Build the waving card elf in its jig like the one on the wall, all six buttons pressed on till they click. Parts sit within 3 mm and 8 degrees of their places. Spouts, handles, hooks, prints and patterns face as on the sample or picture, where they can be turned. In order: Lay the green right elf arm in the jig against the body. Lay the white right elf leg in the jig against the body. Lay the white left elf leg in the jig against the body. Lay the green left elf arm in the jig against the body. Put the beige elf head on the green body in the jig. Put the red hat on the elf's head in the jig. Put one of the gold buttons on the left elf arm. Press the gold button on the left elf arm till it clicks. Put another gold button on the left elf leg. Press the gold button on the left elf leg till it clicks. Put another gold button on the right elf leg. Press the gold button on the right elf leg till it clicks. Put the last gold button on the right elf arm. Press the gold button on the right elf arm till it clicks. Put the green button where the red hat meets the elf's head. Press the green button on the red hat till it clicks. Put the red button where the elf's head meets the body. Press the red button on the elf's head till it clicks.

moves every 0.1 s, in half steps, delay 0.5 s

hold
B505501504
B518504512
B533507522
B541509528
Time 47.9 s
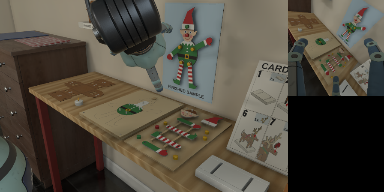C523 R505535389511541591598509484142t500418647i571541647m429541647e452437348

B539509527
B528507519
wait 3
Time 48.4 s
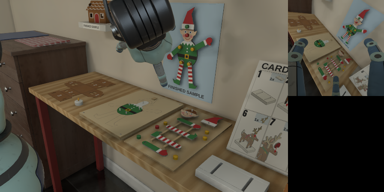C523 R511535402506541591599509489142t500418647i571541647m429541647e460437359

hold
hold
hold
hold
hold
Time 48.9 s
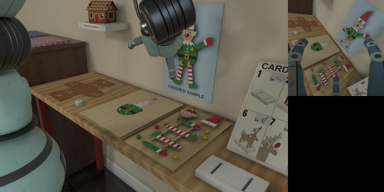C523 R514535410503541591599509493142t500418647i571541647m429541647e465437365

hold
hold
hold
hold
hold
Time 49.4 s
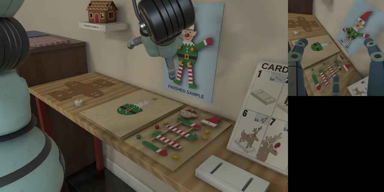C523 R514535410503541591599509493142t500418647i571541647m429541647e465437365

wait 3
R501500502t500501500i499500500m501500500
R507502506492496497500t500512500i490494500m510494500
R511504513483490494500
R514504518474480489500t500511499i491495499m509495499
R517504521466472485500t500507499i491495499m509495499
R520506524459464477500t500506500i490495500m510495500
R521506526455458472500t500505500i490494500m510494500
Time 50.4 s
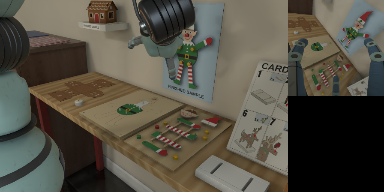C523 R515536411502543590599508494141t500421647i568539647m432539647e465437366

R522506530454458469500t500505500i489494500m511494500
R525508531452460465500t500507500i490494500m510494500
R523508532453460460500t500508500i490494500m510494500
R523508532456460459500t500509500i490494496m510494496
R524510534459460456500t500509500i490494492m510494492
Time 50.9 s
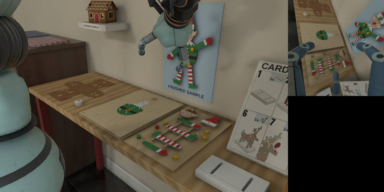C523 R519538417489571570597494522106t500436647i552530647m448530647e461436371

R524512536463462454500t500509500i488493487m512493487
R526514539470466451500t500510498i489494490m511494490
R529516540480474454500t500512493i496498494m504498494
R528516539498496467500t500512490i497498498m503498498
R529516536515516477500t500512488i498498499m502498499
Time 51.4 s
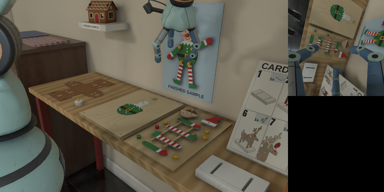C523 R526541424501595530575479562073t500448646i536521643m464521643e457436377

R523514527518520486500t500511494i496498498m504498498
R515512518516516492500t500509499i486492493m514492493
R510506509t500496503i499500500m501500500
Rt500497498
Rt500499497
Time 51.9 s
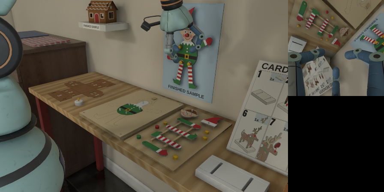C523 R534545435531593521558464573046t500466637i526515633m474515633e456436382

Rt500503497
Rt500505498i492495496m508495496
Rt500501499i501500500m499500500
R497504499i502501501m498501501
R497514499t500499501e497512499
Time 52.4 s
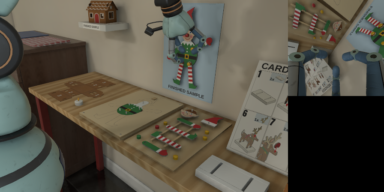C523 R537547438536590525561457566039t500470634i523513632m477513632e457437383

R497526499e497528499
R497534499e495542498
R499538498e497546497
R502548499e500548500
R503550501e503546501
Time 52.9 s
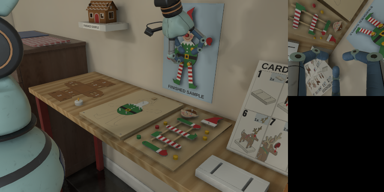C523 R537548438536590525561457566038t500472632i523513632m477513632e457438383

R501546502e501544502
R501536502e497540499
R500536500e497540499
R500540500e500540500
R501538502e500538500
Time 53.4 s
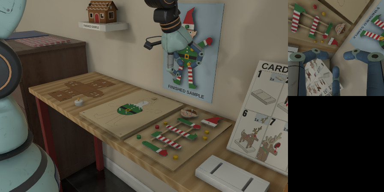C523 R537560437536590525561457566039t500472633i524514633m476514633e457450383

R503538501e500538500
R502540499e500540500
R500542500e500540500
R500540500e500540500
R501542502e501540502
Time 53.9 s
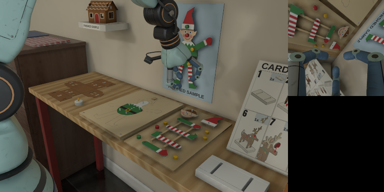C523 R537571438536590525561457566039t500472633i524514633m476514633e457461383

R500542500e501540502
R500540500e500540500
R500538500e500540500
R500538500e498540501
R500532500e495538498
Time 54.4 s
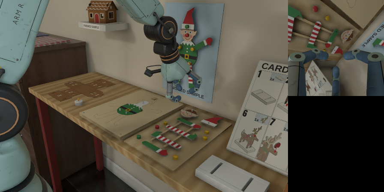C523 R537582438536590525561457566039t500472633i524514633m476514633e458472383

R500520500e492530495
hold
R500500500
hold
hold
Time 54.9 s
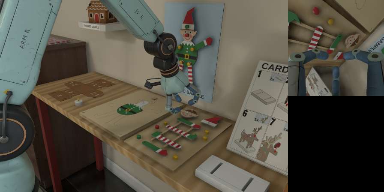C523 R537593438536590525561457566039t500472633i524514633m476514633e457483383

hold
R512502508497500503500
R526504518494500511500
R536512527485502523500
R536524527476502533500
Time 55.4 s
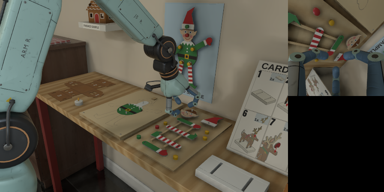C523 R537593438536590525561457566039t500472633i524514633m476514633e456485383

R527540520472500539500
R517550511474500538500
R508546505481502529500
R503538503489502515500
R501522502496500506500
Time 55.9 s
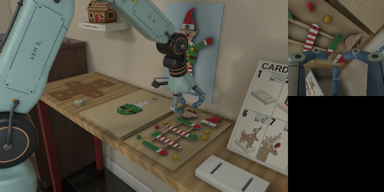C523 R543596442521597514567475570039t500472633i524514633m476514633e467492390

hold
hold
hold
R499518498
R501534497499498498500t500508500i495497500m505497500
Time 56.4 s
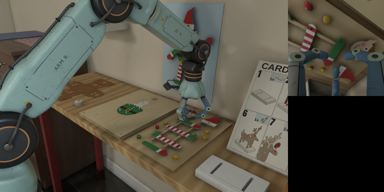C523 R545607443499600499570501571039t500472633i524514633m476514633e481505400

R502528499t500513500i490494500m510494500
R500512500t500503500i497498500m503498500
Rt500501498i498499498m502499498
Ri499498497m501498497
Rt500503499i498498498m502498498
hold
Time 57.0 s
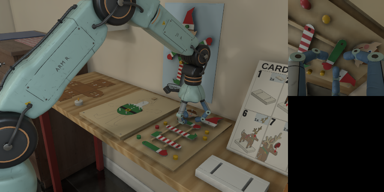C523 R545611443500600499570501572034t500476633i522513633m478513633e482507400

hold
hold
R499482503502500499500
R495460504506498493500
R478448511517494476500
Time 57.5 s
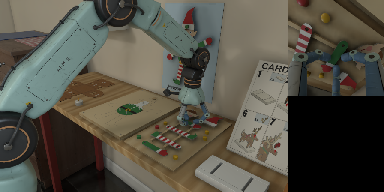C523 R545612443500600499570501572027t500479632i518511631m482511631e482507400

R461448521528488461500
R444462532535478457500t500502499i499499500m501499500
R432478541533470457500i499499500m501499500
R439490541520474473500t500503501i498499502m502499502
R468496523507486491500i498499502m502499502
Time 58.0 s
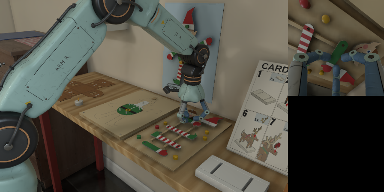C523 R544606444505600503569495572026t500479633i517511631m482511631e476500397

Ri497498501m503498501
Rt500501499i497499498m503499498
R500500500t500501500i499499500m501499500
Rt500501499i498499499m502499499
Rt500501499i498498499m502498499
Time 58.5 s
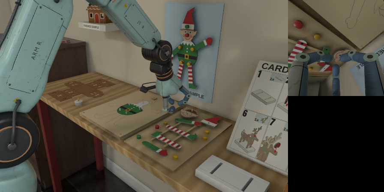C523 R530599454532590530545457578020t500483632i516509632m484509632e460488389

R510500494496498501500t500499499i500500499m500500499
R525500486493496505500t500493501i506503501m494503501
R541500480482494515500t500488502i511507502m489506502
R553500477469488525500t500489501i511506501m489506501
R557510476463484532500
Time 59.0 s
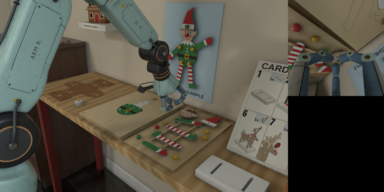C523 R530599454532590530545457578013t500485632i513507632m487507632e460488389

R553524477463484532500
R537534484471486526500t500499500i501501500m499501500
R518538491482492515500
R507526495
R502510499498500501500
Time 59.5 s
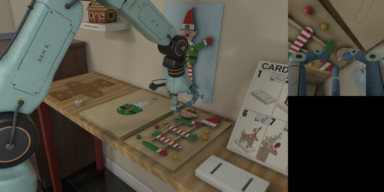C523 R541599448514598513543482589037t500473633i523513632m477513632e471496394

hold
hold
R498520501
R498536501t500507500i495497500m505497500
R501530502t500512500i490494500m510494500
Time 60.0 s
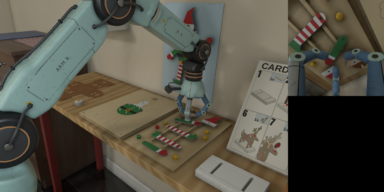C523 R546606445500600499538501593039t500472633i524514632m476514632e481506401

R501512502t500508500i492496500m508496500
Rt500501499i498499499m502499499
Ri500498497m501498497
Ri501498498
hold
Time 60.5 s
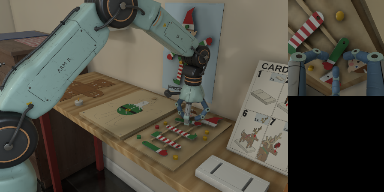C523 R546612445500600499538501593029t500478633i520512633m480511633e483508402

Rm500498499
hold
hold
R500482500502500499500
R496462501504500494500
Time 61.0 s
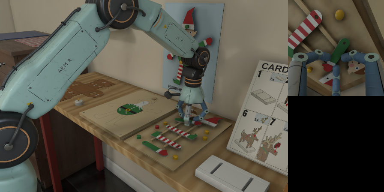C523 R546612445500600499538501593027t500478632i518511632m482512632e483508402

R482448509514498482500t500503499i499498500m501498500
R466448517526496468500
R448458527535494458500
R433474537538492460500
R419488551529490476500
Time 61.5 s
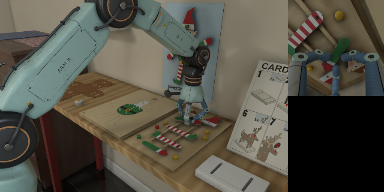C523 R545608446502600501538499593027t500478632i518511631m481511631e481506400

R412498560514486497500
R414506561493486516500
R425510557473488530500
R442520548462492534500
R455528539459496533500
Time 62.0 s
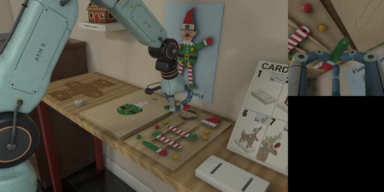C523 R531599455530591529526463589027t500478632i518511632m481511632e461489390

R471534526466498524500
R485532512480498514500
R493520505491498505500
hold
hold
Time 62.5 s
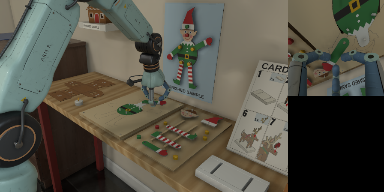C523 R512603469506599509524490597027t500478632i518511632m481511632e464496402

hold
R500502500
R500506500501498502500
R499510498
R499512498500498500500
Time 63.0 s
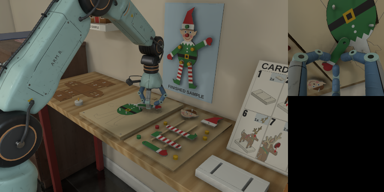C523 R509607470500600499523501597027t500478632i518511632m481511632e467501408

R500512500
R501512502
R500512500
R500508500
hold
hold
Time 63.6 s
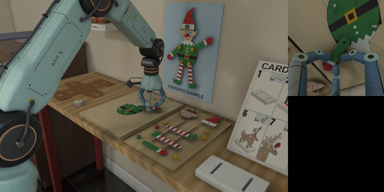C523 R509610470500600499521501598027t500478632i518511632m481511632e467502409

hold
Rt500501500i500499500
Rt500500499i499500500m501500500
Rt500498500i502501500m498501500
Rt500496500i504502500m496502500
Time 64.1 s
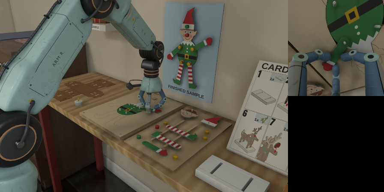C523 R509612470500600499521501598027t500478633i518511632m481511632e468503410

hold
hold
Ri502501500
hold
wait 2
R499480498502500499500t500498500i502501500m498501500
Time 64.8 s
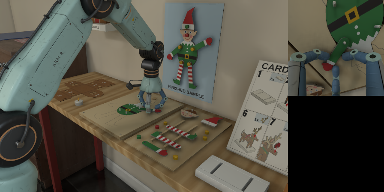C523 R509612470500600500521501598035t500474633i522513632m478513632e468503410

R502460493507502495500
R511452474524508484500
R521454455540514476500
R529462437547522471500
R538478425542528471500
R546490414527536481500
R554496406509540496500
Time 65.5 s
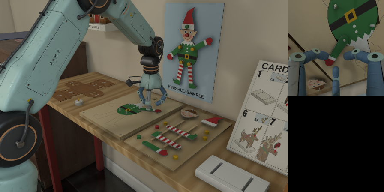C523 R510605468505600508524491597039t500472632i524514632m476514632e464496403

R554502413491540514500
R551506422477536528500
R549516432468528540500
R540524444465520543500
R528530461473512534500
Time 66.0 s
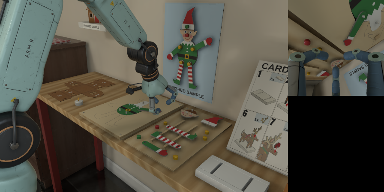C523 R522599448530590530544459579040t500472633i524514632m476514632e455485384

R515532479485504521500
R507520491493502509500
hold
R498502501
hold
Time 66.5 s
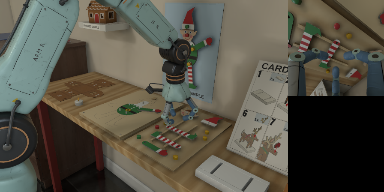C523 R532604430503600502569496572040t500472633i524514632m476514632e469493390

R500504500
R501518502500498500500
R501534502t500507500i495497500m505497500
R501528502500498500500t500513500i490494500m510494500
R500512500t500511500i490494500m510494500
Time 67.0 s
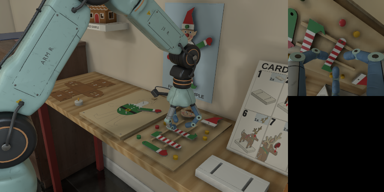C523 R533607429499600499570501571040t500472633i524514632m476514632e472495391

Rt500500499i498499499m502499499
Rt500499498i500498497m500498497
hold
Rt500503499i499497499m502498499
Ri499498500m501498500
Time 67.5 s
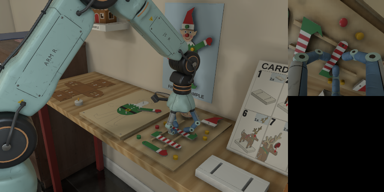C523 R533612429499600499569501572026t500480633i518512634m482511634e474497393

hold
hold
R500480500501500497500i499497499m501497499
R494458502504502494500
R473448508513512484500
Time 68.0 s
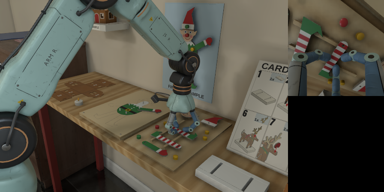C523 R533612429499600499569501572025t500479632i518511632m483511632e474497393

R453448516523524472500
R436460523533538470500
R429476527540546476500
R427490528541554489500
R427496528540556504500
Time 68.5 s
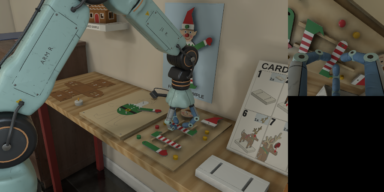C523 R531605430505600504572494569024t500479633i517510632m483510632e468492389

R426500531534558517500
R425500533527558526500
R424498536519558533500
R426498535513558538500
R430502536499556541500
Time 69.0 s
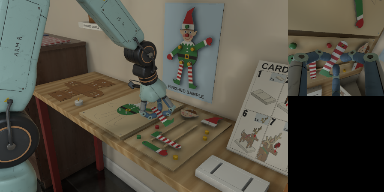C523 R513598438529591528590464524024t500479633i517510632m483510632e448481378

R434508534484552543500
R436520533471546537500
R443532531466534528500
R461540521473520519500
R479540512483510511500
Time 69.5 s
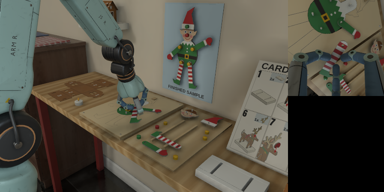C523 R493598447518595527594491468024t500479633i517510632m483510632e445481377

R491524504493504505500t500504498i501498500m500498500
hold
hold
Rt500503499i498499499m502499499
hold
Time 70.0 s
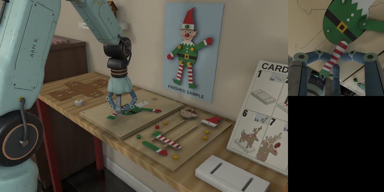C523 R480607453500600501583501444024t500479633i517510632m483510632e453487392

R503504501
R504506500
R504508499
R502510499
R500512500
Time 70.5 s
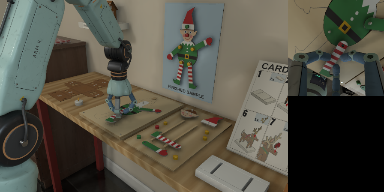C523 R479608453499600501582501443024t500479633i516511632m484511632e453487393

R500512500
R500508500
hold
hold
hold
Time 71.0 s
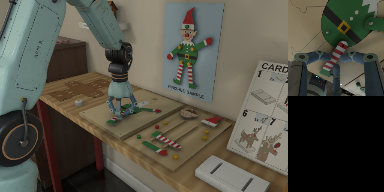C523 R480610453499600501582501443023t500479633i516511632m484511632e454488395

Rt500501500i500499500m500499500
Rt500499500i501500500m499500500
Rt500497500i503502500m497502500
Rt500495500i505503500m495503500
hold
Ri504501501m496501501
hold
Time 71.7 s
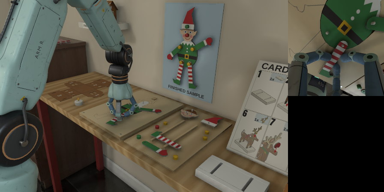C523 R480611453499600501582501443023t500479633i516511632m484511632e454488395

hold
Rm499500500
Ri501500500
Rm499500500
hold
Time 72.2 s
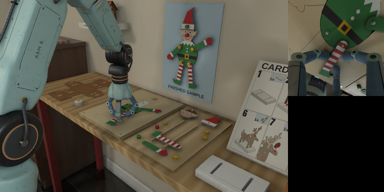C523 R480611453499600501582501443035t500474633i522513632m478513633e454488395

Rt500498499i502501500m498501500
R501484497502502499500
R503462497506504498500
R514452482519514493500
R529452465531528486500
R538464453539546485500
R541478450541560489500
R546488448534568493500
R547494450526570501500
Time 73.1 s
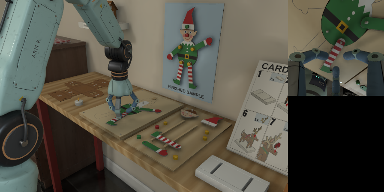C523 R481605451502600507580503439039t500472632i524514632m476514632e451485388

R550498451520572507500
R551500448513574512500
R551500448508574516500
R551500450505572519500
R551504450499570524500
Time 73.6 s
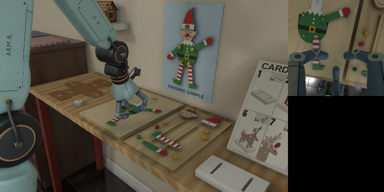C523 R493599439523592532537522410040t500472632i524514632m476514633e441479371

R550506453491568531500
R551512455484560536500
R551520455478548538500
R540528465482530531500
R524534480488516520500
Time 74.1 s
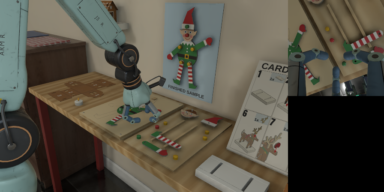C523 R507599425526594522467530410040t500472632i524514632m476514633e442479372

R511524489493506509500
R503510497
R500502500
hold
hold
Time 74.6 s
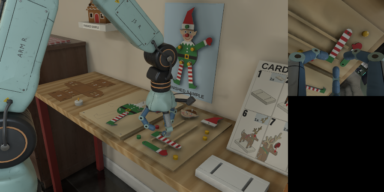C523 R518605414502600502430502428040t500472632i524514632m476514633e458485382

R499516498
R501534497t500505500i497498500m503498500
R501530497t500513500i490494500m510494500
R499516498501500497500i490494500m510494500
R500504500t500500499i498499499m502499499
R500502500500500500500t500500498i499498497m501498497
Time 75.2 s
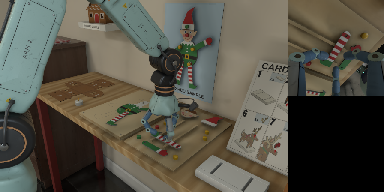C523 R518607413501600500430501429040t500472632i524514632m476514633e460487383

Ri500498497m500498497
Rt500503500i498498499m502498499
hold
hold
hold
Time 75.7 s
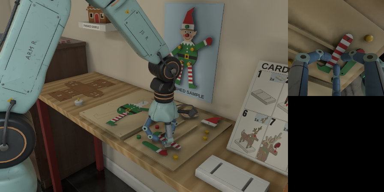C523 R518612413502600501430502428025t500479632i517511633m483511633e463488384

R498480501500498500500
R493458505502496495500
R473446519511488483500
R450448537517476472500
R437462548520462464500
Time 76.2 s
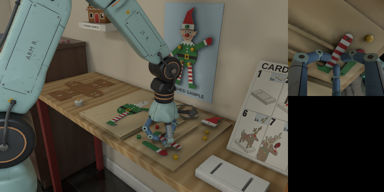C523 R518612413501600501430502428025t500479632i517511632m483511632e463488384

R433480554520452464500
R434494556515444473500
R433498558509438479500
R429500562502436484500
R429500562496436491500
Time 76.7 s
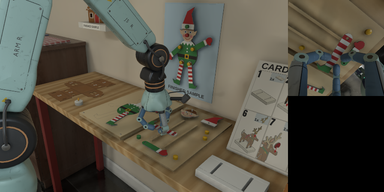C523 R511600419516598511442518421024t500479633i516511632m484511632e445480375

R430502563492436495500
R431502565486436497500
R431504565475438503500
R435508564465444509500
R438518562459454511500
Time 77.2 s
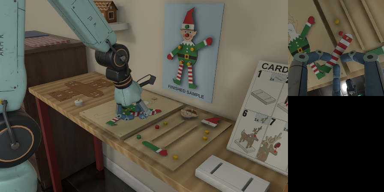C523 R493598435525591532498533406024t500479633i516511632m484511632e439478369

R443530558460464513500
R458538542469478510500
R476540522481490505500
R492524507
hold
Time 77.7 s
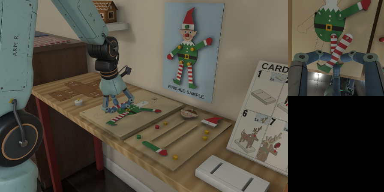C523 R475600452508598520549514414024t500479633i516511632m484511632e446482381

hold
R500500500
hold
R500502500
R501504502
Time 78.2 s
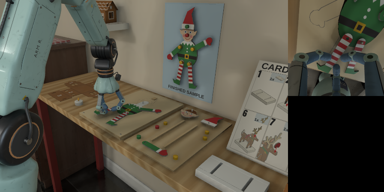C523 R467608459500600500560500420024t500479633i516511632m484511632e450487396

R501508502
R500510500
R499512498
R500512500
R500510500
hold
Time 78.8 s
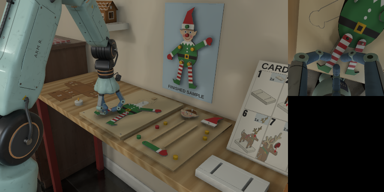C523 R467609459500600501560501420024t500479633i516511632m484511632e450488396

hold
hold
Rt500501498i500499499m500499499
Rt500499499i503500500m497500500
Rt500496500i505502501m495502501
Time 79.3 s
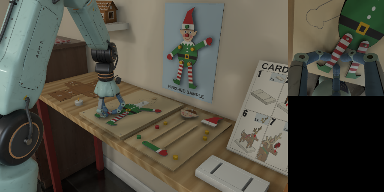C523 R467611459500600501560501420024t500479633i516511632m484511632e451488398

Rt500495500i506502501m494502501
hold
Rt500498500
hold
hold
hold
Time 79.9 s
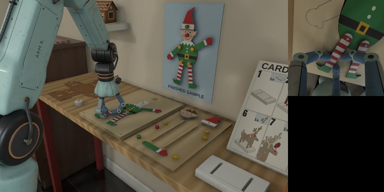C523 R467611459500600501560501420029t500477632i519511632m481511632e451488398

R502480499502500499500t500498500i502501500m498501500
R506458493506502500500
R519448471520512497500
R535450448534524493500
R547464433539538491500
R550482429539550491500
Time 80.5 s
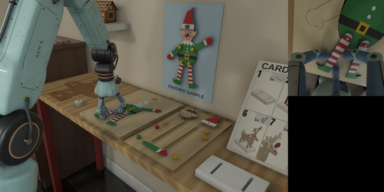C523 R467610459501600501560501420036t500473632i523513633m477513633e450488396

R552494429533558496500
R554498428522562500500
R557500426512562504500
R559502426505564507500
R560502427500564511500
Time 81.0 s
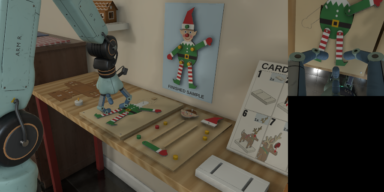C523 R477599446511595529537523410040t500472632i524514633m476514633e442479372

R561500429495562515500
R561504429487562522500
R559510430479558529500
R556520435477548535500
R553530443477536535500
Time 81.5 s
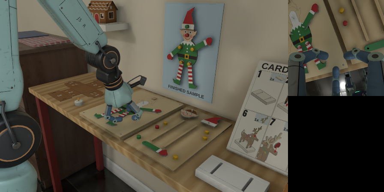C523 R492599426525592530480535408040t500472632i525514633m476514633e435478365

R538540460482522526500
R521542477489508515500
R507526491496502506500
hold
hold
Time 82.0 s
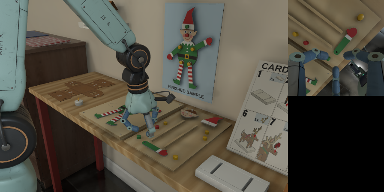C523 R506603408508600506433509426040t500472632i525514633m476514633e446480375

hold
R501508497498500501500
R502514495498498501500
R503522497
R502528499t500507500i495497500m505497500
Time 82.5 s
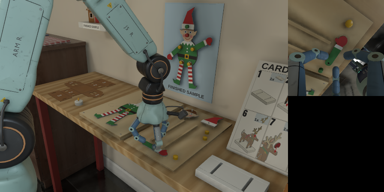C523 R509608405501600501430501429040t500472632i525514633m476514633e454483379

R500520500t500513500i489494500m511494500
R500508500t500509500i492496500m508496500
R500502500t500500499i498499498m502499498
hold
Rt500500498i501498498m499498498
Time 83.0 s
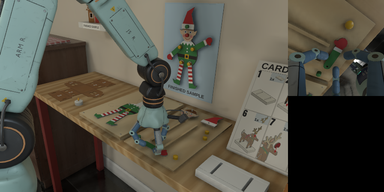C523 R509613404500600500430500428038t500473632i524513633m476513633e457485380

Rt500503499i499498499m500498499
Ri499498500
hold
hold
R498480501499500498500
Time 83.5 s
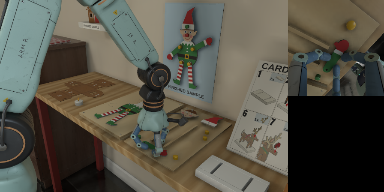C523 R510614404500600500430501428027t500478632i518511632m482511631e458485381

R497458503500496496500
R488444520505482490500i498498499m502498499
R483442539508468482500
R476454550510452477500
R474472555510438475500
R476486554505430474500
R476492550503426475500
R478496547501424476500
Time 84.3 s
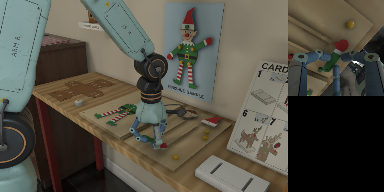C523 R508605407506600503437506422026t500478632i517511632m482511631e447481376

R479500547500424477500
R481502546498426477500
R479502547493424477500
R478500549491424478500
R478500549488424481500
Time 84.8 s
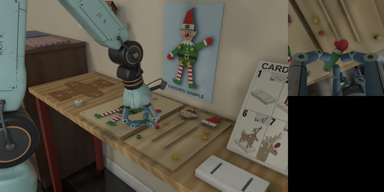C523 R502599422523596518498519402025t500478632i517511632m483511631e439478370

R479502547488424479500
R480502548488424479500
R480500548488426479500
R478500549488424479500
R479500547487426477500
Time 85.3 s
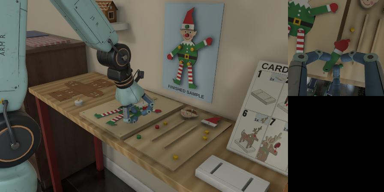C523 R497599435526592530566506425025t500478632i517511632m483511631e441479371

R480500548487426477500
R478500549486424480500
R481500550484424481500
R480500548482424481500
R480500548479426485500
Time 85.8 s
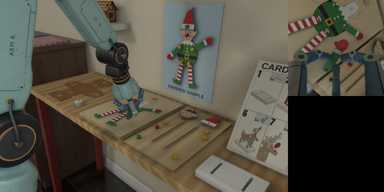C523 R491599448521591535598483487025t500478632i517511632m483511631e444480375

R481500550478426487500
R481502550475426490500
R480504555472428494500
R478508560471432496500
R475520563470444501500
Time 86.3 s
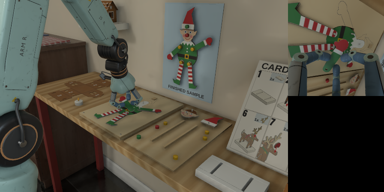C523 R486599461513594533576469557025t500478632i517511632m483511631e449483384

R477530563471454503500
R483538545478472504500
R490538525488486502500
R497524510
R499508503500500500500
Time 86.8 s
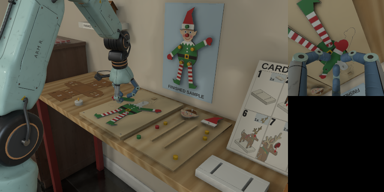C523 R480601476503599513522487597025t500478632i517511632m483511631e453492402

hold
hold
R500500500500500500500
hold
R498500501
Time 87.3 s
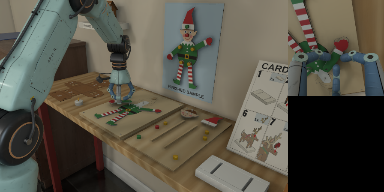C523 R476609484500600499503501600025t500478632i516511632m483511631e455500414

R498504501
R500510500
R500512500
R500512500
R500508500
R500504500
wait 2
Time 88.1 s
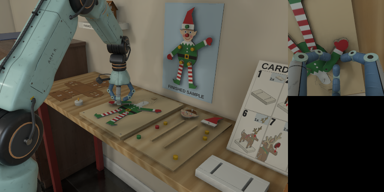C523 R476610484500600499503501600025t500478632i516511632m483511631e456500415

Rt500502499i500499500m500499500
Rt500501500
Rt500499500i501501500m499501500
Rt500496500i503502500m497502500
Ri504502500m496502500
Ri504502501
Ri503501501m497501501
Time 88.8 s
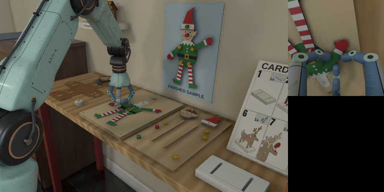C523 R476611484500600499503501600025t500478632i516511632m483511631e456501415

Ri502500501
Ri502500500
hold
Ri501500500
hold
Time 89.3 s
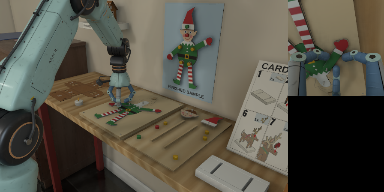C523 R476611484500600499503501600033t500474632i521513632m479513631e456501415

hold
R500482500
R500462500
R500454500
R500458500
R500474500
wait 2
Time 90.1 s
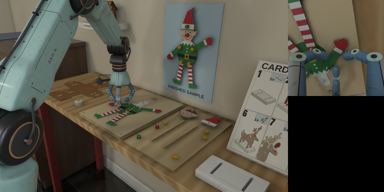C523 R476607484500600499503501600035t500474633i522513632m478513632e455499414

R500500500
Rm499500501
Rt500493506i506503506m494503506
Rt500479513i521512514m479512514
Rt500458515i533519515m467519515
Rt500455508i538522508m462522508
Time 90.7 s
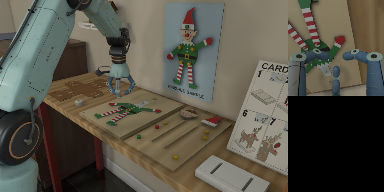C523 R476602484500600499503501600035t500474633i522513632m478513632e454497411

Rt500468501i527516501m472516501
Rt500483498i518510498m482510498
hold
hold
Ri501501500
R504496499t500508500i492496500m507496500
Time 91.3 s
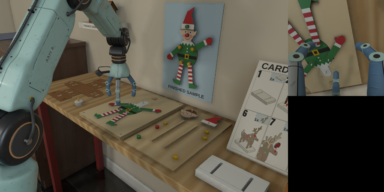C523 R476602484500600499503501600130t500425648i563536648m437536648e454497411

R515484494506500498500t500513500i489494500m510494500
R532474488516498496500i490495500m509494500
R556476478531496490500t500508499i491495499m509495499
R577484472543494483500t500505500i491495500m509495500
R588492466546490476500t500505500i491494500m509495500
R596496465538488470500t500505500i490494500m510494500
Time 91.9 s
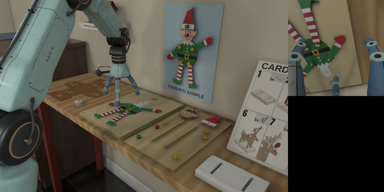C523 R477601484500600499503501600138t500423647i567538647m433539647e454496410

R606498463521486471500t500507500i490494500m510494500
R615500464503486475500t500508500i490494500m510494500
R619502465490488480500t500508500i490494500m510494500
R616502466479488489500t500508500i496498500m509495500
R611502470465488505500t500508500i495498500m504498500
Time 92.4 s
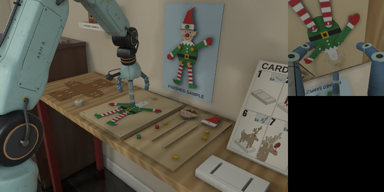C523 R496596478514594532494468595107t500436647i552530647m447530647e454488393

R604506475458488518500t500508500i497498500m503498500
R596514478457490527500i499500500m501500500
R580520480463494527500t500503499i494497499m506496499
R556530485476498520500t500505500i499499500m501500500
R531532492487500511500t500504499i495497499m504497499
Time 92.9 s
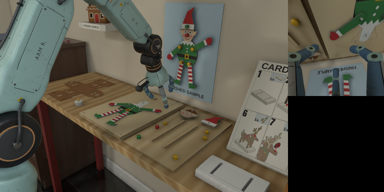C523 R527596468524592530477475594079t500448647i540523647m462522647e464493396

R512518498495500504500t500503500i501500500m498501500
Ri501501500
hold
hold
R498520501
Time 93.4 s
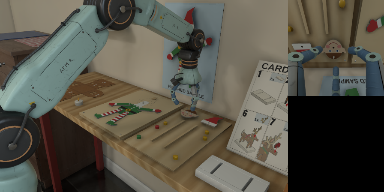C523 R547601462501600501473499596067t500456647i535520646m465520647e483514408

R498536501t500505500i496497500m504498500
R498530501
R500514500t500505500m504498500
R500502500500498500500t500505500i496498500m504498500
Rt500502500i496498500m500500501
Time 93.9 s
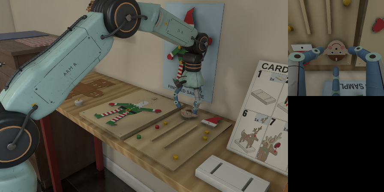C523 R548603462500600500473500596067t500458646i536521646m464521646e484515409

Rt500501500i499500500m501499500
Rt500504499i495497499m506497499
Rt500506498i494496498m509495497
Ri493495498
Rt500506499i493495498m506497499
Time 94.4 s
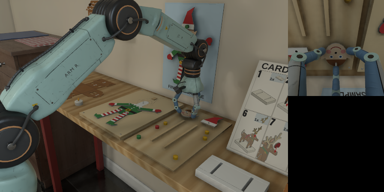C523 R548608462500600500473500596058t500464647i532518647m467519647e485516409

Rt500504500i493497499m506497499
Ri492497498m507497498
Rt500505499i491496498m508496498
R500500500i490495497m510495497
R498484501502500499500t500505498
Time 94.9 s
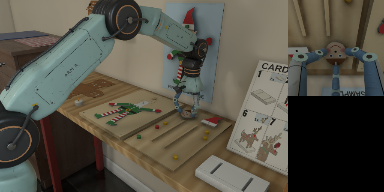C523 R548608462500600500472500596049t500469646i529516646m471516646e485516409

R494462502506500493500
R475450512518500480500
R453452523533500468500
R431464533544500464500
R419480540545500467500
R406492551535500484500
R396500559518498502500
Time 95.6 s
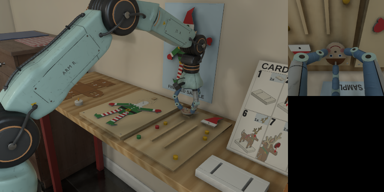C523 R546601463507600506472496596048t500469645i528514646m471516646e479508406

R402506562495498519500
R411508558473500530500
R428516552457500534500
R443524541452500531500
R460532530461500521500
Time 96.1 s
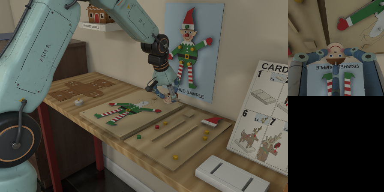C523 R523596476527589537469472591047t500469645i528514646m471516646e461492397

R479534517476500511500
R491522505490500506500
hold
hold
R500500500
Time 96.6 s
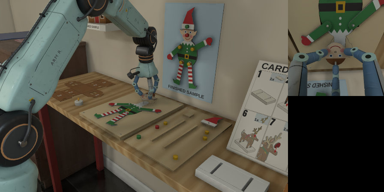C523 R504601488503600504474496597047t500469645i528514646m471516646e464504415

hold
R498502501
R497504499
R497508499
R500510500
R500512500
R500512500
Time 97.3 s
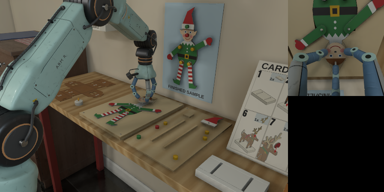C523 R503604489500600500474500597047t500469645i528514646m471516646e465508418

R500510500
hold
hold
hold
Rt500503499i493498498m507497498
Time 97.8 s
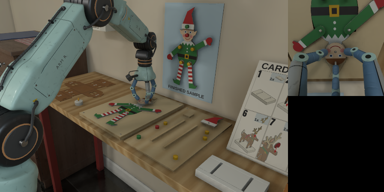C523 R503607489500600500474500597047t500469645i528514646m471516646e466509419

Rt500498500i499501499m501500499
Rt500492501i505505500m496503500
Rt500491502i507506501m494504501
Rt500493501m494504501
hold
Rm499501500
hold
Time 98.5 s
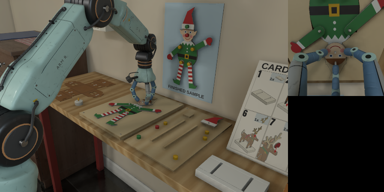C523 R503608489500600500474500597050t500467646i528516646m471516645e466509419

hold
R502478499502500499500t500505500i495497500m504498500
R508458493506502498500
R529452476520508490500t500505500m504498500
R551456459534516483500t500504500i496498500m504498500
R563470448541524480500t500503499i496497499m504498499
R572484442543532479500t500502500i498499500m502499500
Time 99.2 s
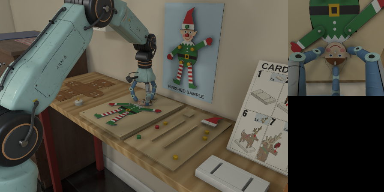C523 R503607489500600500474500597064t500460647i535520647m465520646e465508418

R578494440538540483500t500503499i496497498m504498499
R581498439530546488500t500499500i500501500m499500500
R583500438518548497500t500500501i501501500m500500501
R588500438510548505500t500499501
R588500440502548510500
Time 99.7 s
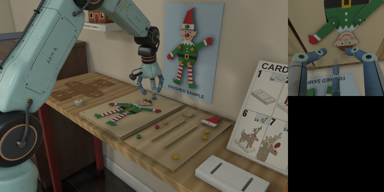C523 R515597480515596525487477596049t500467646i528516646m471517646e462493400

R588502440494548517500
R585502443485544527500
R581504449478540537500
R578510453475530540500
R573520455474522538500
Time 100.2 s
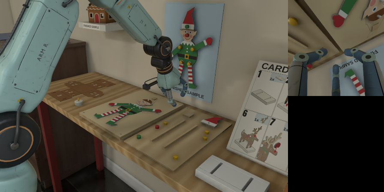C523 R538596463532589533526458587049t500467647i528516646m472516647e465492393

R552530467481512529500
R529532480489506517500
R512520491
R504506499
hold
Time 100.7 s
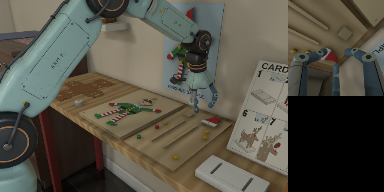C523 R560598448511599507564487575049t500467647i528516646m472516647e486510400

hold
R497520503
R497538503t500506500i497498501m505497500
R499532503
R501512502t500506500i496498500m505497500
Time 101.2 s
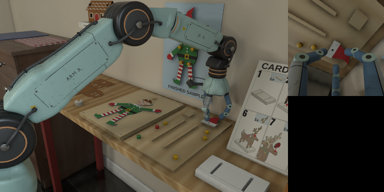C523 R565603444500600500569500573049t500467647i528516646m472516647e492518401

Rt500506500i495497500m505497500
Rt500501500i495497500m501500500
Rt500503498i496497498m505498498
Rt500506497i493496496m509495496
Ri494496497
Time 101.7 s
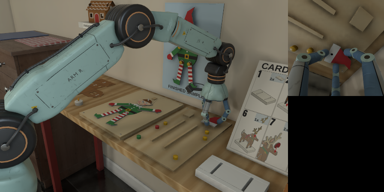C523 R565608444501600500568499573041t500473647i526515647m475514647e493520402

hold
Rt500503499i494497498
Rt500503499i492496497m508496497
R497502499t500504499i491496497m509496497
R496482501499500498500t500505498i490495496m510495496
R491460505502500495500
R471446524514500480500
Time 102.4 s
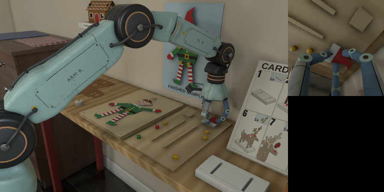C523 R565608444501600500568499573033t500478645i523512646m478512646e493520402

R446452542523500465500
R427466556532500460500
R418484564537500462500
R410494571534498476500
R403498581527498492500
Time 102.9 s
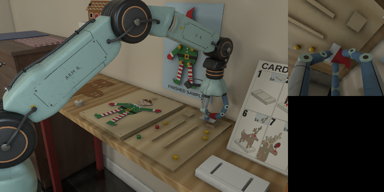C523 R563601447507600504568492573032t500478645i523512646m478511646e487512401

R404500584517498506500
R405502586506498515500
R411502586487498527500
R420504580469498536500
R429512572460500535500
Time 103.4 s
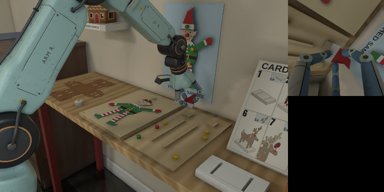C523 R540596466533589532561454565032t500478645i523512646m478511646e466494396

R437520565458500529500
R453528546469500520500
R470534529481500512500
R487522511
hold
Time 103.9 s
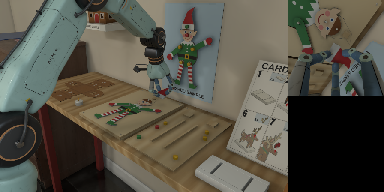C523 R517597488511598516569481570032t500478645i523512646m478511646e466502410

hold
hold
hold
hold
hold
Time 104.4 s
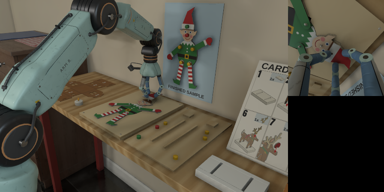C523 R509603494501600500570500571032t500478645i523512646m478511646e468514422

R502502499
R502504499
R502508499
R500510500
R500512500
R499512498
R499510498
R500504500
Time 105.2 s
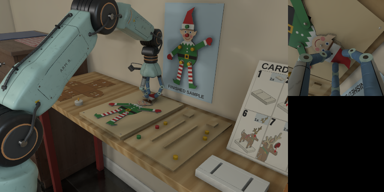C523 R509604494501600500570499572032t500478645i523512646m478511646e468514422

hold
hold
hold
R500500500500498500500
R499500503
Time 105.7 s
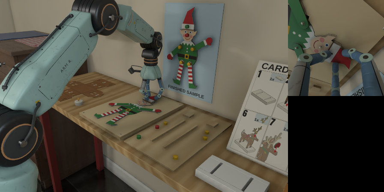C523 R509607494501600500570500572032t500478645i523512646m478511646e469515423

hold
hold
hold
Rt500504499i491496497m509497497
Rt500499500i496499499m504500499
Rt500493501i502502500m498503500
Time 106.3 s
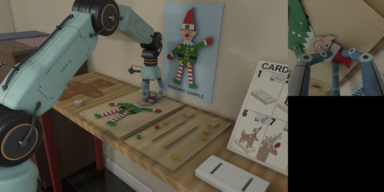C523 R509607494501600500569499572032t500478645i523512646m478511646e469515423

Rt500491502i504503501m495505501
Rt500493501i505504501m494505501
Rm496503501
Ri501501500m499501500
hold
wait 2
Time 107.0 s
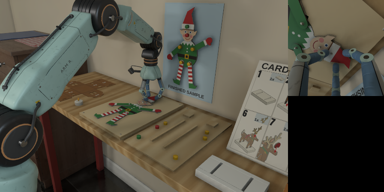C523 R509607494501600500569499572043t500470647i526514646m474515646e469515423

R501480497502498499500t500510500i491495500m509495500
R503460490507498497500t500503499i496498499m504497499
R509456467525496488500t500503500i497498500m503498500
R514462441543494477500t500504500i496498500m504497500
R516472419546490469500t500503501i497498501m503498501
R520484407541486467500t500504500i496498500m504498500
R524494396521484471500i497498499m503498499
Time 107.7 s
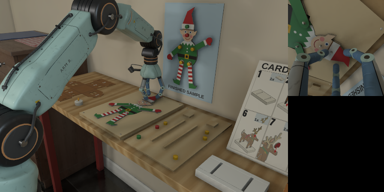C523 R510602494502600503569497573035t500475646i522513646m478513646e468512420

R529500386497482480500t500506498i493496497m507496497
R530506394473482497500t500502499i498498499m502499499
R530510407459484511500t500504499i495497498m505497498
R529520420452488525500t500498502i503502502m497502502
R524528435455492533500
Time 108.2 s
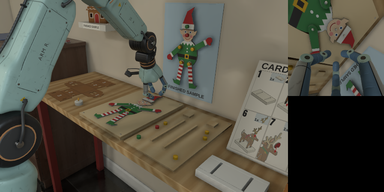C523 R515596473524590537554456572027t500478646i518511646m482511647e458489393

R518536457466494528500t500498501
R508538477479498519500
R503524492488500509500
hold
hold
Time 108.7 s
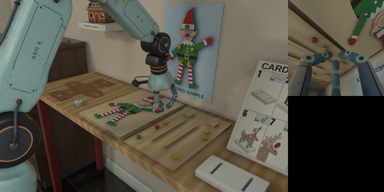C523 R522600448509599510546487588022t500480647i516509646m484509646e463490392

hold
R497508497
R496516495
R497522497
R500524500t500505500i495497500m505497500
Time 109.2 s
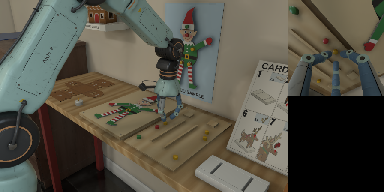C523 R523605444500600500545500589024t500480647i518510647m483510647e468495396

R501520502501500497500
R500510500t500505500m505497500
R499504498500500500500t500505500i495497500m505497500
Rt500505500i495497500m505497500
Rt500503500i497498500m503498500
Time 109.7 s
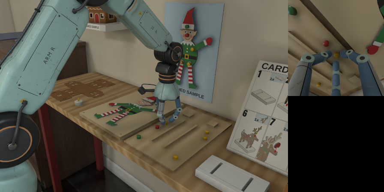C523 R523609444500600500545500589023t500481647i517510647m483510647e469496397

Rt500503498i495497497m505497497
Rt500506496i491495494m509495494
Rt500509494i488493492m512493492
R498500501t500509495
R498480501502500499500i490494494m510494494
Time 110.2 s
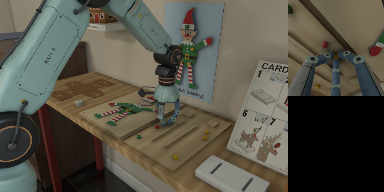C523 R523610444501600500545500589011t500487648i512507648m488507648e469496397

R495458504507500495500t500508496
R481446516519498482500
R463446532532496471500
R443458548541492467500
R434474562544490470500
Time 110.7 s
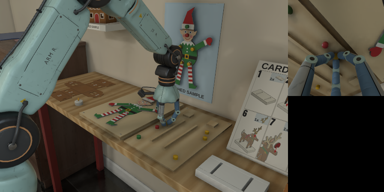C523 R522609444501600500545499589009t500487646i511506646m489506646e469495396

R424488576533488485500
R415496586515484501500
R418502587492484514500
R426508585473488523500
R438518573456490526500
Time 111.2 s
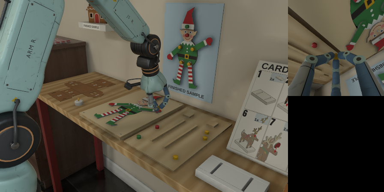C523 R512597455524593530536463586009t500487646i511506646m489506646e453484385

R450526560451494523500
R466534541461496515500
R481536522478498509500
R493522509491500504500
R499508503
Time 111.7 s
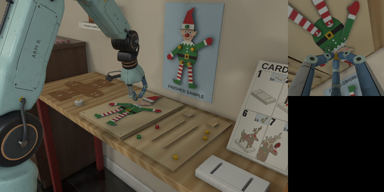C523 R491598477509598520530478593009t500487646i511506646m489506646e455490398

hold
hold
hold
R502502499
R504504500
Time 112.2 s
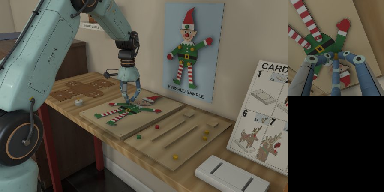C523 R486605482501600500529500596009t500487646i511506646m489506646e458499412

R503508501
R500510500
R500510500
hold
hold
hold
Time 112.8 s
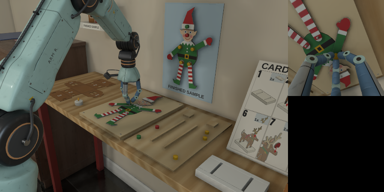C523 R486606482501600500529500596009t500487646i511506646m489506646e458499412

Rt500505498i494496497m506496497
Rt500501500i499499500m501499500
Rt500498500i501501500m498501500
Rt500496500i503502500m497502500
Rt500495499i504503499m495503499
Rt500495500i505503500m495503500
Rt500497500i503502500
hold
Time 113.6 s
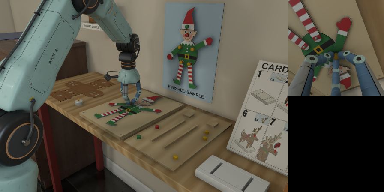C523 R486607482501600500529500596011t500486647i512507647m489506647e458500413

R500496500
R500486500
R499480498t500504500i496498500m504498500
R499486496
R497494497t500504500i496498500m504498500
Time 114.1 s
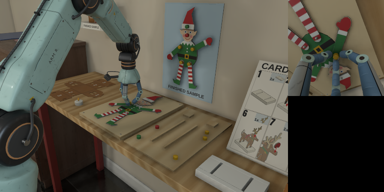C523 R486607482501600500529500596023t500480646i517510646m483510646e458500413

R497498499t500504500i496498500m504497500
R500502500t500504500i496498500m504497500
R500510500t500504500i496498500m504497500
R500516500t500504500i496497500m505498500
R500518500t500504500i496497500m505498500
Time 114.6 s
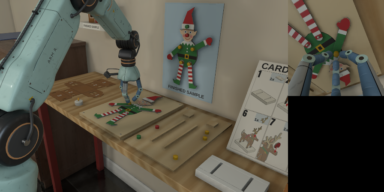C523 R486604482501600500529500596017t500483646i514508646m486508647e458498411

R500518500t500504500i500499500m501500500
R499524498t500502499i495498498m505498498
R499530498t500505497i492496496m508496496
hold
hold
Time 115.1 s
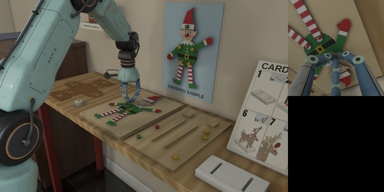C523 R486605482501600500529500596005t500489646i510505647m491505647e458499412

R499516496t500504498i493497497m507498497
R499504496t500502499i497499499m503499499
R499500498t500499500i501500500m499500500
R501492497t500496501i503501500m497501500
R504478494502500499500t500494501i504502500m496502500
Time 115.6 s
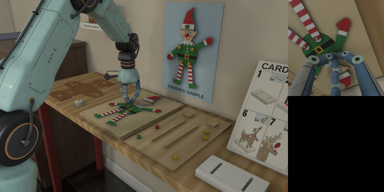C523 R486606482501600501529499596004t500490646i510504646m491503646e458499412

R511464489506502498500t500491500i507505500m492505500
R533460474518506495500t500492500m493505500
R555466455529510491500
R570478443535518486500
R575490439538524481500
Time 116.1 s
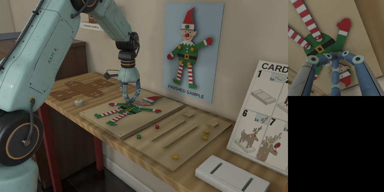C523 R486604482501600501529499596009t500487646i512505646m489505646e458498410

R577496438536530482500i500501500
R579500437528534485500
R582500436515536490500
R587500436507538497500
R589500436504538500500
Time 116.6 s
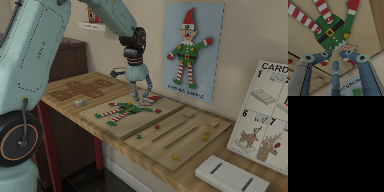C523 R502596470513596526540471587024t500480646i517509646m482509646e455488393

R589502436499538503500
R588500438491538510500
R586502441486536518500
R587504443481532529500
R583508444477528535500
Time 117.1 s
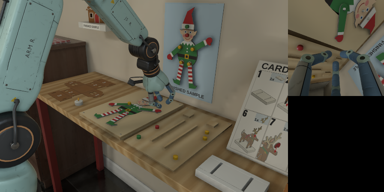C523 R525596453530590533563455564024t500480646i517510646m482510646e456486386

R577518449477522535500
R568528454480514531500
R546536469487508522500
R524536484492504512500
R509522495
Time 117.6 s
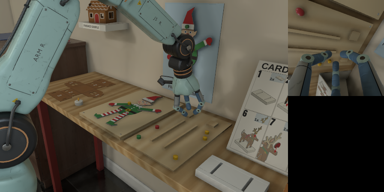C523 R548597436518598512587479545024t500480646i517510646m482510646e471494390

R502508499500500500500
hold
hold
R500518500
R500534500t500505500i497498500m504499500
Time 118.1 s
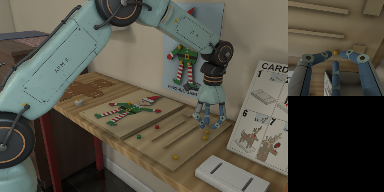C523 R558605428500600500592500539024t500480646i517510646m482510646e486507394

R500530500498500501500
R500514500i497498500
Rt500505500i496498500m503498500
Rm503498500
Rt500505500i496498500m503498500
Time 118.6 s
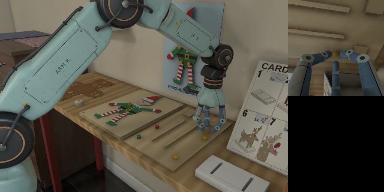C523 R558609428500600500592500539023t500480646i517510646m483509646e487508394

Rt500499500i501500500m504498500
Rt500502498i497498498m503498498
Rt500506497i493496496m507496496
R498498501t500510496i488494494m509494494
R498480501502500499500t500507497i491495496m507496496
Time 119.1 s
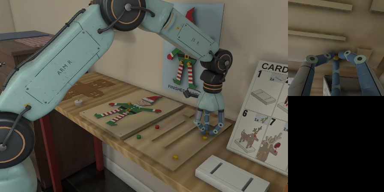C523 R558610428500600500592500539012t500487647i513508647m487508647e488509395

R493458503502500495500
R471444513507504484500m508496496
R444442526514510475500i491494495
R421456535524518469500
R408476540531524469500
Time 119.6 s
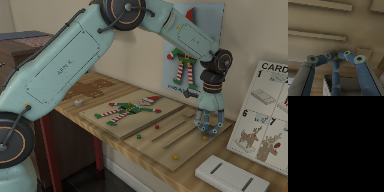C523 R558609428500600500592500539010t500488646i512507646m489507646e487508394

R404490541534528476500t500507496i490494494m509495495
R403498544535530486500
R401500545532530500500
R400500547527530513500
R401502549521530522500
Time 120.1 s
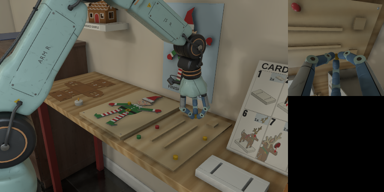C523 R543597436524596515593473525010t500488646i512507646m489507646e465490388

R402502551519532527500
R404500550510532531500
R404500550497530536500
R408502551482528537500
R410506550473528536500
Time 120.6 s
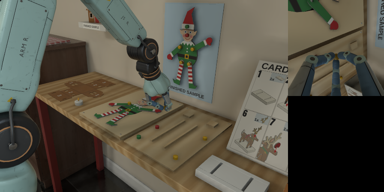C523 R516596449530590531595472489009t500488646i512507646m489507646e451483382

R414516548468522529500
R423526545467516521500
R448534531475508512500
R470536518485504506500
R488524507
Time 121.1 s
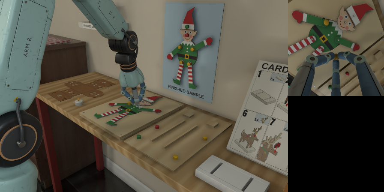C523 R490597462510598519592498462009t500488646i512507646m489507646e451485387

hold
hold
hold
R500502500
R499502498
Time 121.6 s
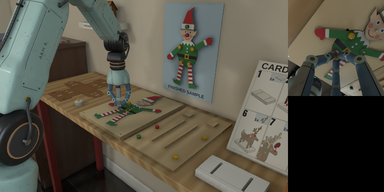C523 R477605469501600500589499454009t500488646i512507646m489507646e453491402

R499504498
R499508498
R500510500
R500508500
R500506500
R500500500
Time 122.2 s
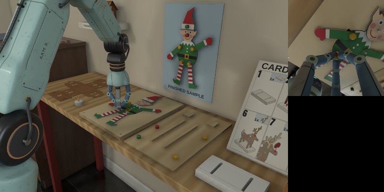C523 R476605469500600500589500454009t500488646i512507646m489507646e453491402

hold
hold
hold
hold
hold
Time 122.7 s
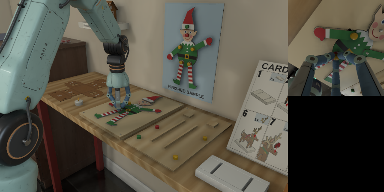C523 R476606468501600500589500454009t500488646i511506645m488506646e454491402

hold
R503500501
R503498503
R501504502
R500508500
R500506500
hold
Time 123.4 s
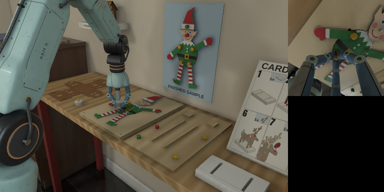C523 R477606469501600500589500454009t500488646i511506645m489506646e454492402

hold
Rt500506498i493495497m508497496
Rt500502499i497498499m503499499
Rt500499500i501500500m499500500
Rt500497500i502502500m497501500
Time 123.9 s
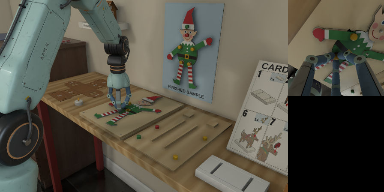C523 R477607469500600500589500454009t500488646i511506645m489506646e454492403

Rt500496500i503502500m496502500
hold
Rt500497500
Rt500497500i502501500m498501500
hold
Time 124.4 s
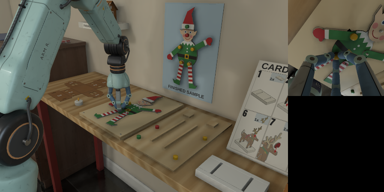C523 R477607469501600500589500454013t500486646i513507646m487507646e454492403

R500490500
R500482500t500504501i497498501m503499501
R500482500
R500490500t500504500i496498500m504498500
Rt500506500i495497500m505497500
Rt500506500i495497500m505497500
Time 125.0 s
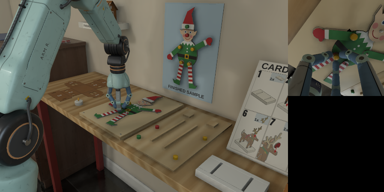C523 R477607469500600500589500454022t500481646i516509646m483509646e454492402

R500506500t500505500i495497500m504497500
R500514500t500506500i495497500m505497500
R500518500t500506500i495497500m505497500
R500518500t500501499i499499499m501500499
R500526500t500506496i492495495m508496495
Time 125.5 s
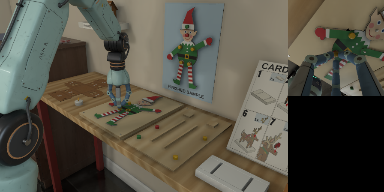C523 R477604469501600500589500454010t500487647i512507647m488507647e453491401

R500532500
R499530498
Ri492496496
hold
hold
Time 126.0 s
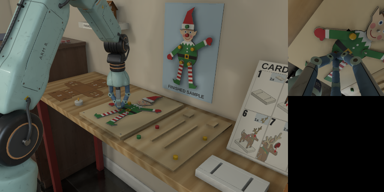C523 R477605469501600501589500454002t500492647i508504647m491505647e454492402

R498516501t500503499i495497498m504498498
R498506501t500501500i499500500m501500500
R500500500t500498500i502501500m498501500
R499494498t500496500i504502500m496502500
R504478494503500501500t500489500i509504500m491505500
R511462483506500500500t500488500i509505500m493504500
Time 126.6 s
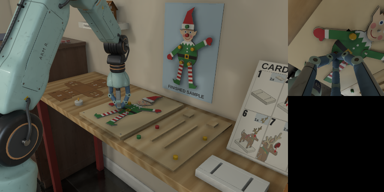C523 R477606469501600501589499454001t500493646i508505646m491505646e454492402

R528460455519498493500i506504500
R543468430529496487500t500496500
R554480413535496480500
R558490405535496474500
R560498400523494472500
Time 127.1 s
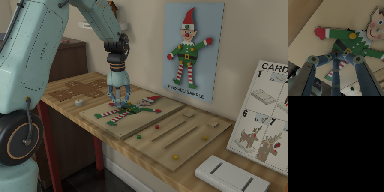C523 R477602468500600502589500454014t500485646i513507646m486508646e453489398

R564500398509494473500
R568502399496496478500
R570500398485496482500
R571500400477496490500
R570502398472496500500
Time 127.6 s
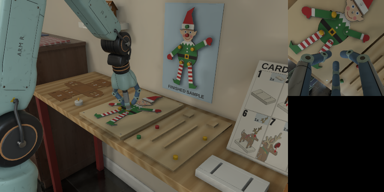C523 R491596447517594529591497458024t500479646i517510646m483510646e443479373

R569504402469496514500
R568506409468496527500
R564516415473496534500
R557526424479496534500
R539536446486498525500
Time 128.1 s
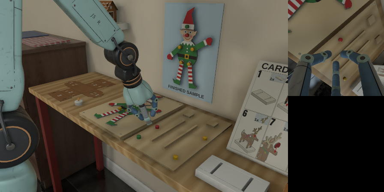C523 R509596419530593522591480464024t500479646i517510646m483510646e438478370

R521540472492500514500
R508526488
R503508497499500503500
hold
hold
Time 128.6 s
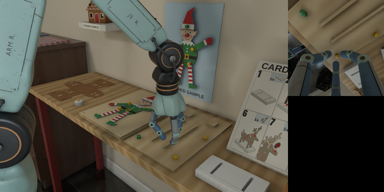C523 R525600396504600502596497471024t500479646i517510646m483510646e458484378

R500518500499500498500
R500534500501500497500t500504500i497498500m503498500
R500530500
R500516500t500504500i497498500
Rt500504500i496498500m503498500
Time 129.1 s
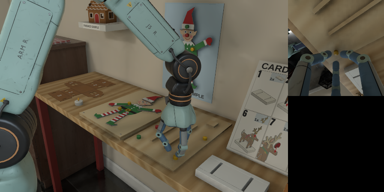C523 R526605393499600500596501471024t500479646i517510646m483510646e462486378

Rt500504500i497498500m503498500
R500502500t500504500i496498500
Rt500504500i496498500m503498500
Rt500501500i500499500m501500500
Rt500503498i496497497m505498497
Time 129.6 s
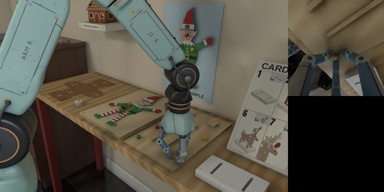C523 R526610393500600500596500471017t500483646i515509646m486508646e465487379

R500500500t500506496i492495495m509495495
R500482500499500498500t500508496i489494494m510494494
R496460506500500496500i490495495
R482446524505500485500
R466442545509500473500
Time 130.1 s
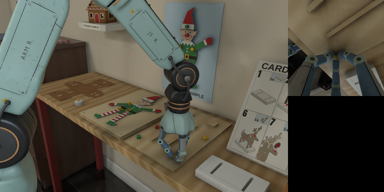C523 R526610393500600500596500471012t500486647i512507647m488507646e465487379

R452456566514500465500
R445476579522500463500
R440490590527498470500
R440498594528498483500
R438502599523496498500
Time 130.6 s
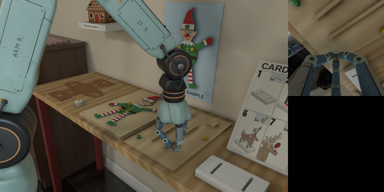C523 R523600399512599503595490471010t500487646i511507646m489506646e451482376

R436502602518496508500
R436502602511496517500
R439500603500496523500
R442504600486498529500
R445508596474498532500
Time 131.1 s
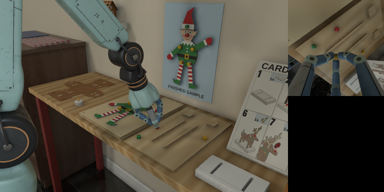C523 R508596423533591524592476468010t500487646i511507646m489506646e438478370

R452518587468498527500
R457528577468500523500
R471536552478500515500
R485536527488500507500
R495522510494500502500
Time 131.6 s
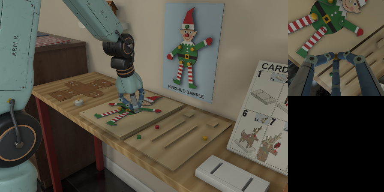C523 R491597450513598518595493470010t500487646i511507646m489506646e447482380

R499508503
hold
R500500500
hold
hold
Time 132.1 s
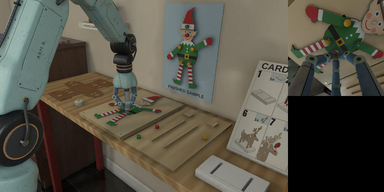C523 R484605462501600499596499471010t500487646i511507646m489506646e455490398

R500502500
R500506500
R500510500
R500510500
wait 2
Rm509493495
hold
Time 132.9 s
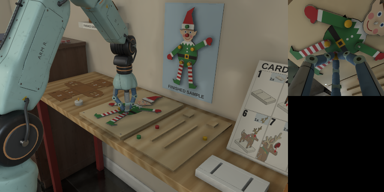C523 R484606462501600500596499471010t500487646i511507646m489506646e455490399

Rt500504498i494497497m505496497
Rt500501500i499499500m501500500
Rt500498500i502501500m499501500
Rt500496500i503502500m497502500
Rt500496500i504502500m497502500
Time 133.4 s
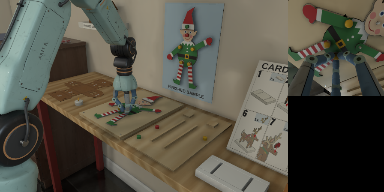C523 R484607462501600500596499471010t500487646i511507646m488506646e455491399

Rt500497500
Rt500498500m498502500
Rt500498500i502501500
R500496500m498501500
R500486500
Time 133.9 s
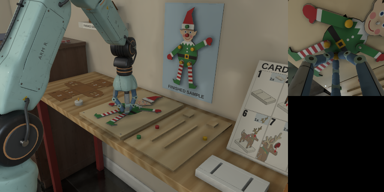C523 R484607462501600500596499471015t500484646i513508646m486507646e455491399

R500480500t500504500i496498500m503498500
R500486500i496498500
R498494501t500504500i496498500
Rt500504500i496498500m504498500
R500502500t500504500i496498500
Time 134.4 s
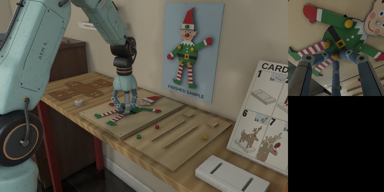C523 R484606462501600500596499471022t500480646i517510646m483510646e455490399

R500510500t500504500i496497500m503498500
R500516500t500504500i496497500m504498500
R500518500t500504500i496497500
R500518500t500502500i501500500m500501500
R500524500t500505497i493496496m507497496
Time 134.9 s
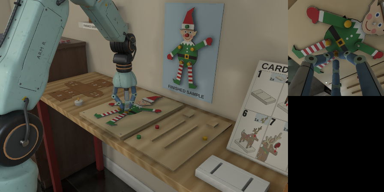C523 R484604462501600500596499471011t500487646i511507646m488507646e455490398

R499526498
R499526498i494496497
Rt500504498
hold
hold
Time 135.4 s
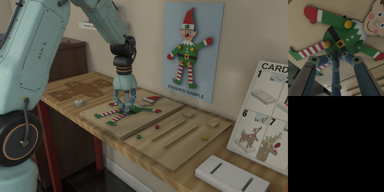C523 R484606462501600500596499471005t500490646i508505646m489506646e455490399

R497514499t500502499i496498499m504498499
R497506499t500501500i499500500m501500500
R499500498t500498500i501501500m498501500
R499494498t500496500i503502500m497502500
R503478497503500501500t500492500i507504500m493504500
R512462491506500498500t500492501i508504501m495503501
R536460476516500492500t500494501m496502501
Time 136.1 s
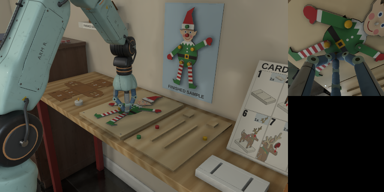C523 R484606462501600500596499471005t500490645i508505645m490506645e455490399

R559466460528498485500m498501501
R575478450534496476500
R582490445533494470500t500499500
R587496443524494469500
R593498440512494470500
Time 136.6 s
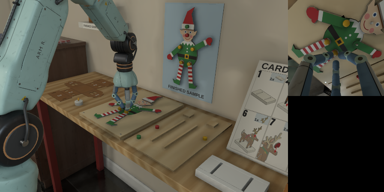C523 R486601461502600504596499471020t500482646i515509646m484509646e453487392

R599500440499494475500
R603502439489496483500
R603502439480496493500
R601502439475496503500
R599504445470494518500
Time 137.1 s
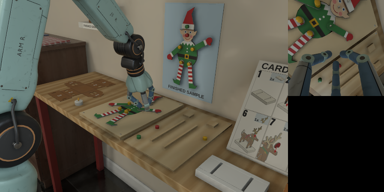C523 R508596447524592530595484473024t500480646i517510646m483510646e448482379

R594508449469494531500
R587520453473496536500
R573530461479498534500
R549536472486498525500
R525536486494500513500
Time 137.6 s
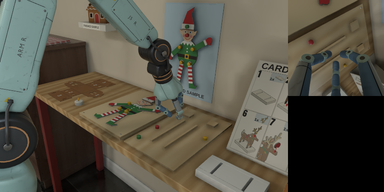C523 R535596430529594519595474482024t500480646i517510646m483510646e460486383

R509522495497500503500
hold
hold
hold
R501518502
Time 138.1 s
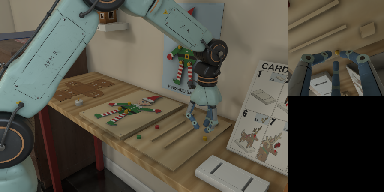C523 R553603419501600501599500488024t500480646i517510646m483510646e482501389

R503534501t500505500i497498500m504498500
R502530499
R500514500t500505500i496498500m504498500
Rt500505500i496498500m504498500
Rt500505500m504498500
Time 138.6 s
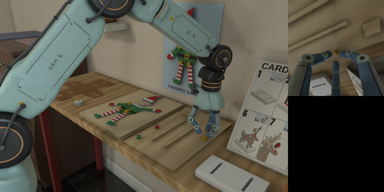C523 R554605419500600500599500488024t500480646i517510646m483510646e483502390

Rt500505500i496498500m504497500
Rt500501499i499499499m502499499
Rt500504498i494497497m506496497
Rt500507496i490494494m510494494
R500500500t500508496i489494494m511494494
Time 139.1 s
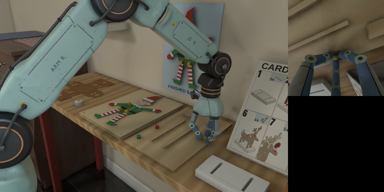C523 R554610419500600500599500488013t500486647i513507646m487508647e484504391

R500482500t500508496
R495462504503500497500
R479446517507500484500i491495495
R459442533513498472500
R439456547520496462500
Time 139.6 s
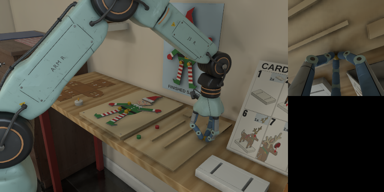C523 R554610419500600500599500488010t500488646i512507646m489507646e484504391

R428474558525494460500
R423488566526492466500
R419496572524490478500
R416500576519490493500
R414500578512488504500
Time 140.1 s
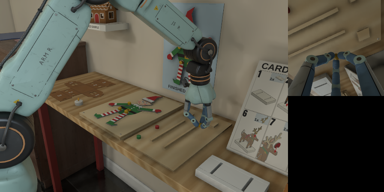C523 R546598426519598509598482488010t500488646i512507646m489507646e468491386

R415500580503488514500
R418500581493488522500
R423502579481490529500
R429508572470492533500
R435516566465494531500
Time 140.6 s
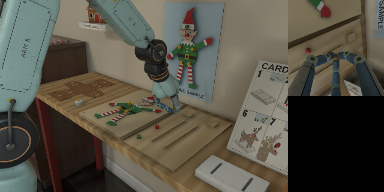C523 R525596446533590529594468492010t500488646i512507646m489507646e454484383

R443526558467496526500
R462534540476498516500
R481536522486498508500
R493522509495500504500
R499508503501500502500
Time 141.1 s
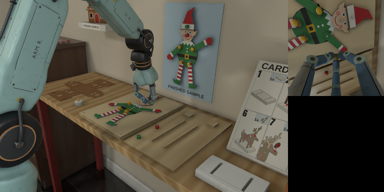C523 R503598466508599512600491503010t500488646i511507646m489507646e458490396

hold
hold
hold
R499500496
R499502496
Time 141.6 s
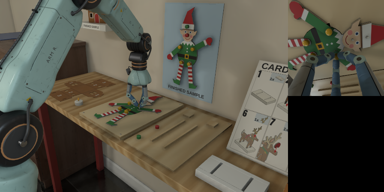C523 R498605471500600500600500505010t500488646i512507646m489507646e461497406

R499506498
R500510500
R500510500
hold
hold
hold
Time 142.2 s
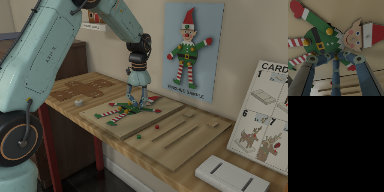C523 R497605471500600500600500505010t500488646i512507646m489507646e461497406

Rt500505498i494496497m506496497
Rt500501500i499499500m501499500
Rt500498500i501501500m498501500
Rt500496500i503502500m497502500
Rt500494499i505503499m495503499
Ri505503500
Rt500497500i503502500m497502500
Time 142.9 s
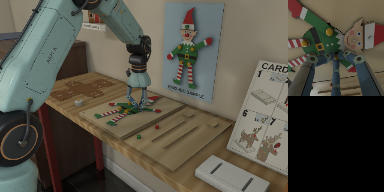C523 R497607471500600500600500505010t500487646i512506646m488507646e461497406

Ri501501501
R500498500
R500488500
R500482500t500504500i496497500m504498500
R498486501i495497500
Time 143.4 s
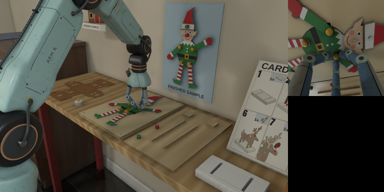C523 R497607471500600500600500505022t500481646i517510646m484510646e461497406

R498494501t500505500i495497500m504498500
Rt500504500i495497500m504497500
R500502500t500504500i495497500m504497500
R500510500t500504500i495497500m504497500
R500516500t500504500i495497499m504498500
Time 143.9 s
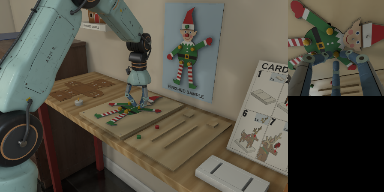C523 R497604471500600501600500505018t500483646i515508647m485509646e461496405

R500518500t500504500i495497499m504498500
R499520498t500505500i499500500m500501500
R499526498t500505497i492496496m508496496
R497530499
hold
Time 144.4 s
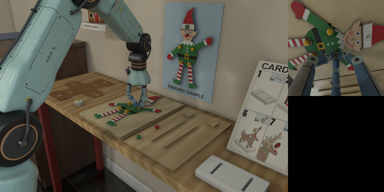C523 R497605471500600501600500505005t500489646i508504647m490505647e461497406

hold
hold
R497516499t500503499i495498498m505498498
R497506499t500501500i499500500m501500500
R497500499t500498500i501501500m498501500
R497494497t500496500i503502500m496502500
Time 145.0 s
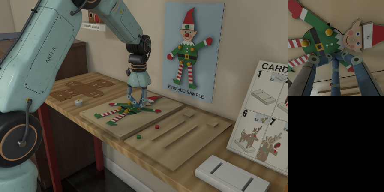C523 R497606471501600501600499505003t500490646i508503646m490504646e461497406

R500480494504500499500t500491500i508504500m493504500
R501464487509498495500t500491500i509505500m493504500
R499462464523496487500
R498468439539492479500m498502501
R498478417542486471500
R498488406535482469500
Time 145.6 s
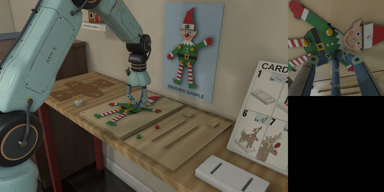C523 R497605471500600501600500505008t500488646i510505646m488506646e460496405

R501494397515480473500t500500501
R502500390493478481500
R503506396473478497500
R504510406459480511500
R508518420455484522500
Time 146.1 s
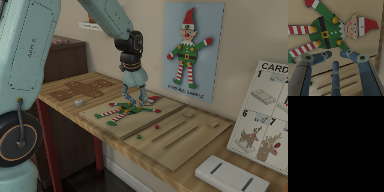C523 R497597457517594530597479510024t500480646i518510646m483510647e447482379

R507528435458490529500
R506534459469494525500
R504536477481498516500
R500524489490500508500
hold
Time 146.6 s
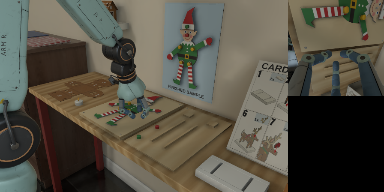C523 R498597429516597519592478533024t500480647i518510646m483510647e442479372

hold
hold
R503518501
R503534501500498500500t500506500i496499501m505497500
R501530502
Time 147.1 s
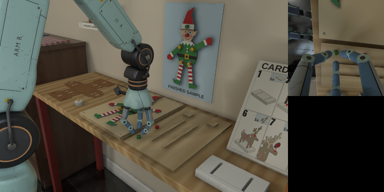C523 R498605420500600500592500539024t500480647i518510646m483510647e450482379

R500514500t500506499i496498500
Rt500506500i495497500m505497500
Rt500505500i495497500m505497500
Rt500499500i495497500m501499500
Rt500503498i496498498m504497498
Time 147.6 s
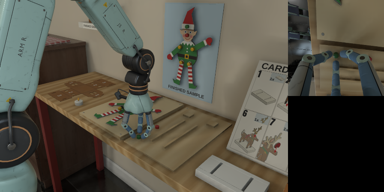C523 R498610421500600500592500540018t500484647i516509647m486508647e453484382

Rt500507496i492496495m508495495
Rt500511495i490494493m512493493
R500500500i489494494m512493493
R499480503502500499500
R499458509505500496500
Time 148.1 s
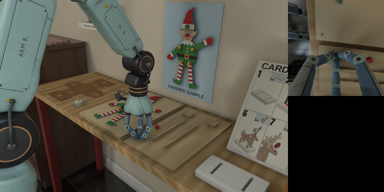C523 R498610420500600500592500540012t500486647i512507648m488507648e453484382

R501442530514498486500i489494494
R505442558525494475500
R506458581533488470500
R508478598538484470500
R512492609532482477500
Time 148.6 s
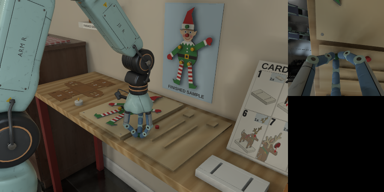C523 R498606421502600501592498539009t500489646i512507647m489506647e450482379

R514498619523480487500
R515500627510478494500
R515500627500478500500
R516502625483480511500
R516506618466482517500
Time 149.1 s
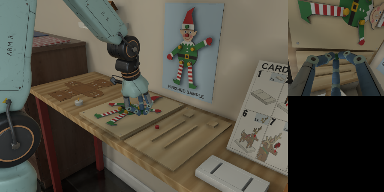C523 R501596444523593530583465544009t500489646i512507647m489506647e445480376

R516514608457486521500
R512522592457492521500
R507530564469496514500
R504534539483498506500
R504522516494500502500
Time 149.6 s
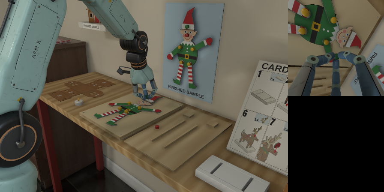C523 R505596478513596524574474562009t500489646i512507647m489506647e458491398

hold
hold
hold
R500500500
R499502498
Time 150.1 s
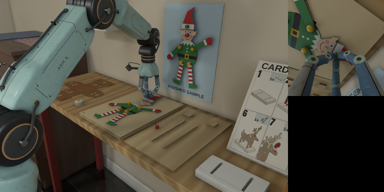C523 R507604492500600500573500568009t500489646i512507647m489506647e467511420

R499504496
R499506498
R500510500
R500510500
hold
hold
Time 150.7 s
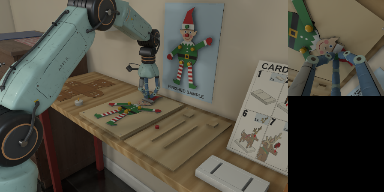C523 R507604492501600500573499568009t500489646i512507647m489506647e467511420

R500500500t500507497i491494495m510495495
Rt500503499i496498498m504498498
Rt500499500i501500500m499500500
Rt500497500i502502500m497501500
Rt500496500i504502500m496502500
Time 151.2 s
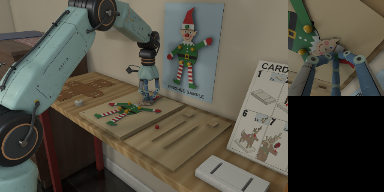C523 R507606492501600500573499568009t500489646i512507647m489506647e467511420

Rt500493500i506504500m494503500
Ri503502500m496503500
hold
hold
R500492500
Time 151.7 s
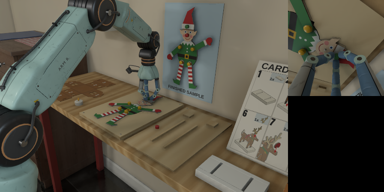C523 R507606492501600500573499568014t500486647i514508647m487507647e467511420

R500484500t500504500i497498500m504498500
R498484501t500506500i495497500m505497500
R498490501t500506500
Rt500506500i495497500m505497500
Rt500506500i495497500m505497500
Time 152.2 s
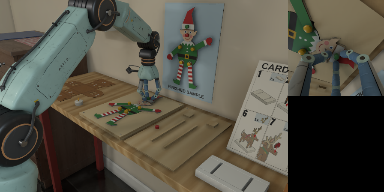C523 R507606492501600500573499568025t500480647i518510647m483510647e467511420

R500506500t500506500i495497500m505497500
R500514500t500506499i495497499m505497499
R500518500t500506499i495497499m505497499
R500518500t500502500i497498500m501499500
R500524500t500506497i492496496m508495496
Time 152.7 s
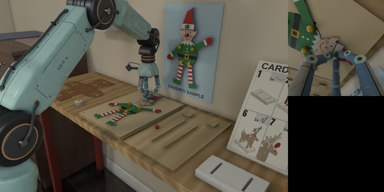C523 R506603492501600500573499568011t500487647i512507647m488507647e467510420

R500528500m508495495
R499530498
Rt500505497
hold
hold
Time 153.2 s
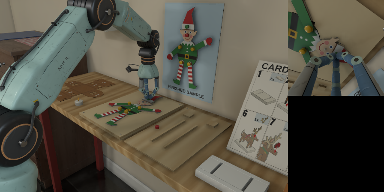C523 R506605492501600501573499568001t500493647i508505647m492505647e467511420

R499516498
R497506499t500502498i496498497m505497497
R500500500t500494500i502502499m498501499
R499492498t500488501i508505500m492504500
R500478494504498499500t500487501i510506501m490505501
R502464482511498496500
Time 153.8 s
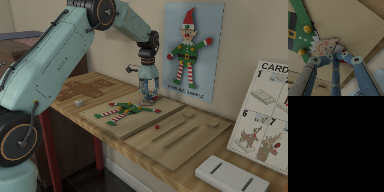C523 R506605492501600501573498568001t500493646i508504646m492505646e467511420

R505466457525498488500
R508474432541496480500t500499500i501501500m499501500
R509482413546494474500
R510490399540492470500
R514498387520490473500
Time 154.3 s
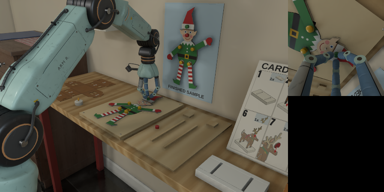C523 R506602491502600503573497569020t500481647i515509646m485509646e465507416

R516500380496490484500
R518504390475490501500
R518510403459492516500
R519520416453494527500
R518530431456494530500
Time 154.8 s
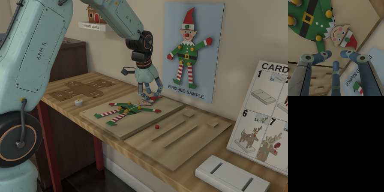C523 R510596470522590537564458565025t500479647i518511647m483510647e454486388

R512538454467496526500
R506538476479498517500
R501524491490500508500
hold
hold
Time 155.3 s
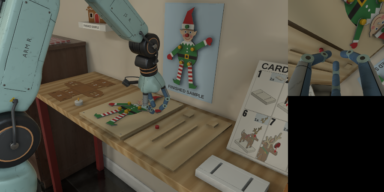C523 R514599442511599513560483578025t500479647i518511647m483510647e457486387

R500500500
R502504499
R501520497
R499534498500502500500t500505500i496497500m505497500
R500528500
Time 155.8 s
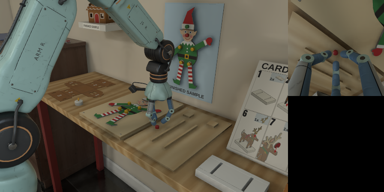C523 R515605437500600500560500580025t500479647i518511647m483510647e462490391

R500514500t500505500i496497500
Rt500505500i495497500m505497500
Rt500505500m505497500
Rt500505500i495497500
Rt500502499i497498498m503498498
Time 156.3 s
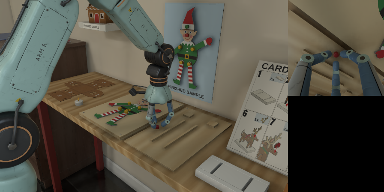C523 R515610437500600500561500580021t500481647i516510647m484509647e465492393

Rt500505497i492496496m507496496
Rt500508495i489494493m511494493
R499500498t500509495i489493493m511494493
R498482501t500508496
R498460505504500494500
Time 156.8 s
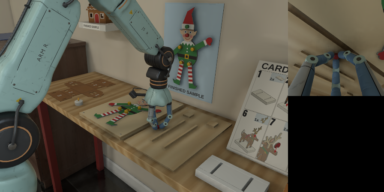C523 R515610437500600500561500580011t500487648i513507648m488506648e465491392

R491448521517498483500i489494494
R484446541532496471500
R477456563540492465500
R473472579543490468500
R470488600532488483500
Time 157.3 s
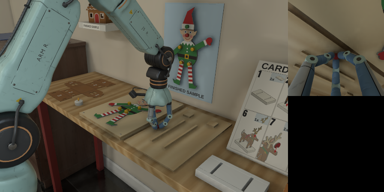C523 R515608437501600500561499580009t500487646i512507646m489506646e462490391

R467496614516486498500
R469504615492486512500
R473510607472486522500
R480520592459490527500
R484528575454494524500
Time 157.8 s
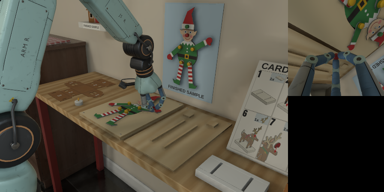C523 R510596454525592531551460577009t500487646i512507646m489506646e451484384

R489534549464496518500
R493534526478498511500
R497520510
Ri490493494m511496495
hold
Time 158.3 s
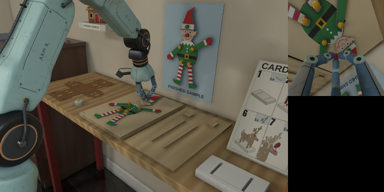C523 R502599481507599514546484587009t500487646i512507646m489506646e462498408

hold
hold
R500502500
R500504500
R502508499
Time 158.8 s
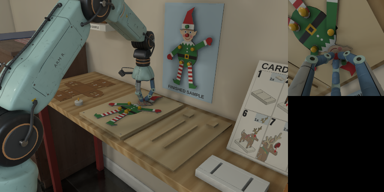C523 R501605486500600500546500589009t500487646i512507646m489506646e464505416

R502510499
R500510500
hold
hold
Rt500507497i490495495m509495495
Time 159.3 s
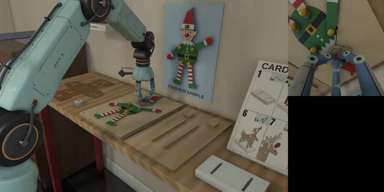C523 R501605486500600500546500589009t500487646i512506646m490506646e464506416

Rt500503499i496498498m504498498
Rt500499500i501500500m499500500
Rt500497500i503501500m498502500
Rt500495500i504502500m496503500
Rt500494500i505503500m494504500
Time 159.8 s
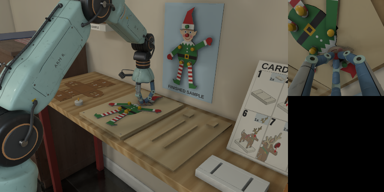C523 R501607486500600500546500589009t500487646i512506646m490506646e464506416

Rt500496500i503502500m495502500
hold
hold
R500492500
R500482500t500503500i497499500m503498500
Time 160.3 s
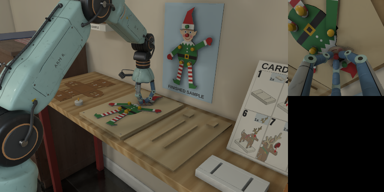C523 R501607486500600500546500589019t500482647i516509647m486509646e464506416

R498482501t500505500i496498500m504498500
R497490499i496498500m504498500
R497496499t500505500i496498500m504498500
Rt500505500i496498500m504498500
R500506500t500505500i496498500m504497500
R500514500t500505500i495497500m504497500
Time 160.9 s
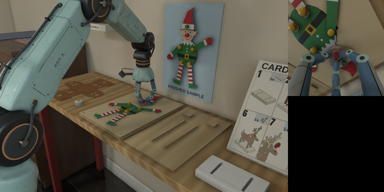C523 R501605486500600500546500589021t500482647i516509647m484509647e464505416

R500518500t500505500i495497500m505497500
R500518500t500505500i495497500m503499500
R500522500498500501500t500505497i492496496m508497496
R500530500i493496495
R500532500
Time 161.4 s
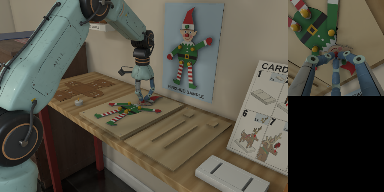C523 R500605486500600500546500589007t500489647i511506647m490506647e464505416

hold
hold
R499516498t500504498i494497497m506497497
R499506498t500502499i497499499m503499499
R499500498t500499500i501500500m499500500
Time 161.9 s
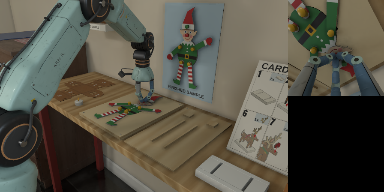C523 R501606486501600500546499589003t500491646i509504646m491504646e464506416

R499492498t500497500i502501500m497501500
R500476500t500495500i504502500m496502500
R500454500502500499500t500485501i512507501m488507501
R493426494510500498500t500479501i517511501m483511501
R485406484518500497500
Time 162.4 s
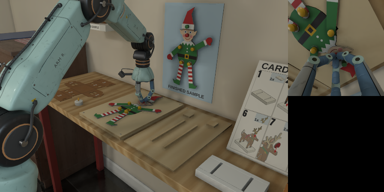C523 R501606486500600500546500589004t500491646i509505646m491505646e464506416

R470402467526498494500t500490500i509506500
R452414448529498493500m496503500
R432444430531498492500i502501500m498501500
R421472419531498492500
R421494417528500494500
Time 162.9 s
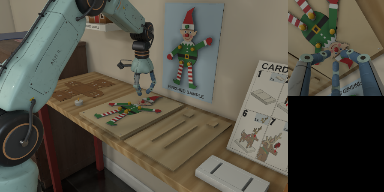C523 R499591484501600507546493589040t500471647i524514647m476514647e460497408

R427504421522500496500
R442510439513498499500
R461514459
R480510482
R493504494500500500500
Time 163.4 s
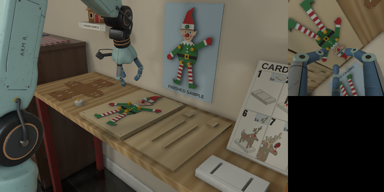C523 R482577467509593535543464583049t500467647i528516647m472516647e443480374

hold
hold
hold
hold
hold
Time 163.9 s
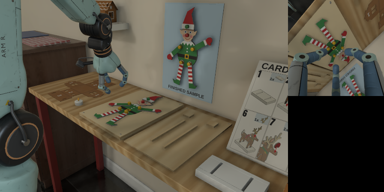C523 R472579457510591541542459581049t500467647i528516647m472516647e438478362

hold
hold
hold
hold
hold
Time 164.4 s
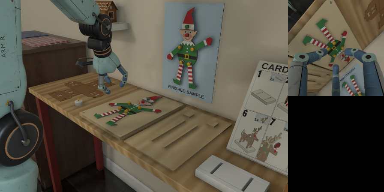C523 R472579457510591541542459581049t500467647i528516647m472516647e438478362

hold
hold
hold
hold
hold
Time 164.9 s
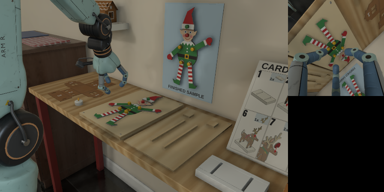C523 R472579457510591541542459581049t500467647i528516647m472516647e438478362

done
